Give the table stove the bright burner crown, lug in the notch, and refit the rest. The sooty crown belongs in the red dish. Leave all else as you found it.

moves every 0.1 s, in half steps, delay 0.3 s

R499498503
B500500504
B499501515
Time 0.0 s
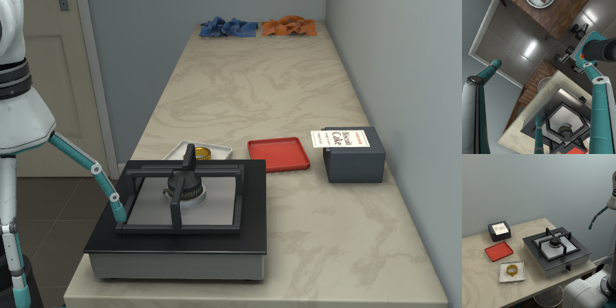C529 R438594368500600500493500600175t500404700i583548700m417548700e358524330

B497502529
B495504542
B494505554
B494505563
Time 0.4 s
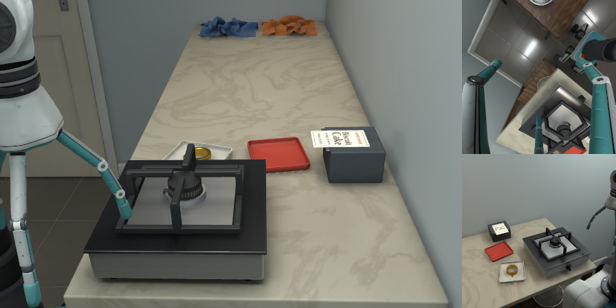C529 R442594373500600500489500599175t500404700i583548700m417548700e364524331

B493505569
B493505572
B493505572
B493505569
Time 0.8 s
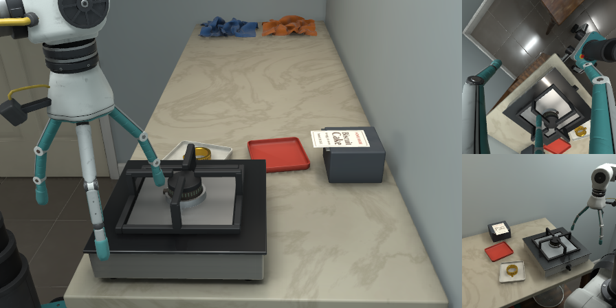C529 R455594393499600500471500596175t500404700i583548700m417548700e386524337

B493505563
B494504553
R496496500 B496503541
B497502528
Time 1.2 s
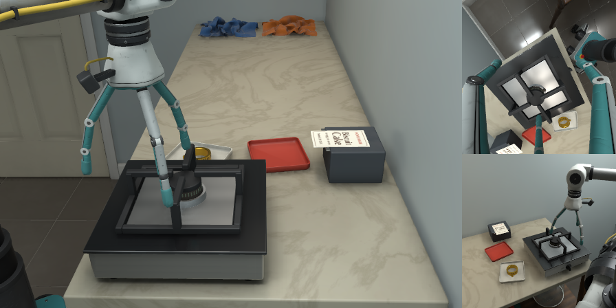C529 R464594418499600500452500588175t500404700i583548700m417548700e408524349

B499501514
hold
hold
hold
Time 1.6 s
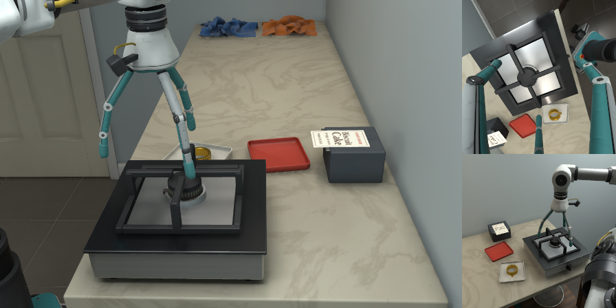C529 R467594429500600500444500583175t500404700i583548700m417548700e417524356

hold
hold
R503498501500488500500t500504500i497498500m503498500
R511498499500474500500t500505500i496498500m504498500
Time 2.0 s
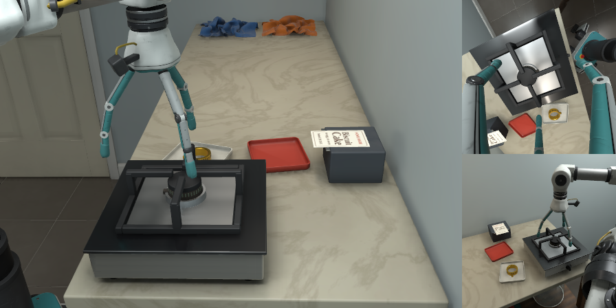C529 R467594429500600500444500583175t500404700i583548700m417548700e417524356

R523498498500454500500t500505500i496498500m504498500
R532500498500438500500t500501500m501499500
R540500497499424498500t500512503i485491504m515491504
R543500498499418498500t500502500i499499500m501499500
R542500496499418498500t500509502i489494503m511494503
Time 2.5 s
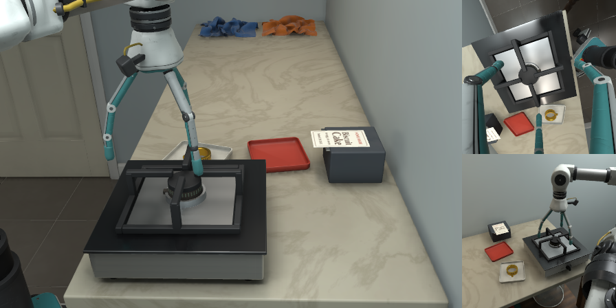C529 R470594429499600500430499571168t500409700i579546700m421546700e421528355

R539500497500424500500t500495498i507504497m494504497
R532498498499438498500i505503498
R522498499499456498500t500494498
R511496499499476498500
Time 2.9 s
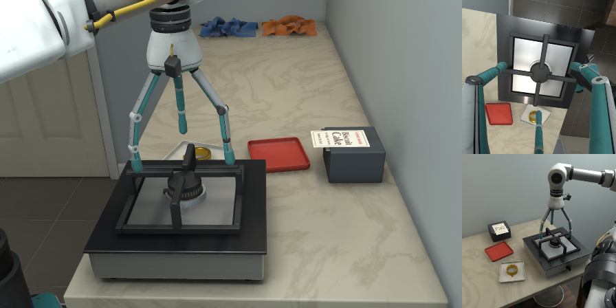C529 R477594428500600500405500530150t500417701i570540702m430540702e428535356

hold
R498496501500496500500
hold
hold
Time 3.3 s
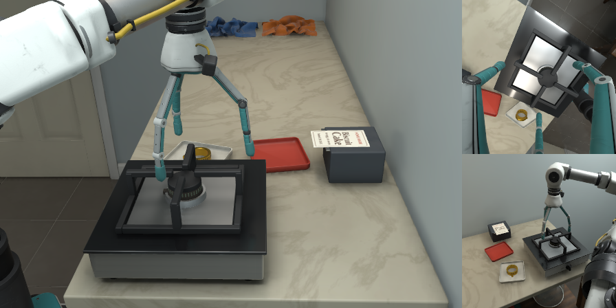C529 R481594427500600500400500505164t500411699i577544700m424544699e430537357

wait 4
R495494504
hold
hold
hold
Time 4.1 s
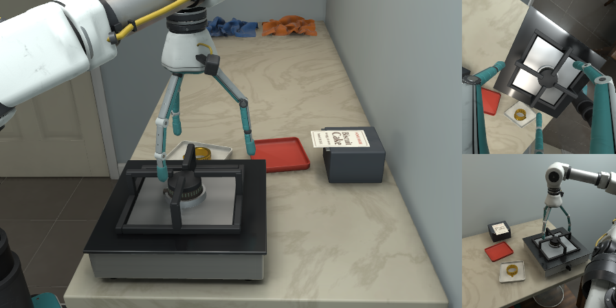C529 R481594427500600500400500504164t500411699i577544700m423544699e430537357

R498508496
R500520491500502500500t500501500m501499500
R501536488t500506501i494496502m507496502
R502546490t500501500i499499500m501500500
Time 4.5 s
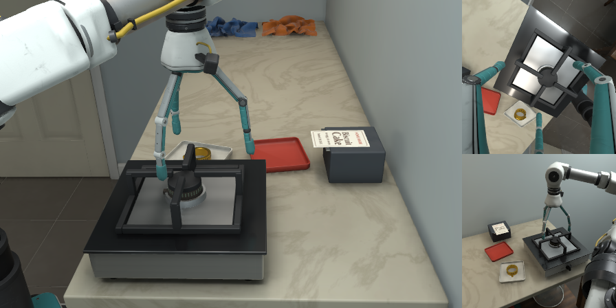C529 R481594428500600500400500504164t500411699i577544700m423544699e430537357

R500546496
R497536499
R496520502
Rm499500500
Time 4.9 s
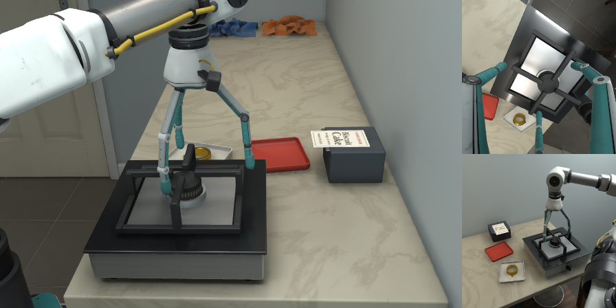C529 R482602426499600500400499505159t500413700i575543700m426543700e429539355

hold
R498498501t500503500i498499500m503498500
Rt500505500i496498500m505497500
Rt500505500
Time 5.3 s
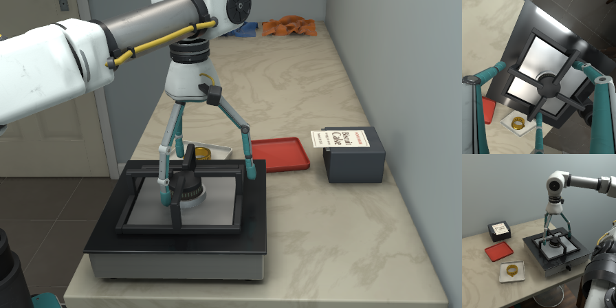C529 R482605426500600500400500505161t500413700i576543700m424544699e428539355

Rt500505500i496498500m504497500
Rt500505500i496498500m504497500
Rt500505500m504497500
Rt500505500i497498500m505498500
Rt500505500i497498500m501500500
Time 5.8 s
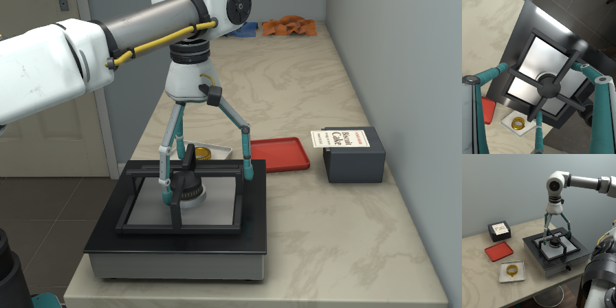C529 R482605425500600500400500505148t500420700i570541700m431540699e428539355

Rt500499500i497498500
Rt500499500i496498500
Ri496497500
Ri496497500
Ri496497500
Ri496496500
Ri496496500
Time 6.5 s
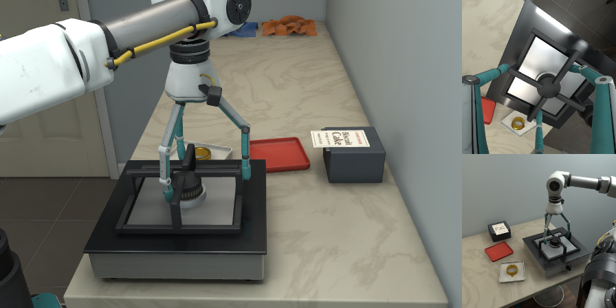C529 R482605425500600500400500505139t500422699i562538699m434539699e428539355

Ri495496500
hold
Ri495495500
hold
Ri495495501
Rt500503501i497496501m502498501
Rt500514502i484488502m516490502
Rt500526502i469480500m531482501
Rt500534501i460474497m539477499
Rm531478498
hold
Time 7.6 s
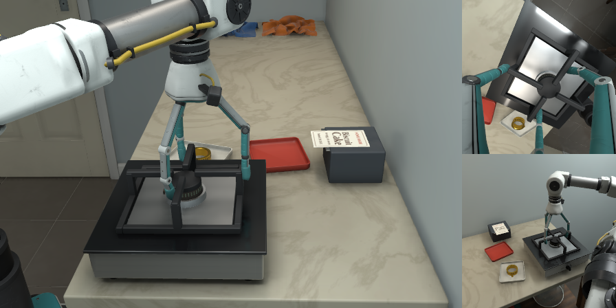C529 R482605425500600500400500505124t500424700i552536700m445536701e428539355

hold
R496486502500500500500
R496474502e499502498
R496460502e502504499
R498446501
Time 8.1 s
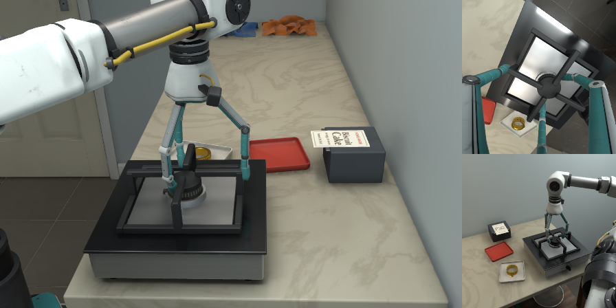C529 R482605425500600500400500505110t500424699i540536700m458535701e428539355

R503428501e505488506
R513418500e500456515
R542426500e512448525
R574446498e529450537
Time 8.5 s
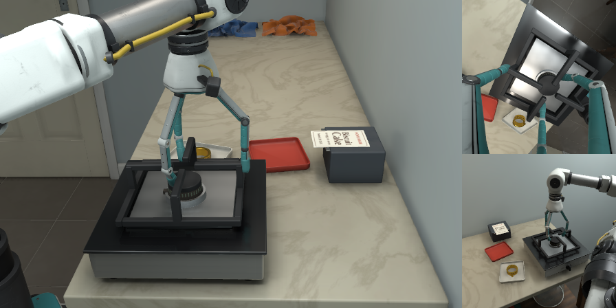C529 R482599425501600500400501505109t500424699i539536700m458535701e429539355

R605474497e544460548
R622490496e550460556
R625498494e554462563
R625500494e556464569
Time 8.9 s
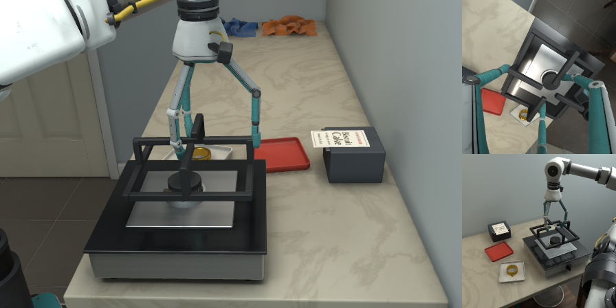C529 R491589425500600500400500505109t500424699i539536700m458535701e432529362

R625500494
R628500495
R626500496
R622502496
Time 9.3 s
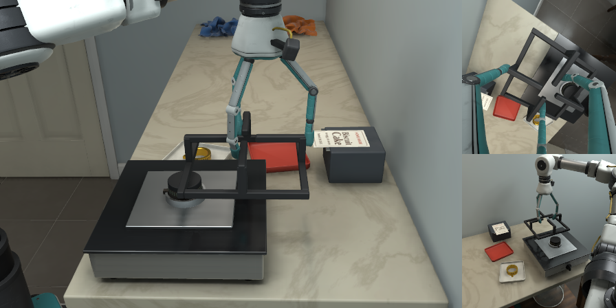C529 R514589424499600500400499505109t500424699i539536700m459535701e442522374

R608508496
R588520494
R560542496
R538562496
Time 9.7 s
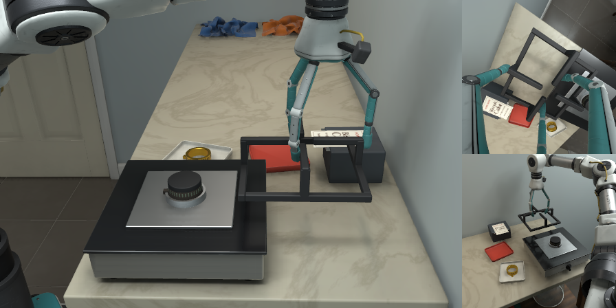C529 R536591423499600500400499505109t500424699i539536700m459535701e454520390

R517582499
R507592497
R499580498
R496556500
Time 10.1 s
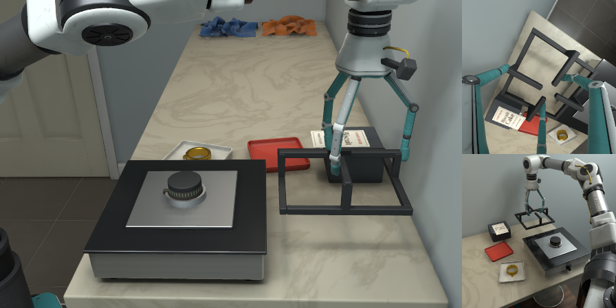C529 R548601422500600500400500505109t500424699i539536700m459535701e461526396

R494528501
hold
hold
hold
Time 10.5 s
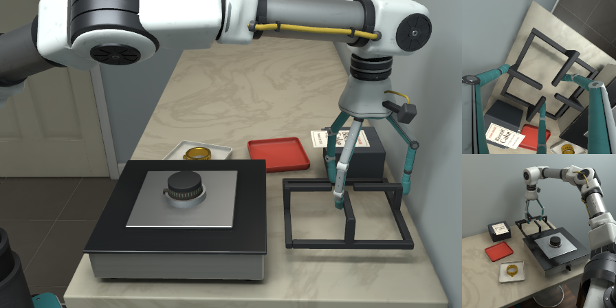C529 R549615422500600500400500505109t500424699i539536700m459535701e462530395

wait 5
R491490500
hold
hold
R494490501
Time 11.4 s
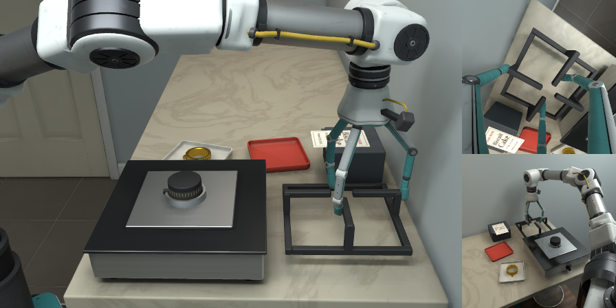C529 R549616422500600500400500505109t500424699i539536700m459535701e462530394

hold
Ri482474496m516479498
R494492501
R494506501
R494522501
R494532501
R496532502
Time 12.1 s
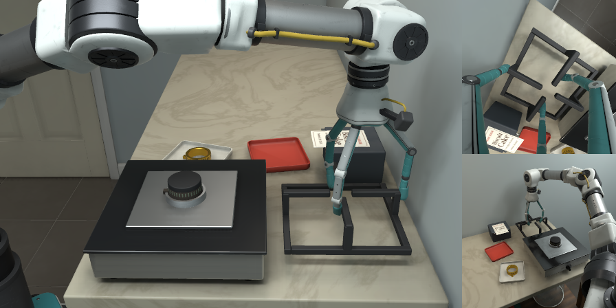C529 R548616422500600500400500505108t500424699i539536700m459535701e462530394

R494520501
hold
hold
hold
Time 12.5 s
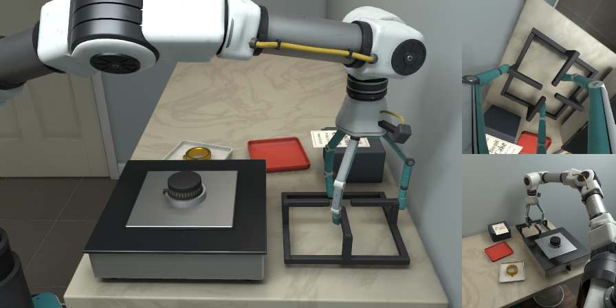C529 R548622422500600500400500505108t500424699i539535700m459535701e463532394

hold
R496496500t500516501i490488499m508490499
Rt500501500i499500500m500500501
Rt500499500i501500500m499500500
Rt500499500i502501500m498501500
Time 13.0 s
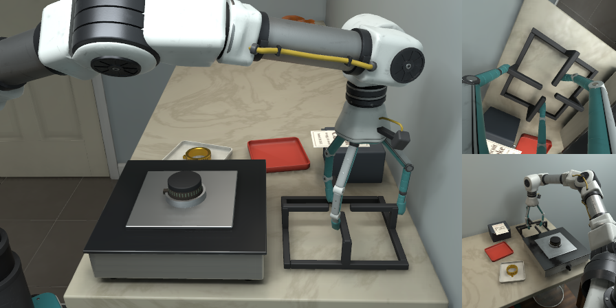C529 R548623422500600500400500505109t500424699i539536700m459535701e463533394

Rt500499501i503500500m498500500
Rt500498501i503500500m497501500
Rt500493500i515502499m485503499
Rt500488500i526505500m475506499
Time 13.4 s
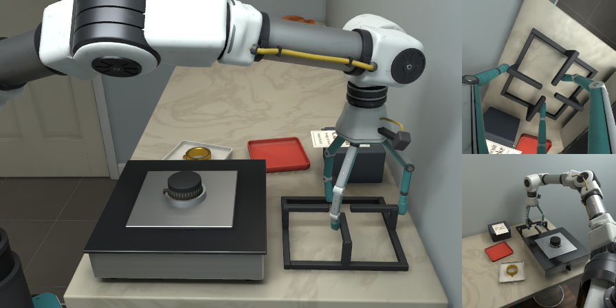C529 R548623422500600500400500505114t500421699i540537700m457536701e463533394

Ri526505500m477505499
Rt500496500i516503499
R496486502t500502500i506500499m495500499
R496470502t500504500
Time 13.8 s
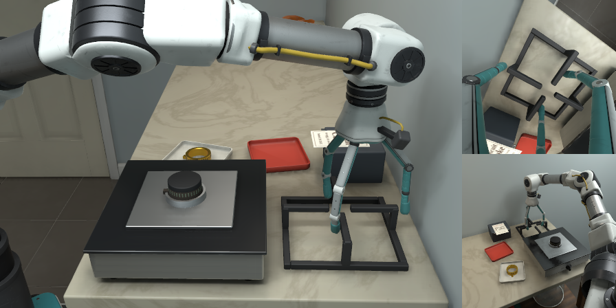C529 R548623422500600500400500505146t500410699i561541700m437541701e463533394

R496442502t500504500
R494416501t500504500e495486504
R491400500t500504500i495497500m503498500
R485400500t500509500i490494500m508495500
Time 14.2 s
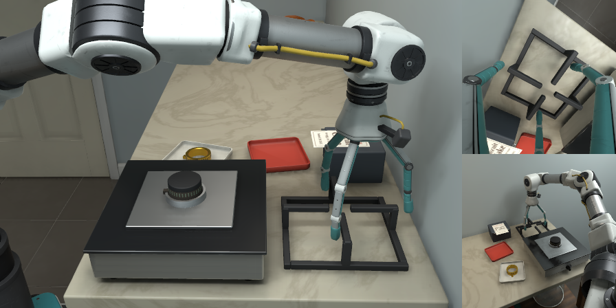C529 R548621422500600500400500505156t500411700i571542699m429542700e462531395

R463412502t500512500i490493500m509494500
R429428504t500511500i490493500m509494500
R398444504t500511500i490494500m509495500
R379456506t500512500i489494500m510495500
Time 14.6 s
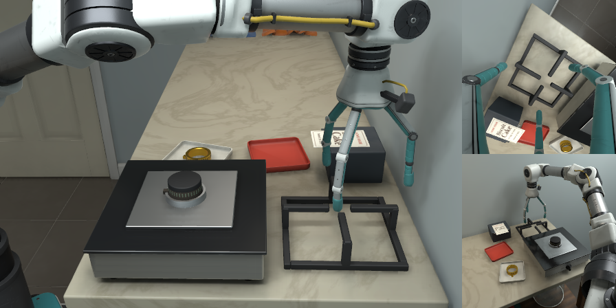C529 R547605422500600500400500505140t500420700i564537699m435538700e459526394

R371468507t500512500i489494500m510495500
R369478508t500512500i489494500m510494500e438522414
R366484507t500512500i489494500m510494500e444536418
R366488507t500512500i496497500m510494500e447546423
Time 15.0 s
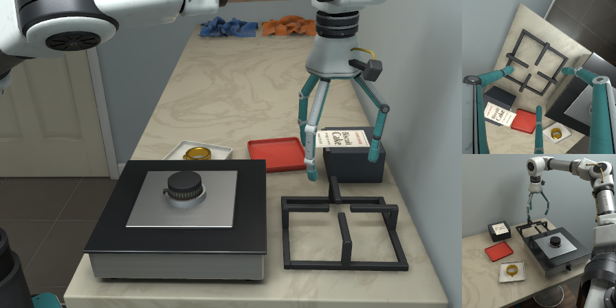C529 R530595423501600500400501505110t500436700i551529699m446531700e448521380

R366490507t500505500i496498500m504498500e450550431
R365492508t500505500m504498500e453554438
R369492508t500504499i494497499m505497499e454550444
R375496507t500513498i484491497m516490497e455536455
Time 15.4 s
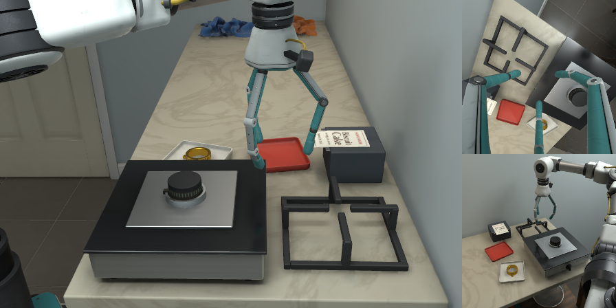C529 R508593424501600500400501505082t500452700i540523699m459524700e437528365

R388500506t500503500i497498500m504498500
R403506505t500498501i506503501m496502501
R427514505t500494501
R455522503
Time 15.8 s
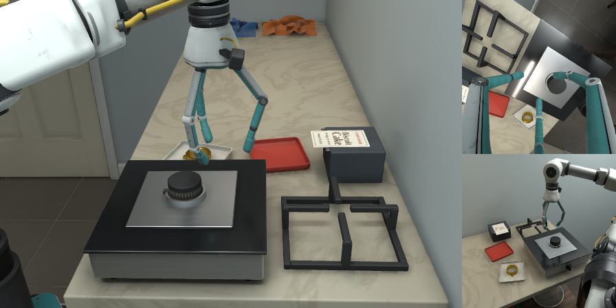C529 R486592425502600500400501505059t500461698i529517698m470517698e428534357

R477520502m498501500
R490512502
hold
hold
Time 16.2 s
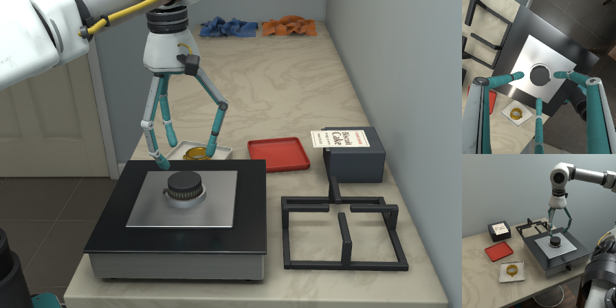C529 R474595426501600500400501505075t500456699i538522699m462522700e423535354

hold
hold
hold
hold
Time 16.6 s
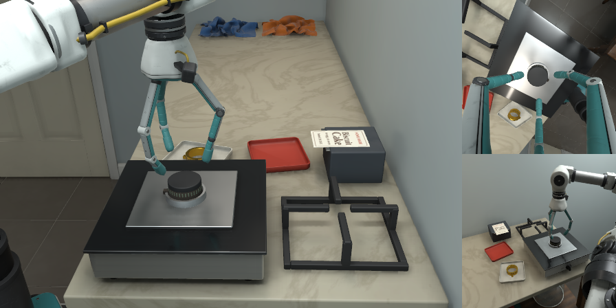C529 R474596426500600500400500505075t500456699i538522699m462522700e423535354

hold
hold
R501498502
hold
R501498502
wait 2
R500508500
R502522499t500503500i498499500m502499500
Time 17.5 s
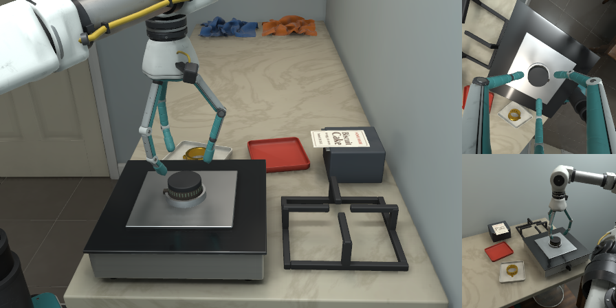C529 R474596426500600500400500505075t500456699i538522699m462522700e424535354

R504538498i496498500m504498500
R502548499t500510499i488493499m512493498
R500544500t500502500i498499500m502499500
R498536501
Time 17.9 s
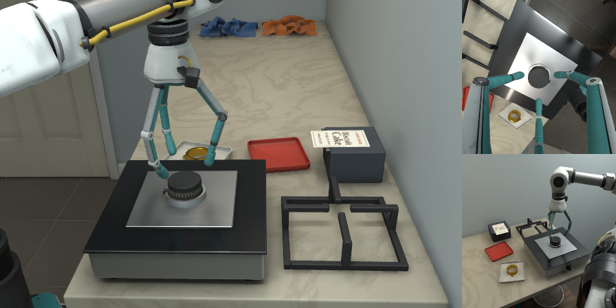C529 R475600426500600500400500505071t500458699i537521699m463521700e424536354

hold
hold
hold
R496498502t500503500i498499500m502499500
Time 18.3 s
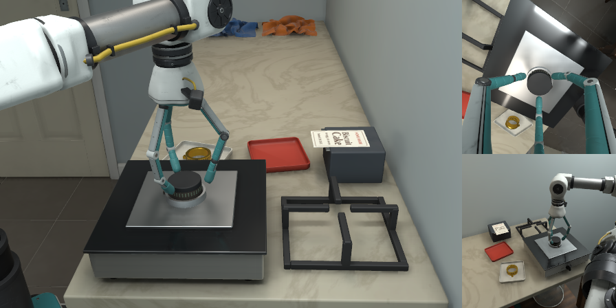C529 R475607425500600500400500505066t500460699i534520699m466520700e424537353

Rt500505500i496498500m504497500
Rt500505500
Rt500505500i496498500m504497500
Rt500505500i496498500m505498500
Rt500505500i496498500m505498500
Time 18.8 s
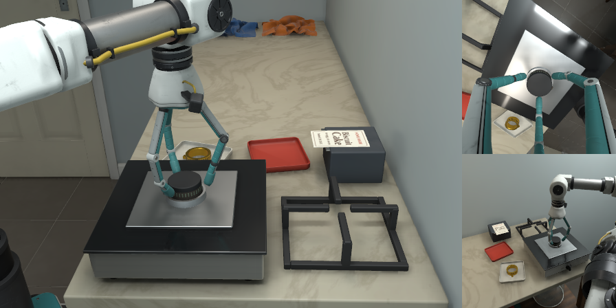C529 R475607426500600500400500505060t500464699i532519699m468518700e424537353

Rt500499500i496497500m500501500
Rt500507498i491495498m510494497
Rt500515496i482489495m520488494
Rt500522494i474485492m528484491
hold
Ri474486492
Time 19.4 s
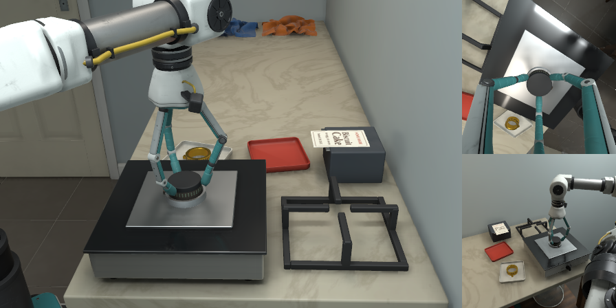C529 R475607426500600500400500505051t500469699i528516699m471516699e423537353

Rm527484491
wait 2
R500480500
R504464494
R523458474
R541464450
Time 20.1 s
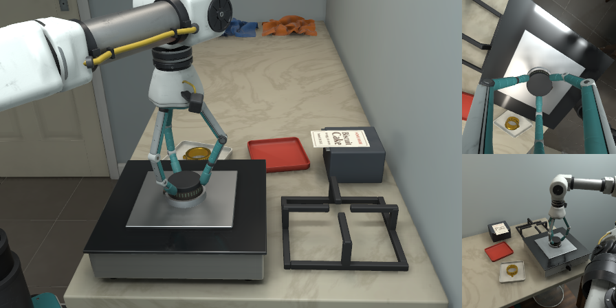C529 R475607426500600500400500505050t500470698i527516699m472516699e424537353

R558482431
R563498427
R550524441
R533544462
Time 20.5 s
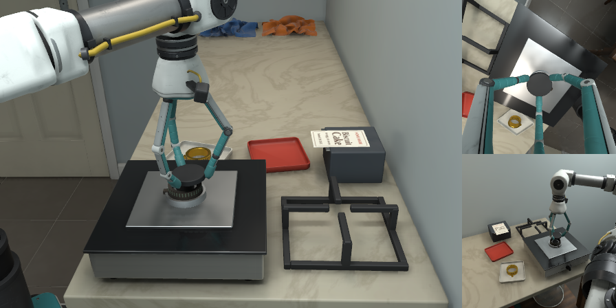C529 R480602420500600500400500505050t500470698i527516699m472516699e421535353

R514554482
R504548494
R497530499i474486491m527483491
hold
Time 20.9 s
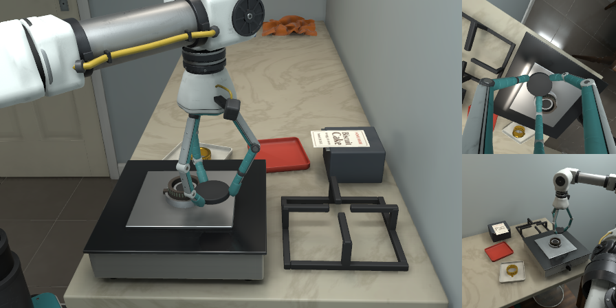C529 R489607410499600500400499505050t500470698i527516699m472516699e421536352

hold
hold
R496498502t500514497i480490494m521487494
Rt500505499i493496499m507496499
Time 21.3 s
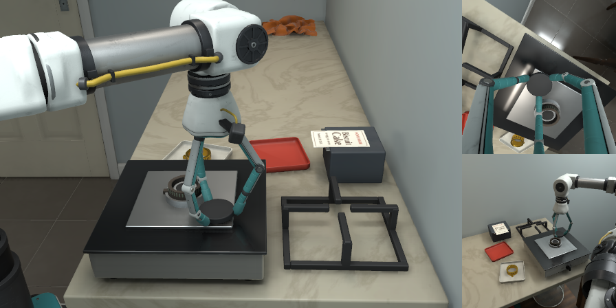C529 R489612410500600500400500505050t500470698i527516699m471516699e421536352

Rt500499500i501500500m500501500
Rt500499500i501501500m499501500
Rt500499500i501501500m499501500
Rt500498500i501501500m498501500
Rt500494500i505503500m495502500
Rt500493500i506503500m495503500
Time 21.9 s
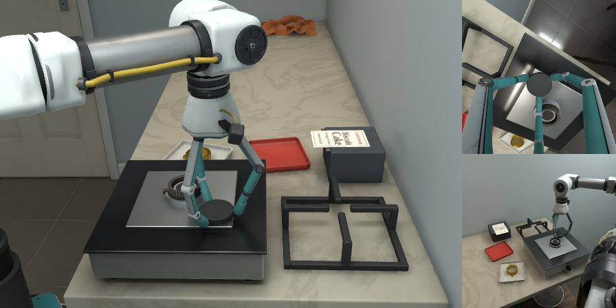C529 R489612410500600500400500505055t500467699i529518699m469518700e421536352

Rt500495501m497502500
hold
R498494501
R498482501e501508497
R497464504
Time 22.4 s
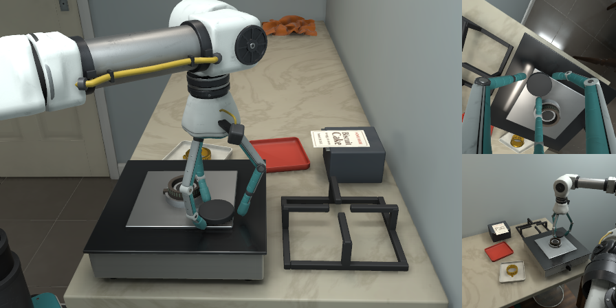C529 R489612410500600500400500505067t500460699i535521699m465520700e421536352

R491442509
R479430521t500497500i502501500m498501500
R458434542t500496500i504502500m497502500
R441448563t500496500
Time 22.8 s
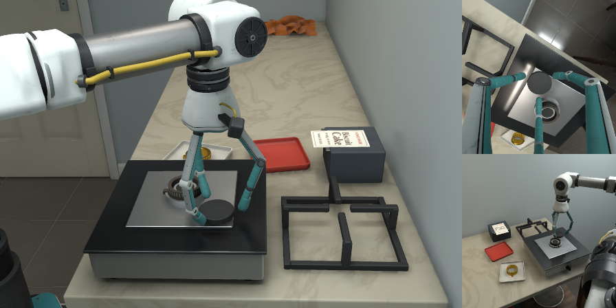C529 R489607410500600500400500505067t500460700i535521699m465520700e421536352

R434468571
R439484568
R454500548
R470508530
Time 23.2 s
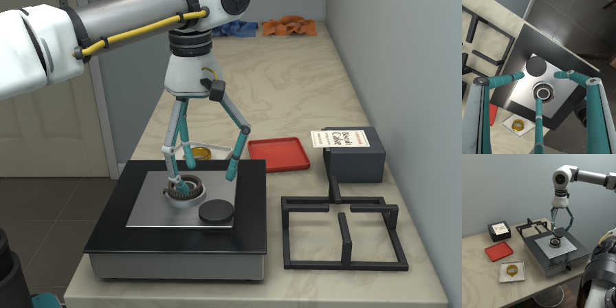C529 R481598419500600500400500505075t500456700i538522699m462522699e422535353

R484510514
hold
hold
hold
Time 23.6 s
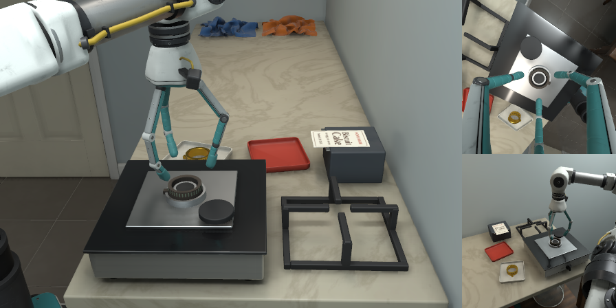C529 R475599426500600500400500505075t500456700i538522699m462522699e423535354

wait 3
R498508501t500504500i496497500m503498500
R498520501t500506499i493496499m507496499
R498534501t500502500i499499500m502499500
R499542503t500504500i496497500m505497500
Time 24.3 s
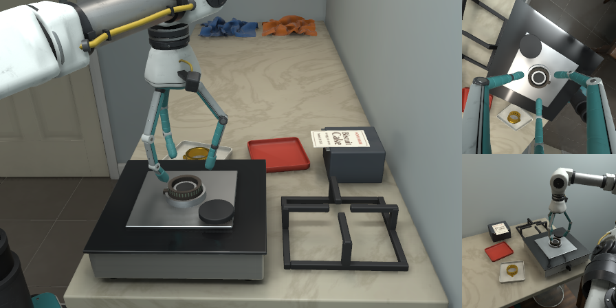C529 R475600426500600500400500505075t500456700i538522699m462522699e423535354

R499542503t500500501i501501501m499501501
R498532501
R498518501
hold
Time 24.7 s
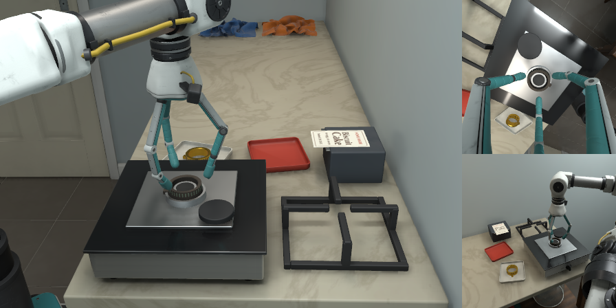C529 R475606426500600500400500505063t500461699i533519699m467519699e424537353

hold
Rt500504500i498498500m503498500
Rt500506500i496497500m505497500
Rt500506500i496497500
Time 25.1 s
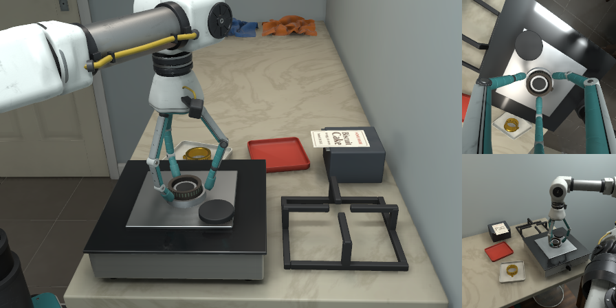C529 R475610426500600500400500505066t500461700i534520700m466520700e424537353

Rt500506500i495498500m505497500
Rt500506500i495498500m501499500
Rt500501500i495498500
Rt500508498i491494498m511494497
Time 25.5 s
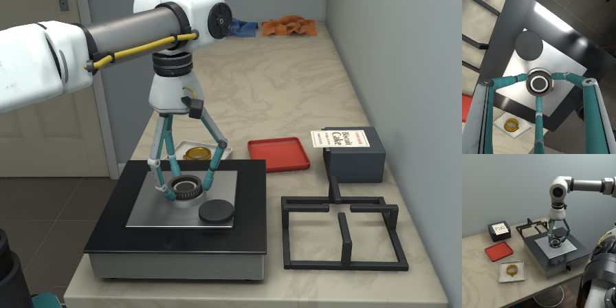C529 R475610426500600500400500505055t500467700i530517700m470517700e424537353

Rt500516495i482488494m522487493
Rt500523493i473484491m530483490
Rm528483491
Rt500521494
hold
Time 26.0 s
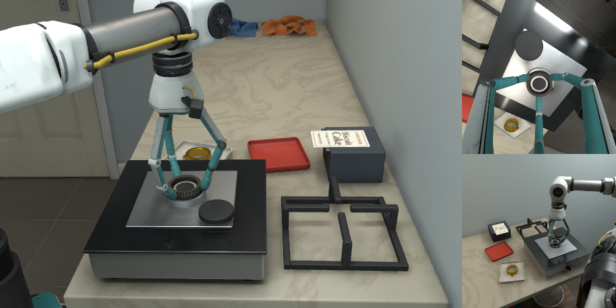C529 R475610426500600500400500505051t500470699i529516700m471517699e424537353

hold
R497478504e501506497
R500460509
R512446525500498500500
R525446544500496500500
R532460554500494500500e573538534
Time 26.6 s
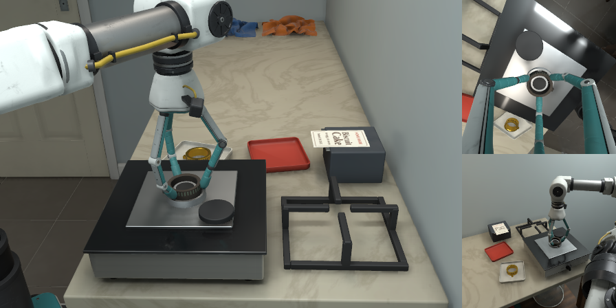C529 R475607426500600500400500505051t500470699i528517700m472517699e424537353

R531478552e552496535
R527490549500496500500e529446537
R526492550499496498500e519426540
R533496557501494497500e523428549
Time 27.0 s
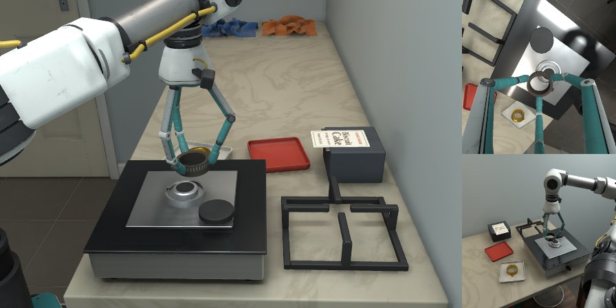C529 R481601434500600500400500502051t500470699i528517700m471517699e435542358

R545498574502492499500t500519495i473484491m528483491
R558500592502490499500
R565500606502488499500
R569500614502488499500
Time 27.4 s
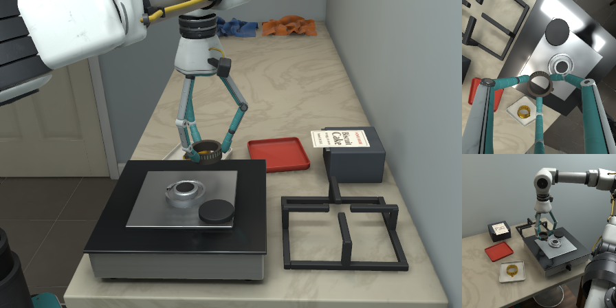C529 R487600443500600499400500499051t500470699i528517700m472517699e440527368

R569500614504488498500
R569500614503488496500
R570500613503488496500
R570500611501488497500
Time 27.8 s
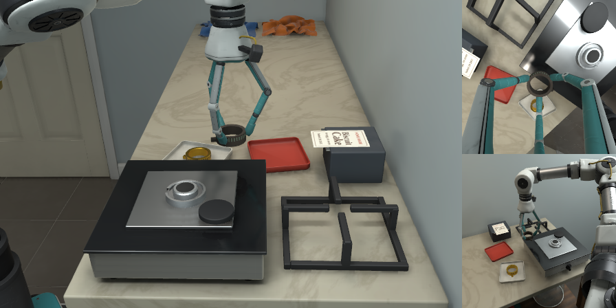C529 R499601462499600499400499492051t500470699i528517699m472517699e450514389

R568504607502488499500e552518612
R562512599502490499500i472485490m529484491e554540596
R548530579504492498500e547548573
R534550555e538546553
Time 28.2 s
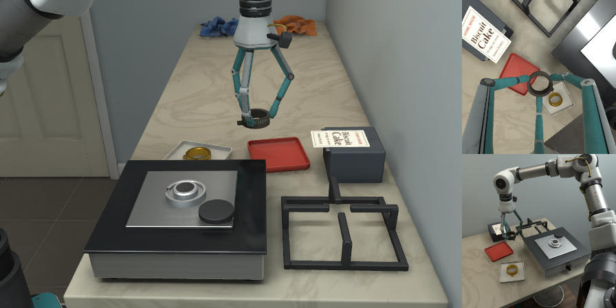C529 R511602482499600499401499485051t500470699i528517699m472517699e459512412

R518574529501498497500e530544530
R506586513
R500580504
R496558502
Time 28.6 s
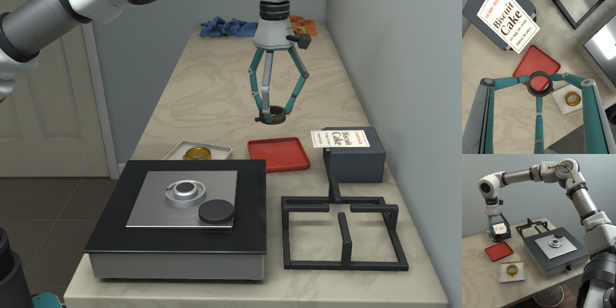C529 R519610493499600500402499481051t500470699i528517699m471517699e466519423

R496530500
hold
R497500499
hold
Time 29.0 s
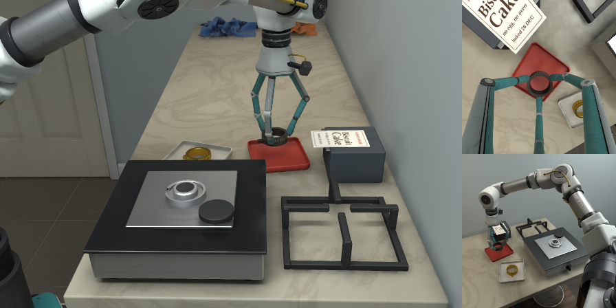C529 R519622494500600500402500481051t500470699i528517699m471517699e468523424

hold
hold
hold
hold
hold
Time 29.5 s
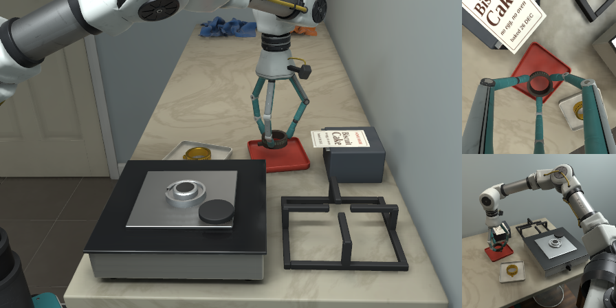C529 R519623494500600500402500481051t500470699i528517699m471517699e468524424

hold
R496496500
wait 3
R496504500
R496516500
R497526499m528485491
R498532501
R498530501
R496524502
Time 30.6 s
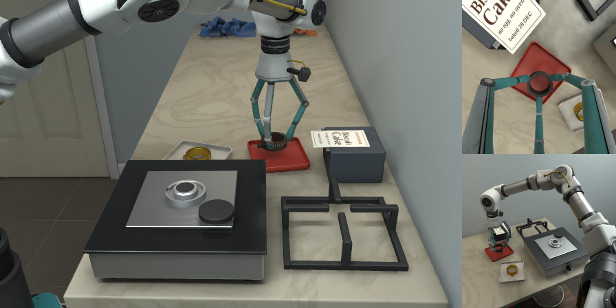C529 R519625493500600500402500481051t500470699i528517699m471517699e469525424

R496514500
hold
hold
hold
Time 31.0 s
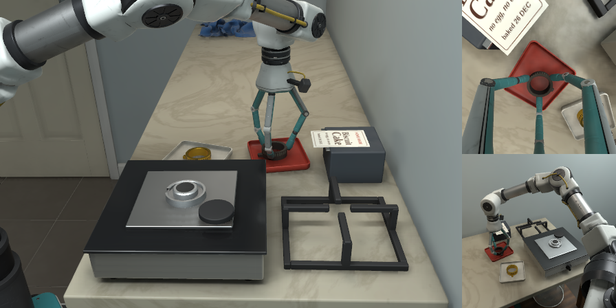C529 R519631493500600500402500481051t500470699i528517699m472517699e470527425

Rt500509498i485493496m515492496
Rt500501500i500500501m500500501
Rt500499500i501500500m499500500
Rt500499500i501501500m499501500
Rt500498500i501501500m499501500
Rt500498500i502501500m498501500
Rt500492500i505503500m495503500
Ri504502500m496502500
Rm498501500
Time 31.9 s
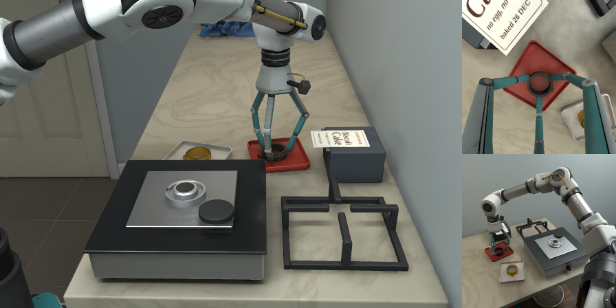C529 R519631493500600500402500481057t500467699i530519700m469519700e470527425

hold
R498488501
R498474501
R489454501
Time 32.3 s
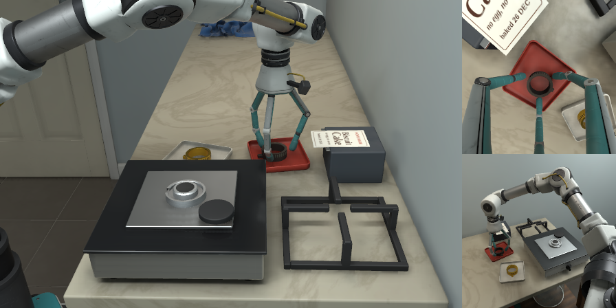C529 R519631493500600500402500481067t500460699i534521700m465521700e470527425

R476438500
R457436498500506500500t500496501i504502500m496501500
R438448496500520500500e480472467
R416466495500534500500t500497500
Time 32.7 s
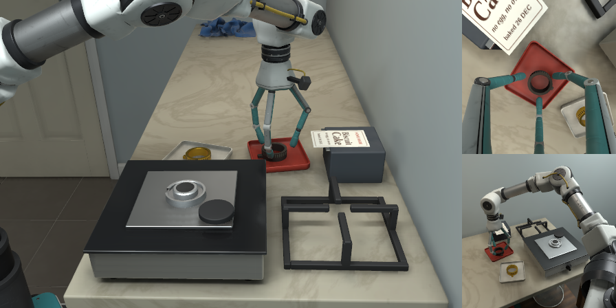C529 R519626494500600500402500481067t500460699i534521700m465521700e468523424

R398480495500540500500m499501500e480480457
R387486493500542500500e481486454
R379488492500542500500e481486458
R385490494499544503500
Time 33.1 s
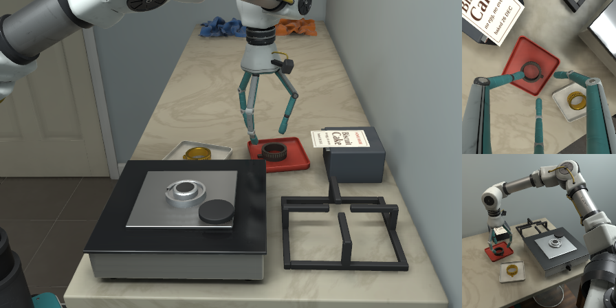C529 R508618493500600500400500494075t500456700i538522700m462522700e464517417

R394494494499544503500
R407498495499538503500
R423504496501528502500
R441510497500516500500
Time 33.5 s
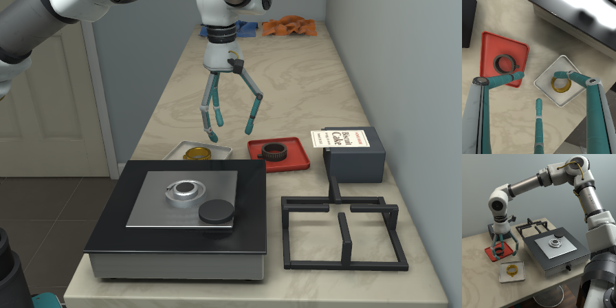C529 R488616492501600500402501520075t500456699i538522700m462522700e460513411

R462518498
R479518499
R491512500
hold
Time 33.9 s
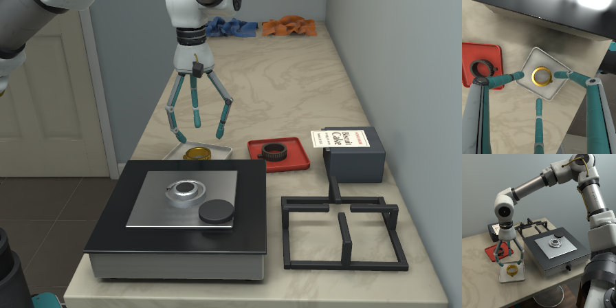C529 R475618491501600500406501535075t500456699i538522700m462522700e457510411

hold
hold
hold
hold
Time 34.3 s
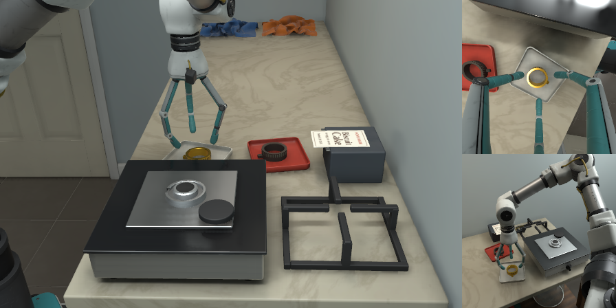C529 R474620491501600500407501536075t500456699i538522700m462522700e457510411

hold
R500508500500502500500
R503520501t500503500i498498500m502498500
R504536500i496498500m504498500
R504544500500502500500t500510499i488493498m512493498e521528508
R503542501t500501500i499499500m501499500e521532503
R500534500t500499500i502501500m498501500e520532500
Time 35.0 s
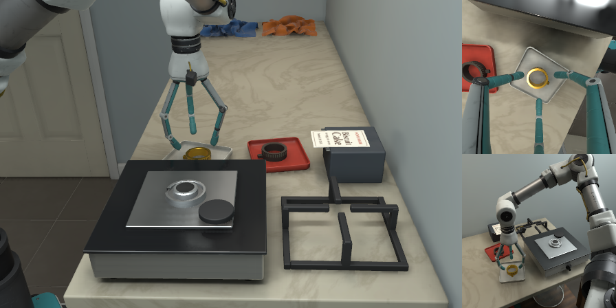C529 R474622491500600500407500536072t500458699i537522700m463521700e459511412

R498520501e514524496
Rm499501500
hold
Rt500502500i498499500m502499500
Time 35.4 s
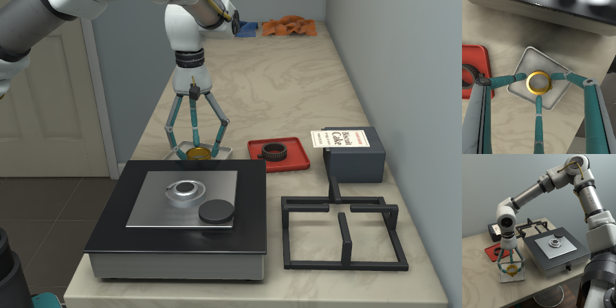C529 R475630491500600500407500537066t500460699i534520699m466519699e462515413

Rt500505500i496498500m504498500
Rm504498500
Rt500505500i496498500m504498500
Rt500504500i496498500m504498500
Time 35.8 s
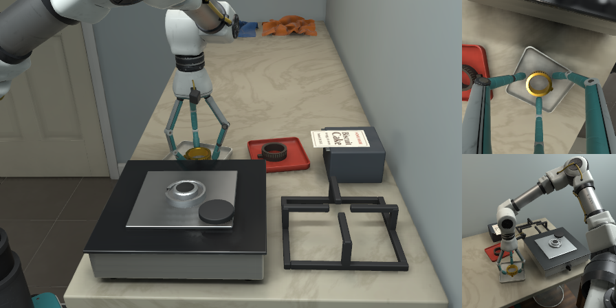C529 R475630491500600500407500537063t500462699i533519699m467519699e462516413

Rt500504500i496498500m504497500
Rt500499500i501500500m500499500
Rt500507499i491494498m509494498
Rt500515497i481489495m519489495
Rt500522494i473485492m527485491
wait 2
R498480501t500519495
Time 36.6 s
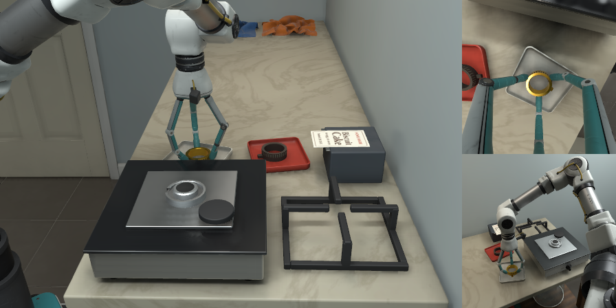C529 R475630491500600500407500537052t500468699i528516699m472516699e462516413

R497460499
R498430501
R496406497
R496390482
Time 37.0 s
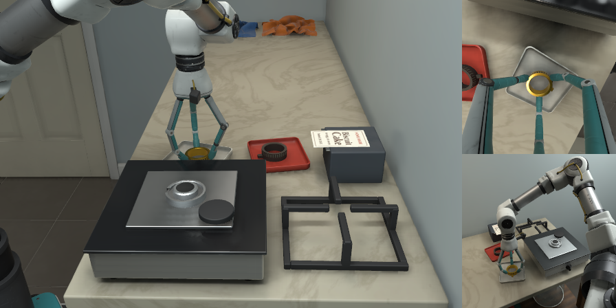C529 R475629491500600500407500537051t500469698i528517699m472517699e461515412

R496388462e465486435
R495404432500494500500
R494426408498486501500
R497450389498482501500
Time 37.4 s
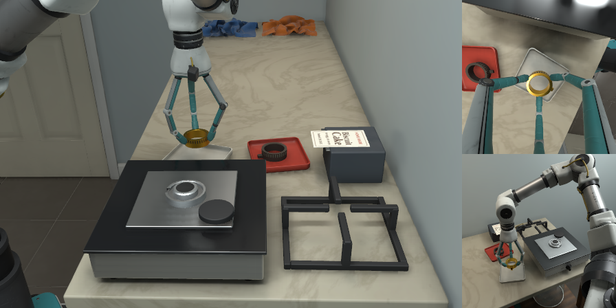C529 R475613489501600500407500537051t500469698i528517699m472517699e455510405

R495466381498480501500
R497480376498480501500e464588380
R494490375498480501500e466610384
R497494376497480499500e467630392
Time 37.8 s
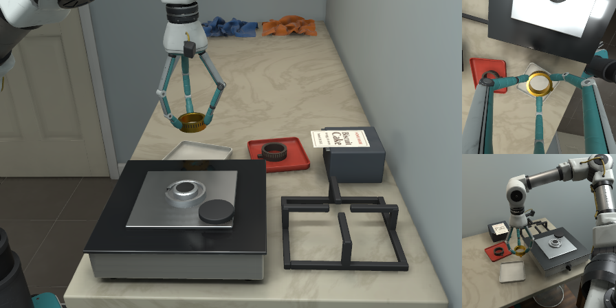C529 R475601473500600501405500530051t500469698i528517699m472517699e448516385

R495496381497482499500e474648411
R496498411497486499500
R496500444496490502500
R496500469496494500500
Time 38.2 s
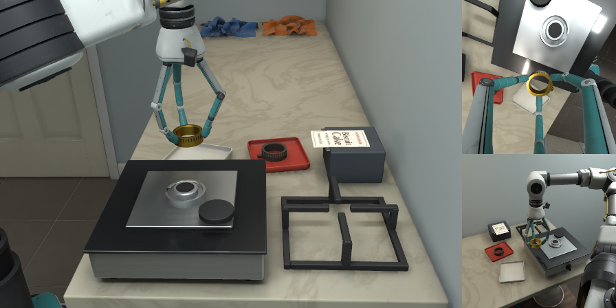C529 R475599451500600501402500518051t500469698i528517699m472517699e442538365

R495498476496496500500
R495496476497496499500
R495496476498496501500
R498498477500496500500
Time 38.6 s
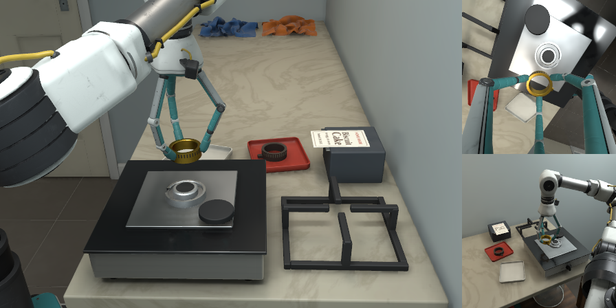C529 R475600440500600501401500512051t500469698i528517699m472517699e441551361

R497498479500496500500i473485491m527485491
R497498479500496500500
R497498479498496501500
R498500481e491528491
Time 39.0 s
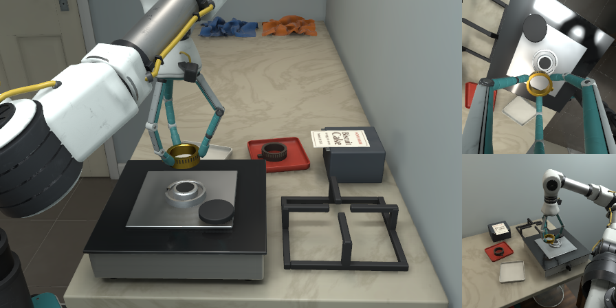C529 R474600436500600501401500510051t500469698i528517699m472517699e442561360

R496500482497498499500e484512485
R496500482499496498500e482508484
R496500482e481506482
R498500481
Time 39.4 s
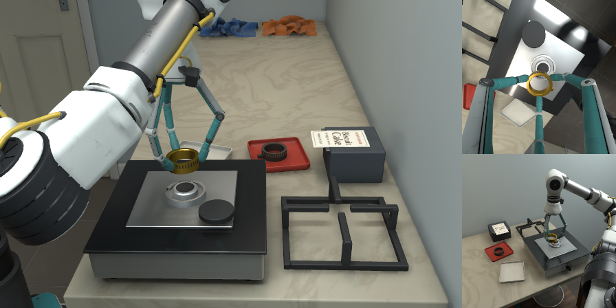C529 R475600432500600500400500508051t500469698i528517699m472517699e441566359

R498500481500498500500
R497502484
R496512486
R496516491e482508486
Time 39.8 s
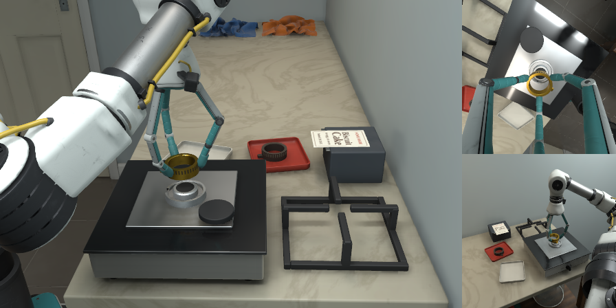C529 R474601428500600500400500506051t500469698i528517699m472517699e438567357

R497512495e482498486
hold
Rt500518496i473486491
hold
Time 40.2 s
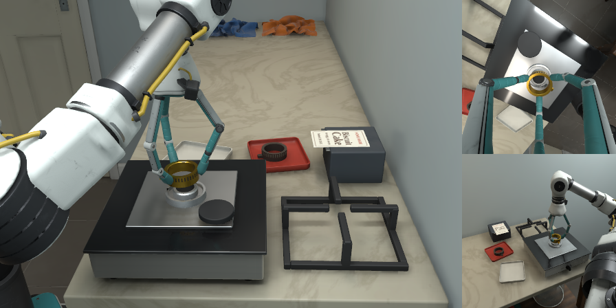C529 R474604426500600501400500506051t500469698i528517699m472517699e435569356

hold
hold
hold
R500502500
R502510499500502500500
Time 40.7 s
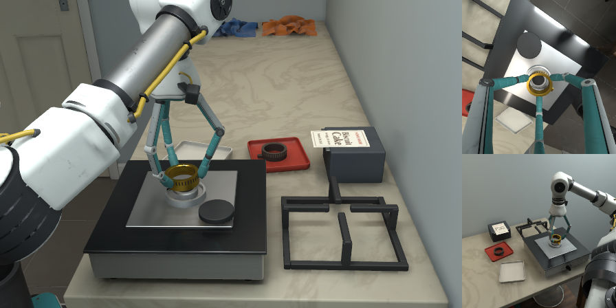C529 R474604426500600500400500506051t500469698i528517699m472517699e435568355

R502516499
R500518500
R498520501
R496518502
R496512502
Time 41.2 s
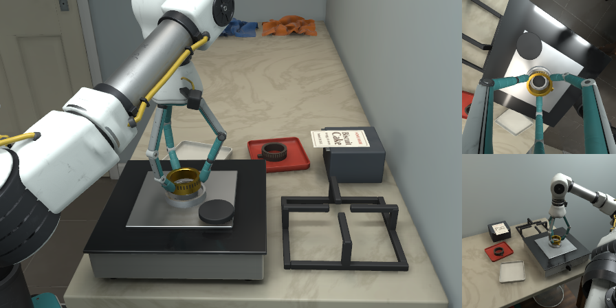C529 R475607426500600500400500506051t500469698i528517699m472517699e434569355

hold
hold
hold
Rm528486491
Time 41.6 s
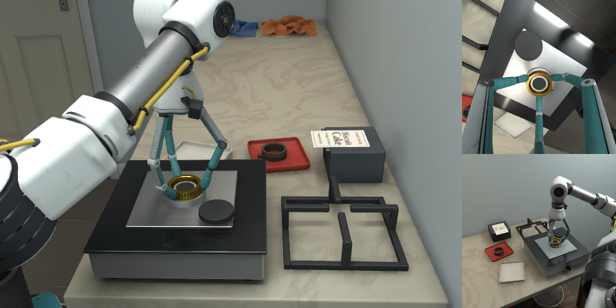C529 R475610426500600500400500507051t500469699i528517699m472517699e434570354

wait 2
Rt500509498i486493496m514493496
Rt500499500i499500500m500499500
Ri501500500m499500500
Rt500499500i501501500m499500500
Rt500498500i501501500m499501500
Rt500498500i502501500m498501500
Rt500494500i505502500m495503500
Ri504502500
Rm497501500
Rt500498501
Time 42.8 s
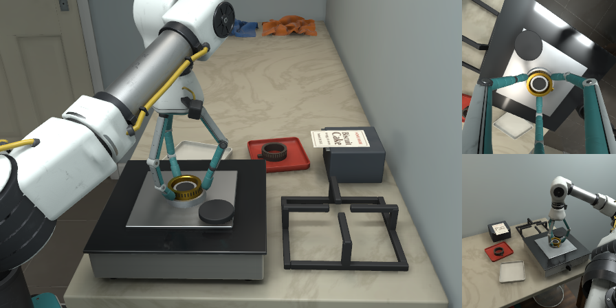C529 R475610426500600500400500507060t500464699i532519699m468519699e434570354

R498490501
R498476501
R499464498
R504460494
R507460488
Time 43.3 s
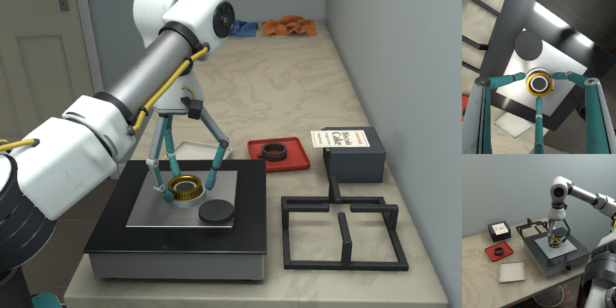C529 R475609426500600500400500507067t500460700i534520699m465520699e434570355

R512462483t500498500i502501500m498501500
R524466471t500496500i504502500m496502500
R537474456
R546482443
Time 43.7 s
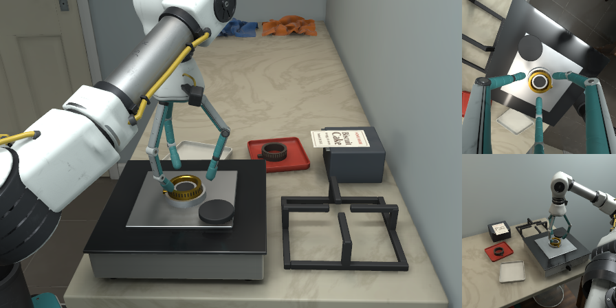C529 R477603424500600501400500507067t500460700i534520699m465520699e435568355

R549490440
R543498447
R531508461
R517512479
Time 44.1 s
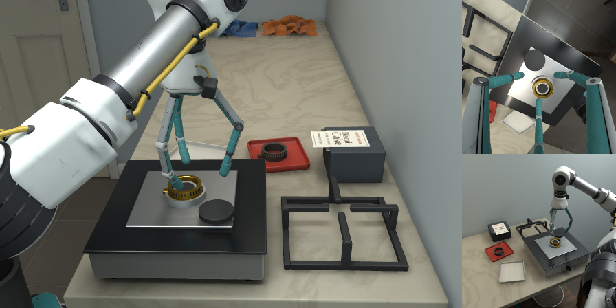C529 R483599416500600501400500507075t500456700i538522699m462522699e433566354

R505508491
hold
hold
Re496490497
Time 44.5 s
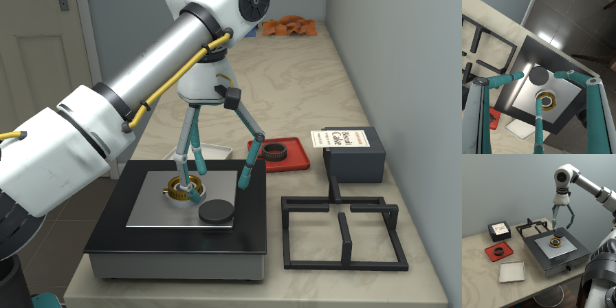C529 R489600410499600501400499507075t500456700i538522699m462522699e432566353

hold
R496498502
hold
hold
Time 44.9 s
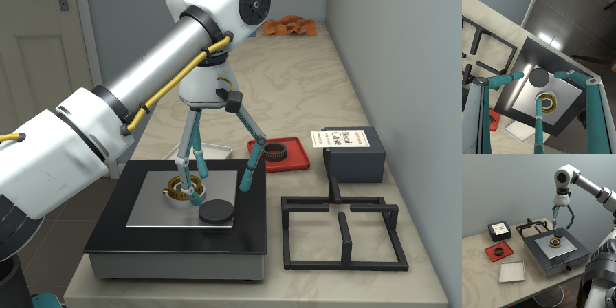C529 R489601410500600500400500507075t500456700i538522699m462522699e432566353

R496510502t500502500i499499500m501499500
R496524502i498498500m502499500
R496540502t500509499i489493499m511494499
R496550502t500503500i497498500m503499500e483518492
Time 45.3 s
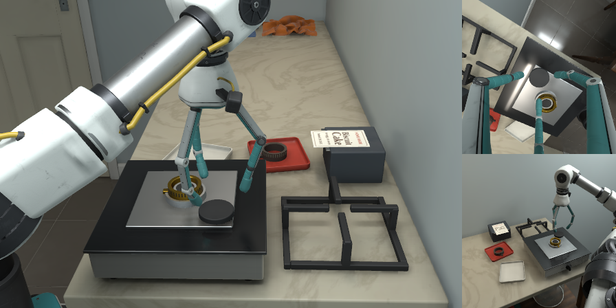C529 R489601410500600500400500507075t500456700i538522699m462522699e431566353

R496548502t500509499i491495499m510495499e485522496
R496538502t500498501i504502501m497502501
R496520502
Ri505503501
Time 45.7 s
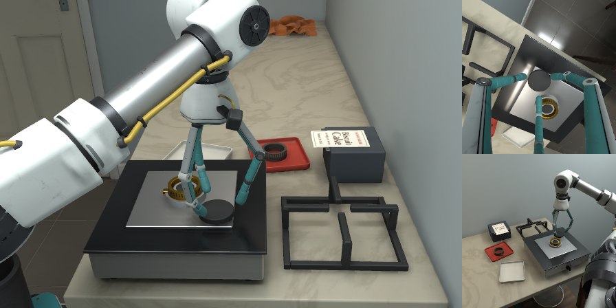C529 R489610410500600500400500507060t500463699i531518699m469518699e429568352

Rt500498500m498501500
Rt500504500i497499500m503498500
Rt500506500i495498500m504497500
Rm504497500
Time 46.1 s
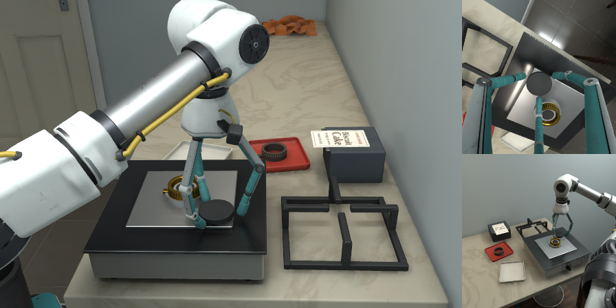C529 R489612410500600500400500506066t500460700i534519700m466520700e429569351

Rt500506500i496497500m505497500
Rt500506500i496497500m505497500
Rt500501500i500499500m505497500
Rt500506498i493496498m507496498
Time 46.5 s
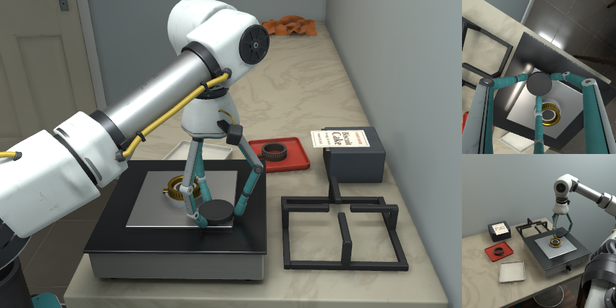C529 R489612410500600500400500507054t500467700i529517700m471517700e429569351

Rt500514496i483490495m516491495
Rt500523493i473485491m525485491
Ri472484491m527484491
hold
Ri473483491
hold
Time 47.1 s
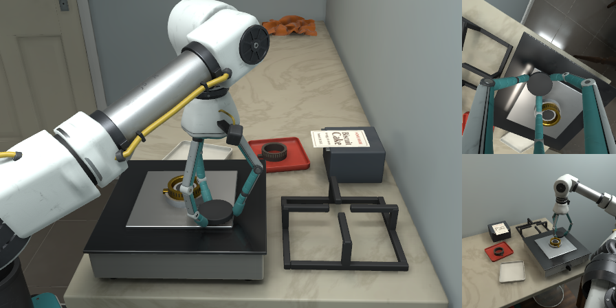C529 R489612410500600500400500507050t500470699i528518699m473516699e429569351

hold
R496480502
R496462502e511502508
R491442509
R483432517e519486509
R466444536e517478508
R447464556
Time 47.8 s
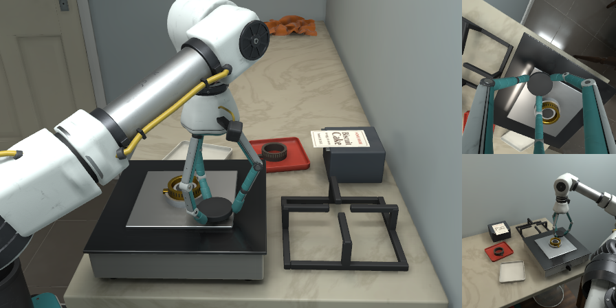C529 R489609410500600500400500507050t500470699i528518699m473516699e430569352

R436486565
R436496567t500520495i473482491m527485491
R449506552e508504507
R465512534e502508504
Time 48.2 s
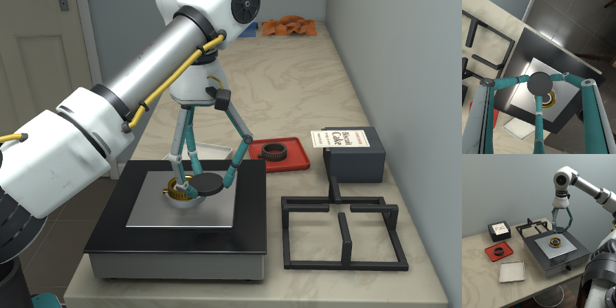C529 R483601417500600500400500507050t500470699i528518699m473516699e433566354

R482512517e498510501
Re495508498
hold
hold
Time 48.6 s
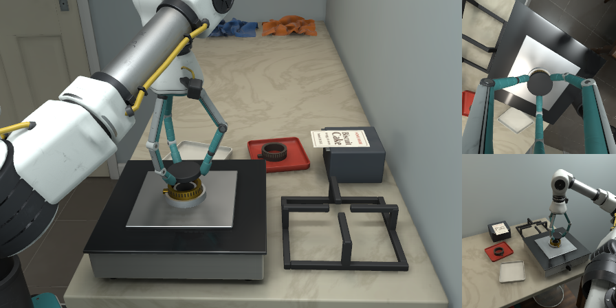C529 R475602425500600500400500506050t500470699i528517699m473516699e435566355

hold
hold
hold
R498502501
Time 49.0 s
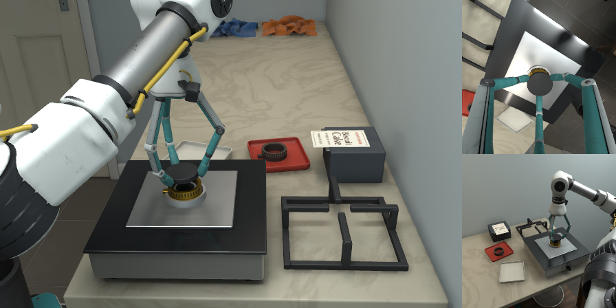C529 R475603426500600500400500507050t500470699i528517699m473516699e435567355

R499508503
R499514503
R499514503
R498514501
R498514501
hold
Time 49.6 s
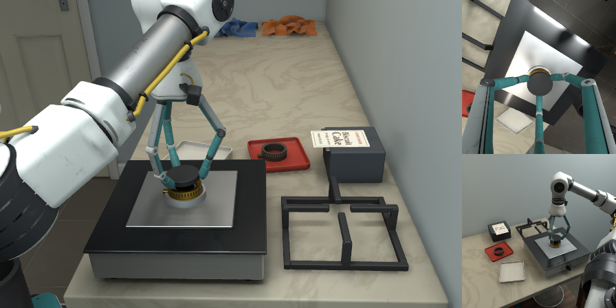C529 R475605426500600500400500507050t500470699i528517699m473516699e434567355

hold
Rt500519495i473484491
hold
R496500502
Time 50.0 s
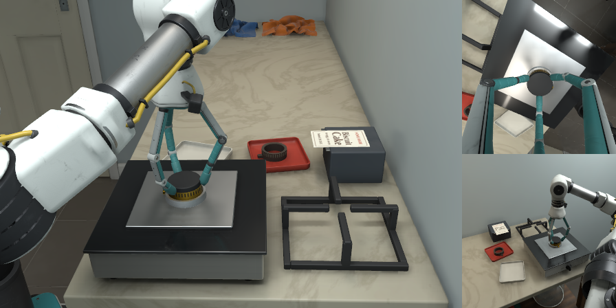C529 R475607426500600500400500506050t500470699i528517699m473516699e434568354

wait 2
Rt500510498i486492496m514492496
Rt500501500i500500501m500500501
Rt500499500i501501500m499501500
Rt500499500i501501500m499501500
Rt500498500i501501500m499501500
Rt500498500i502501500m498501500
Rt500494500i505502500m494503500
Ri504502500m495502500
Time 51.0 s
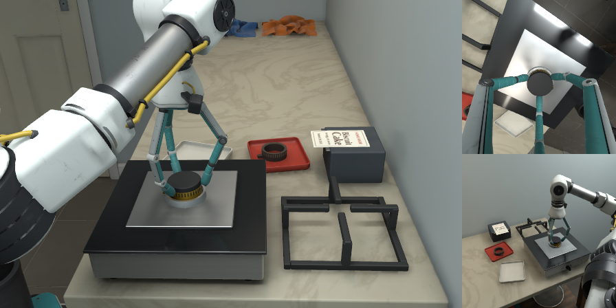C529 R475608426500600500400500507056t500467699i531519699m471518700e434568354

Ri501500500
hold
R498488501t500494501i504502500m495503500
R498472501t500488501i509505500m490505500
R509460500t500484500i514508500m486508500
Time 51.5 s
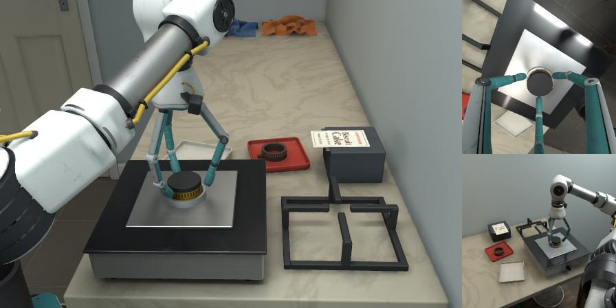C529 R475608426500600500400500507065t500461699i534520699m466520700e434568354

R527454501t500483500i515509500m485508500
R556460498t500483500i515509500m485509500
R589470496t500484500i515508500m485509500
R610484495t500484500i515508500m485509500
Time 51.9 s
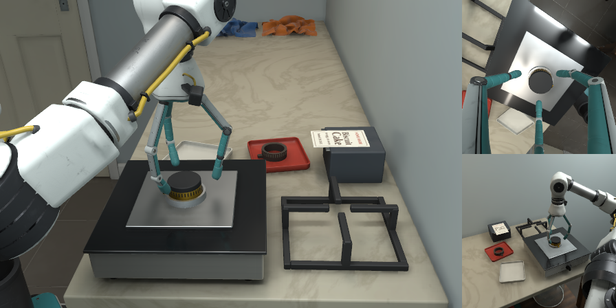C529 R477603426500600500400500507099t500444700i548528700m452528700e436566356

R622492496t500484500i515508500m485508500
R625500494t500484500i514508500m486508500
R625502494e543458544
R625504494e543452549
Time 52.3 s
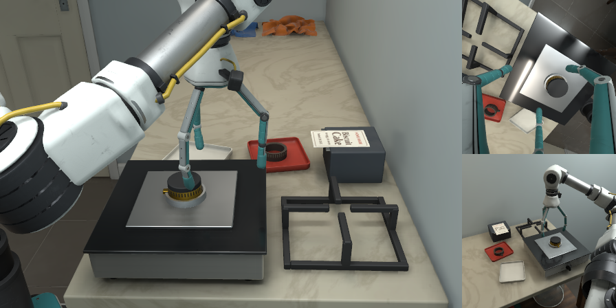C529 R495599425499600501400499507144t500422700i568539700m432539700e443560361

R625502494e542448553
R625506493e547448562
R627508494e550446574
R618514493
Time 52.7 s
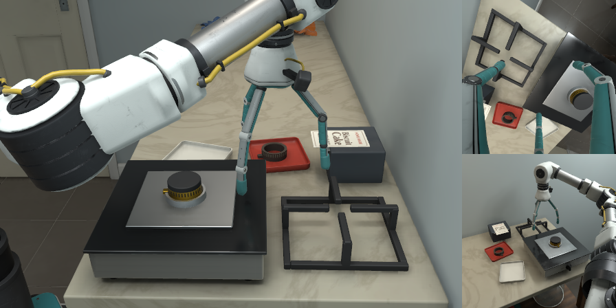C529 R517600424498600501400498506165t500411700i577544700m423544700e451552370

R604518496
R583530494e540482567
R565542496
R541548498
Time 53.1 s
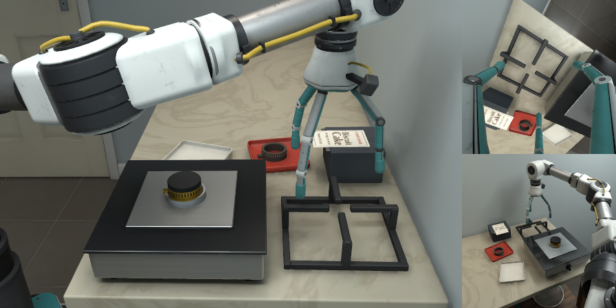C529 R539603423498600500400498507165t500411700i577544700m423544700e460543383

R520548500
R504538500e505508506
hold
hold
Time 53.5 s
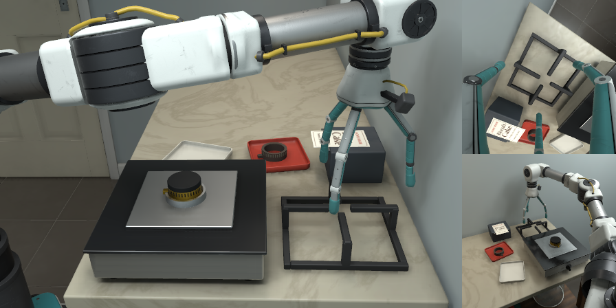C529 R548611422499600500400499507165t500411700i577544700m423544700e464543390

hold
hold
hold
hold
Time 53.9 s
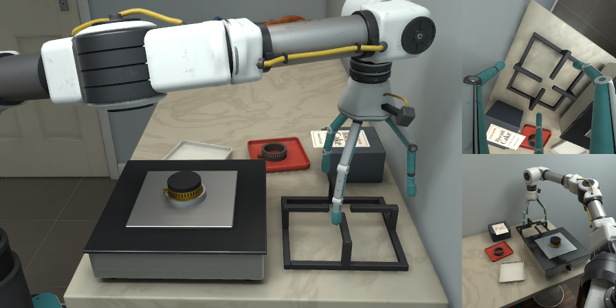C529 R548614422500600500400500507165t500411700i577544700m423544700e464543390

hold
R497508499t500502501i497499501m503499501
R498520501t500512502i485491503m515491503
R498538501t500502500i497498501m503498501
R498546501t500511502i485491503m514491503
R497542499t500494498i508505497m492505497
R497532499i508504497e506508508
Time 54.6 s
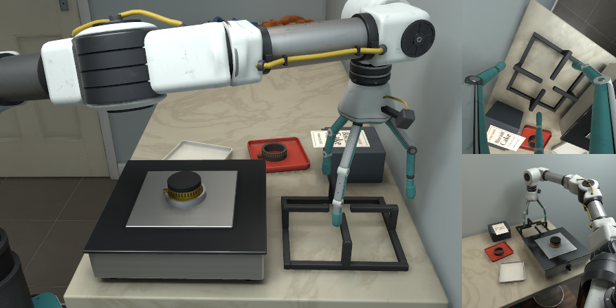C529 R549616422500600500400500507146t500419701i568539702m432539702e464544390

R498518501i513506496m488506496e503502507
R496506502i505502499m496502499
Rt500499500i500501500
Rt500503500i496498500m504498500
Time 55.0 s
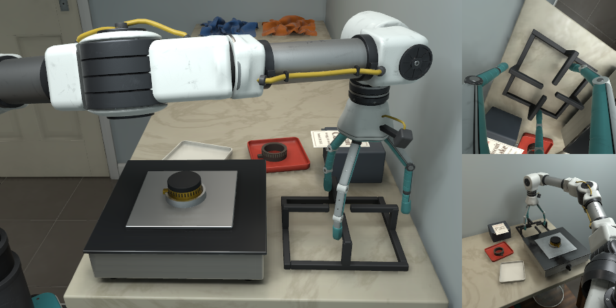C529 R549624422500600500400500507158t500414700i574543700m426543700e464545390

Rt500505500i494497500m505497500
Rt500505500i495497500m505497500
Rt500505500i495497500m505497500
Rt500505500i495497500m505497500
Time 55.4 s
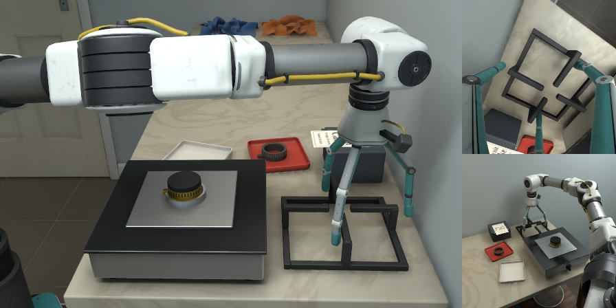C529 R549624422500600500400500507158t500415699i574543699m426543699e464545390

Rt500505500i495497500m505497500
Rt500505500i495496500m505497500
Rt500505500i495496500m505496500
Rt500501500i494496500m505496500
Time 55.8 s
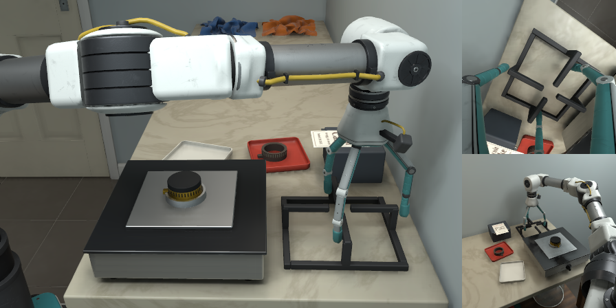C529 R549624422500600500400500507144t500422699i568540699m432540699e464545390

Ri494495501m505495501
Ri494495501m506495501
Ri494495501m506495501
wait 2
Ri495495500m505496500
hold
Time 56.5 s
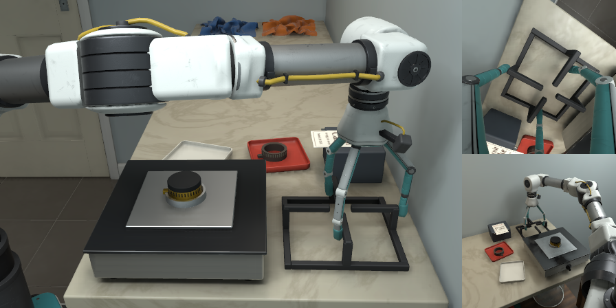C529 R549624422500600500400500507134t500423699i561537699m439537699e464545390

Ri495495501m505495501
Ri495495501m505495501
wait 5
Rt500503501i498497501m501497501
Rt500515502i484489501m515489501
Rt500527501i470480499m530480499
Rt500535500i461475496m539475496
hold
Rt500533501
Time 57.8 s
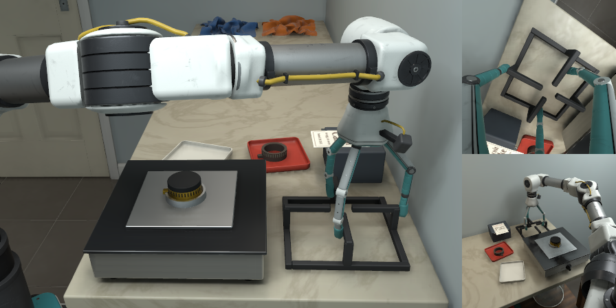C529 R549624422500600500400500507121t500424699i551536700m449536700e464545390

Rm520477497
Ri481477497
hold
hold
hold
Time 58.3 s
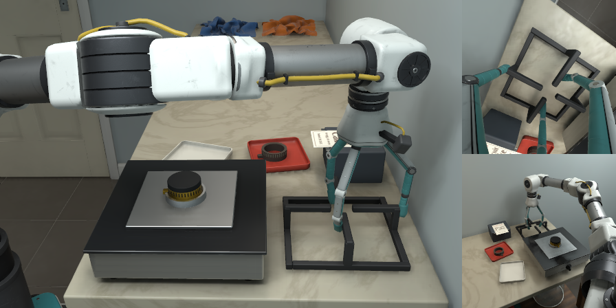C529 R549625422500600500400500507106t500424699i538534700m462535700e464545389

hold
R496492500
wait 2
R494480501
R494468501
R495452503
R495440503
R495412503
R492386502
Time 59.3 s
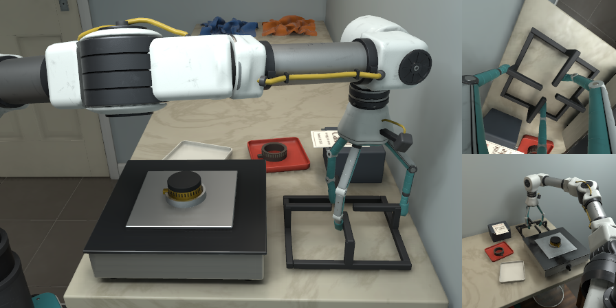C529 R549622422500600500400500507106t500424698i538534700m462534700e464544389

R486368502
R477366502
R457388502e488470497
R434416504
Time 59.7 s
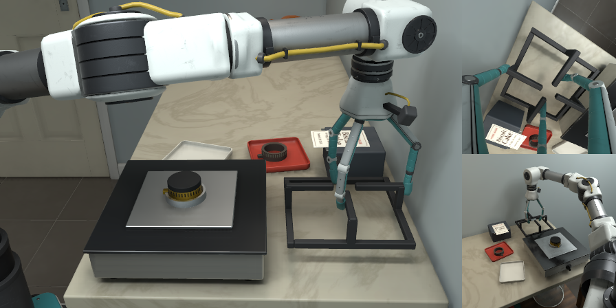C529 R549608422501600501400501507106t500424698i538534700m462534700e463537391

R402450504
R381472505499498503500
R366484507
R362490507
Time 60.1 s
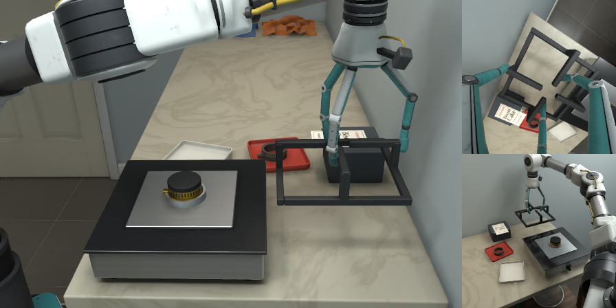C529 R542591423501600500400501507105t500424698i538534700m463534700e458533385

R360490508
R358490509
R360490508
R367490509
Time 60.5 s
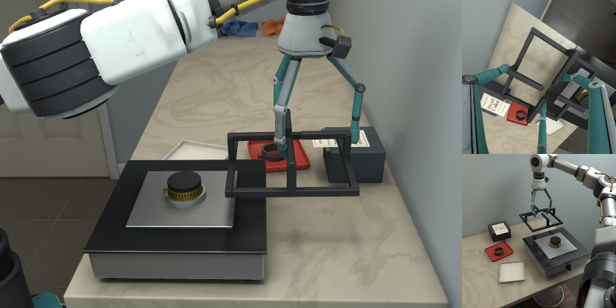C529 R520589423502600500400502506105t500424698i537534700m463534700e448541370

R397492506
R429496504e483528483
R455498503e486510489
R464498504e486506489
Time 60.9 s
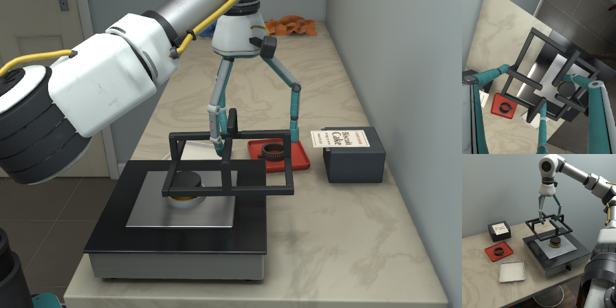C529 R496588425502600500400502506105t500424698i537534700m463534700e443553362

R466500503e489510492
R468498502e489510490
R469498504e485504487
R469510504e471482480
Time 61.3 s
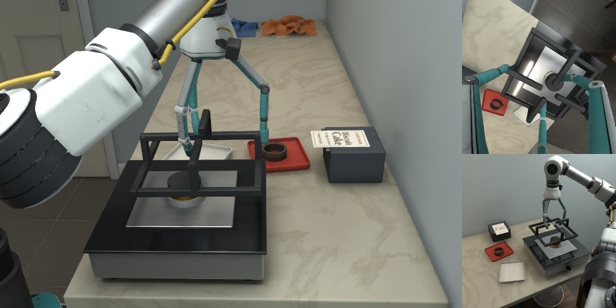C529 R488589425501600500400501506105t500424698i537534700m463534700e441555360

R469524504e458462476
R472534502e444444471
R480538500e450444477
R489536501501500502500
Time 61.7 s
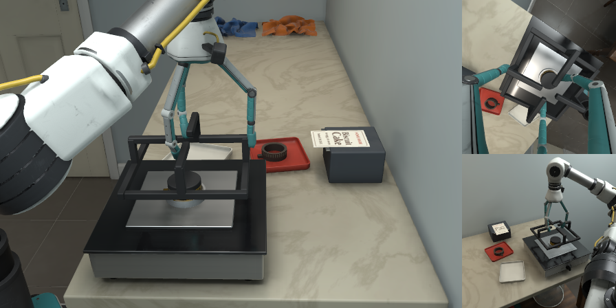C529 R483591425500600500400500506105t500424698i537534700m463534700e436552357

R495524503
hold
hold
hold
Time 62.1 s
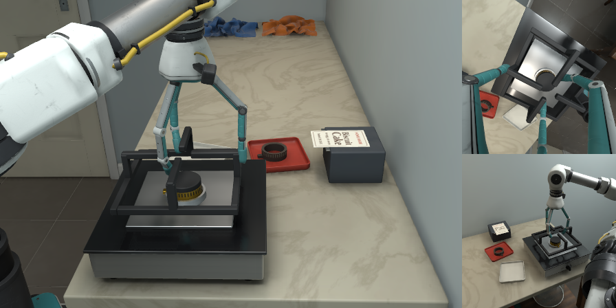C529 R481599425500600500400500505105t500424698i537534700m463534700e430545354

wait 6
R499494503
hold
hold
hold
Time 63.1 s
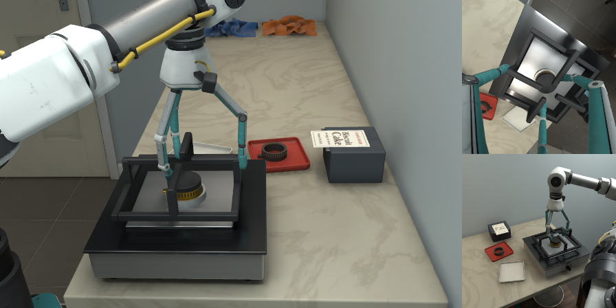C529 R481600425500600500400500505105t500424698i537534700m463534700e430545354

hold
R496500500
R496508500500500500500
R496514500
R498516501
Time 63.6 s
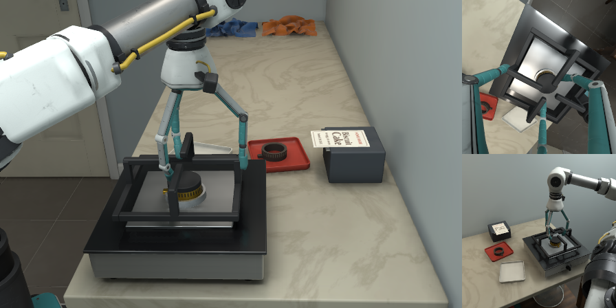C529 R481600426500600500400500505105t500424698i537534700m463534700e430545354

R498516501
R496514502
hold
hold
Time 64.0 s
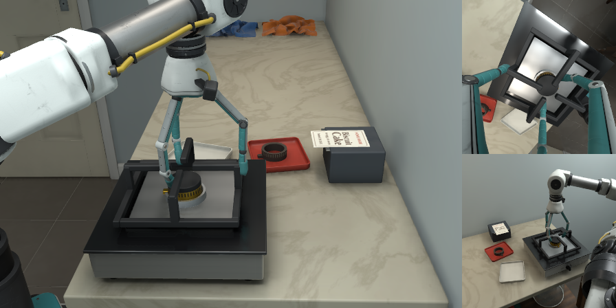C529 R481604425500600500400500506105t500424698i537534700m463534700e429544354

R496496502
hold
R496494502
hold
hold
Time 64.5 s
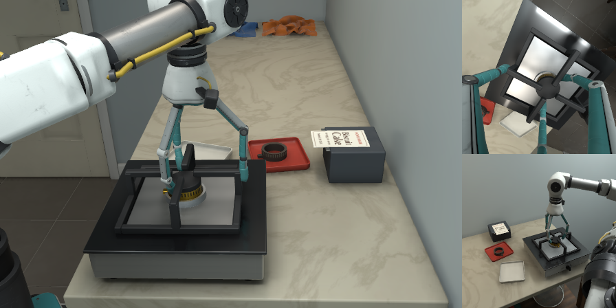C529 R481606425500600500400500506105t500423698i537534700m463534700e429544354

R496498502500500500500t500530502i484485498m516485498
Rt500515503i503496502m497496502
Rt500498502i525508501m475508501
Rt500493501i533512500m467512500
Rt500492500i533511497m467511497
Ri516501498m483501498
Rt500498500i505496499m495496499
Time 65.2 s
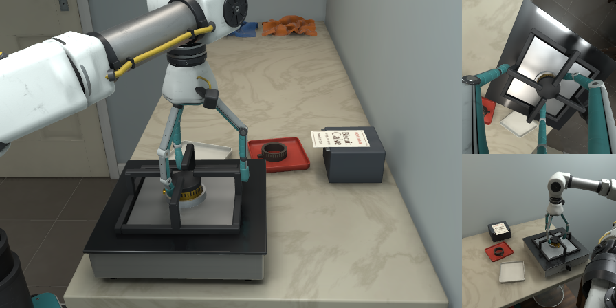C529 R481606425500600500400500506136t500420700i559541701m441541701e428544354

Rt500501500i499496500
R498488501t500496500i503501500m498501500
R496470502
R493440499i503502500m497502500
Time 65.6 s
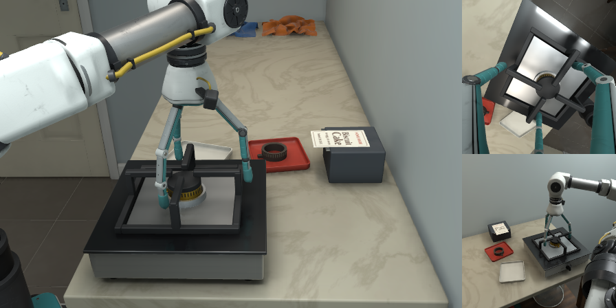C529 R481606425500600500400500506156t500415700i573542699m427542699e429544354

R489410494e486462502
R473392484e453420500
R449390471e416392495
R430398458e393404488
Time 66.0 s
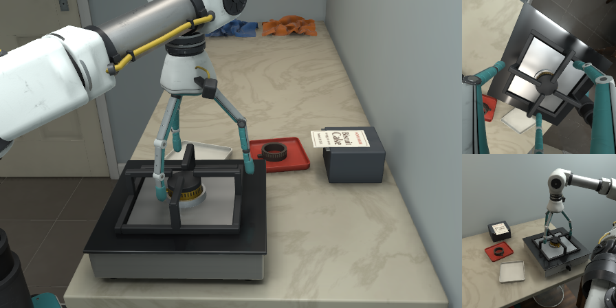C529 R480598425500600500400500506165t500411700i577544699m423544699e428542354

R419412450e386434483
R424432451e390450487
R440450462e411462493
R460468477
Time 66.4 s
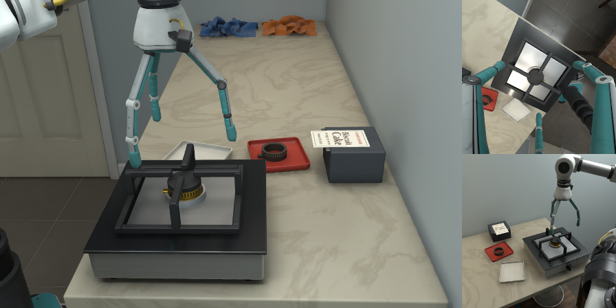C529 R470580418501600500400501506165t500411700i577544699m423544699e412525353

R480482490
hold
hold
hold
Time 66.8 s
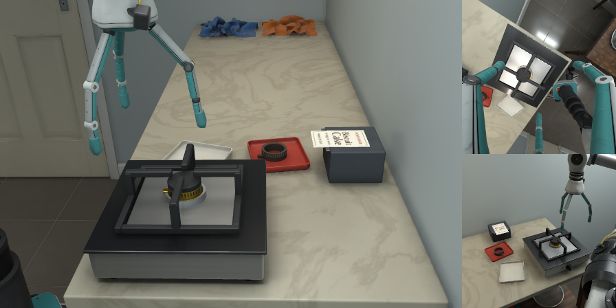C529 R462574413501600500400501505165t500411700i577544699m423544699e400520352

hold
hold
hold
hold
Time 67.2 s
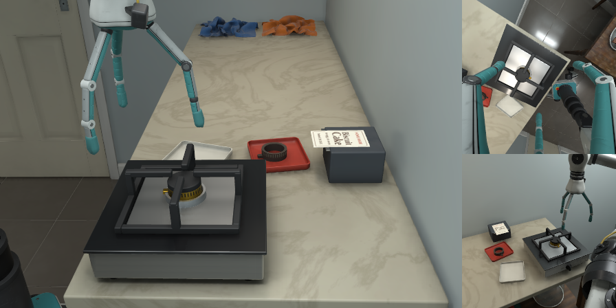C529 R462574413500600500400500506165t500411700i577544699m423544699e400520352

hold
hold
hold
hold
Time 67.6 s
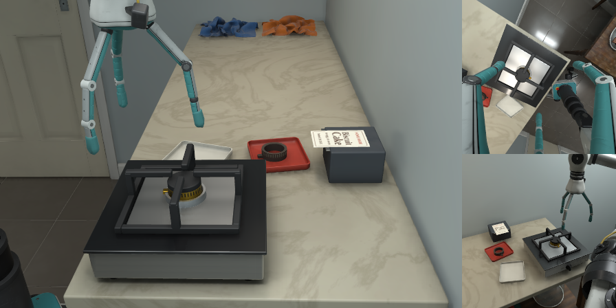C529 R462574413500600500400500506165t500411700i577544699m423544699e400520352

hold
hold
hold
hold
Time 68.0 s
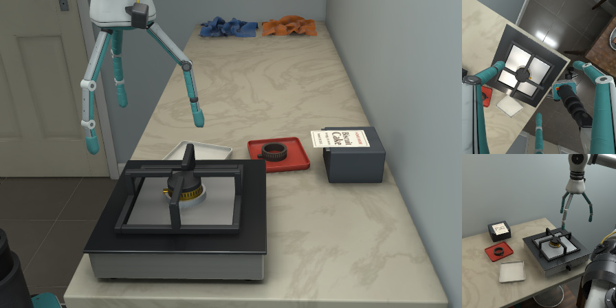C529 R462574413500600500400500506165t500411700i577544699m423544699e400520352

done
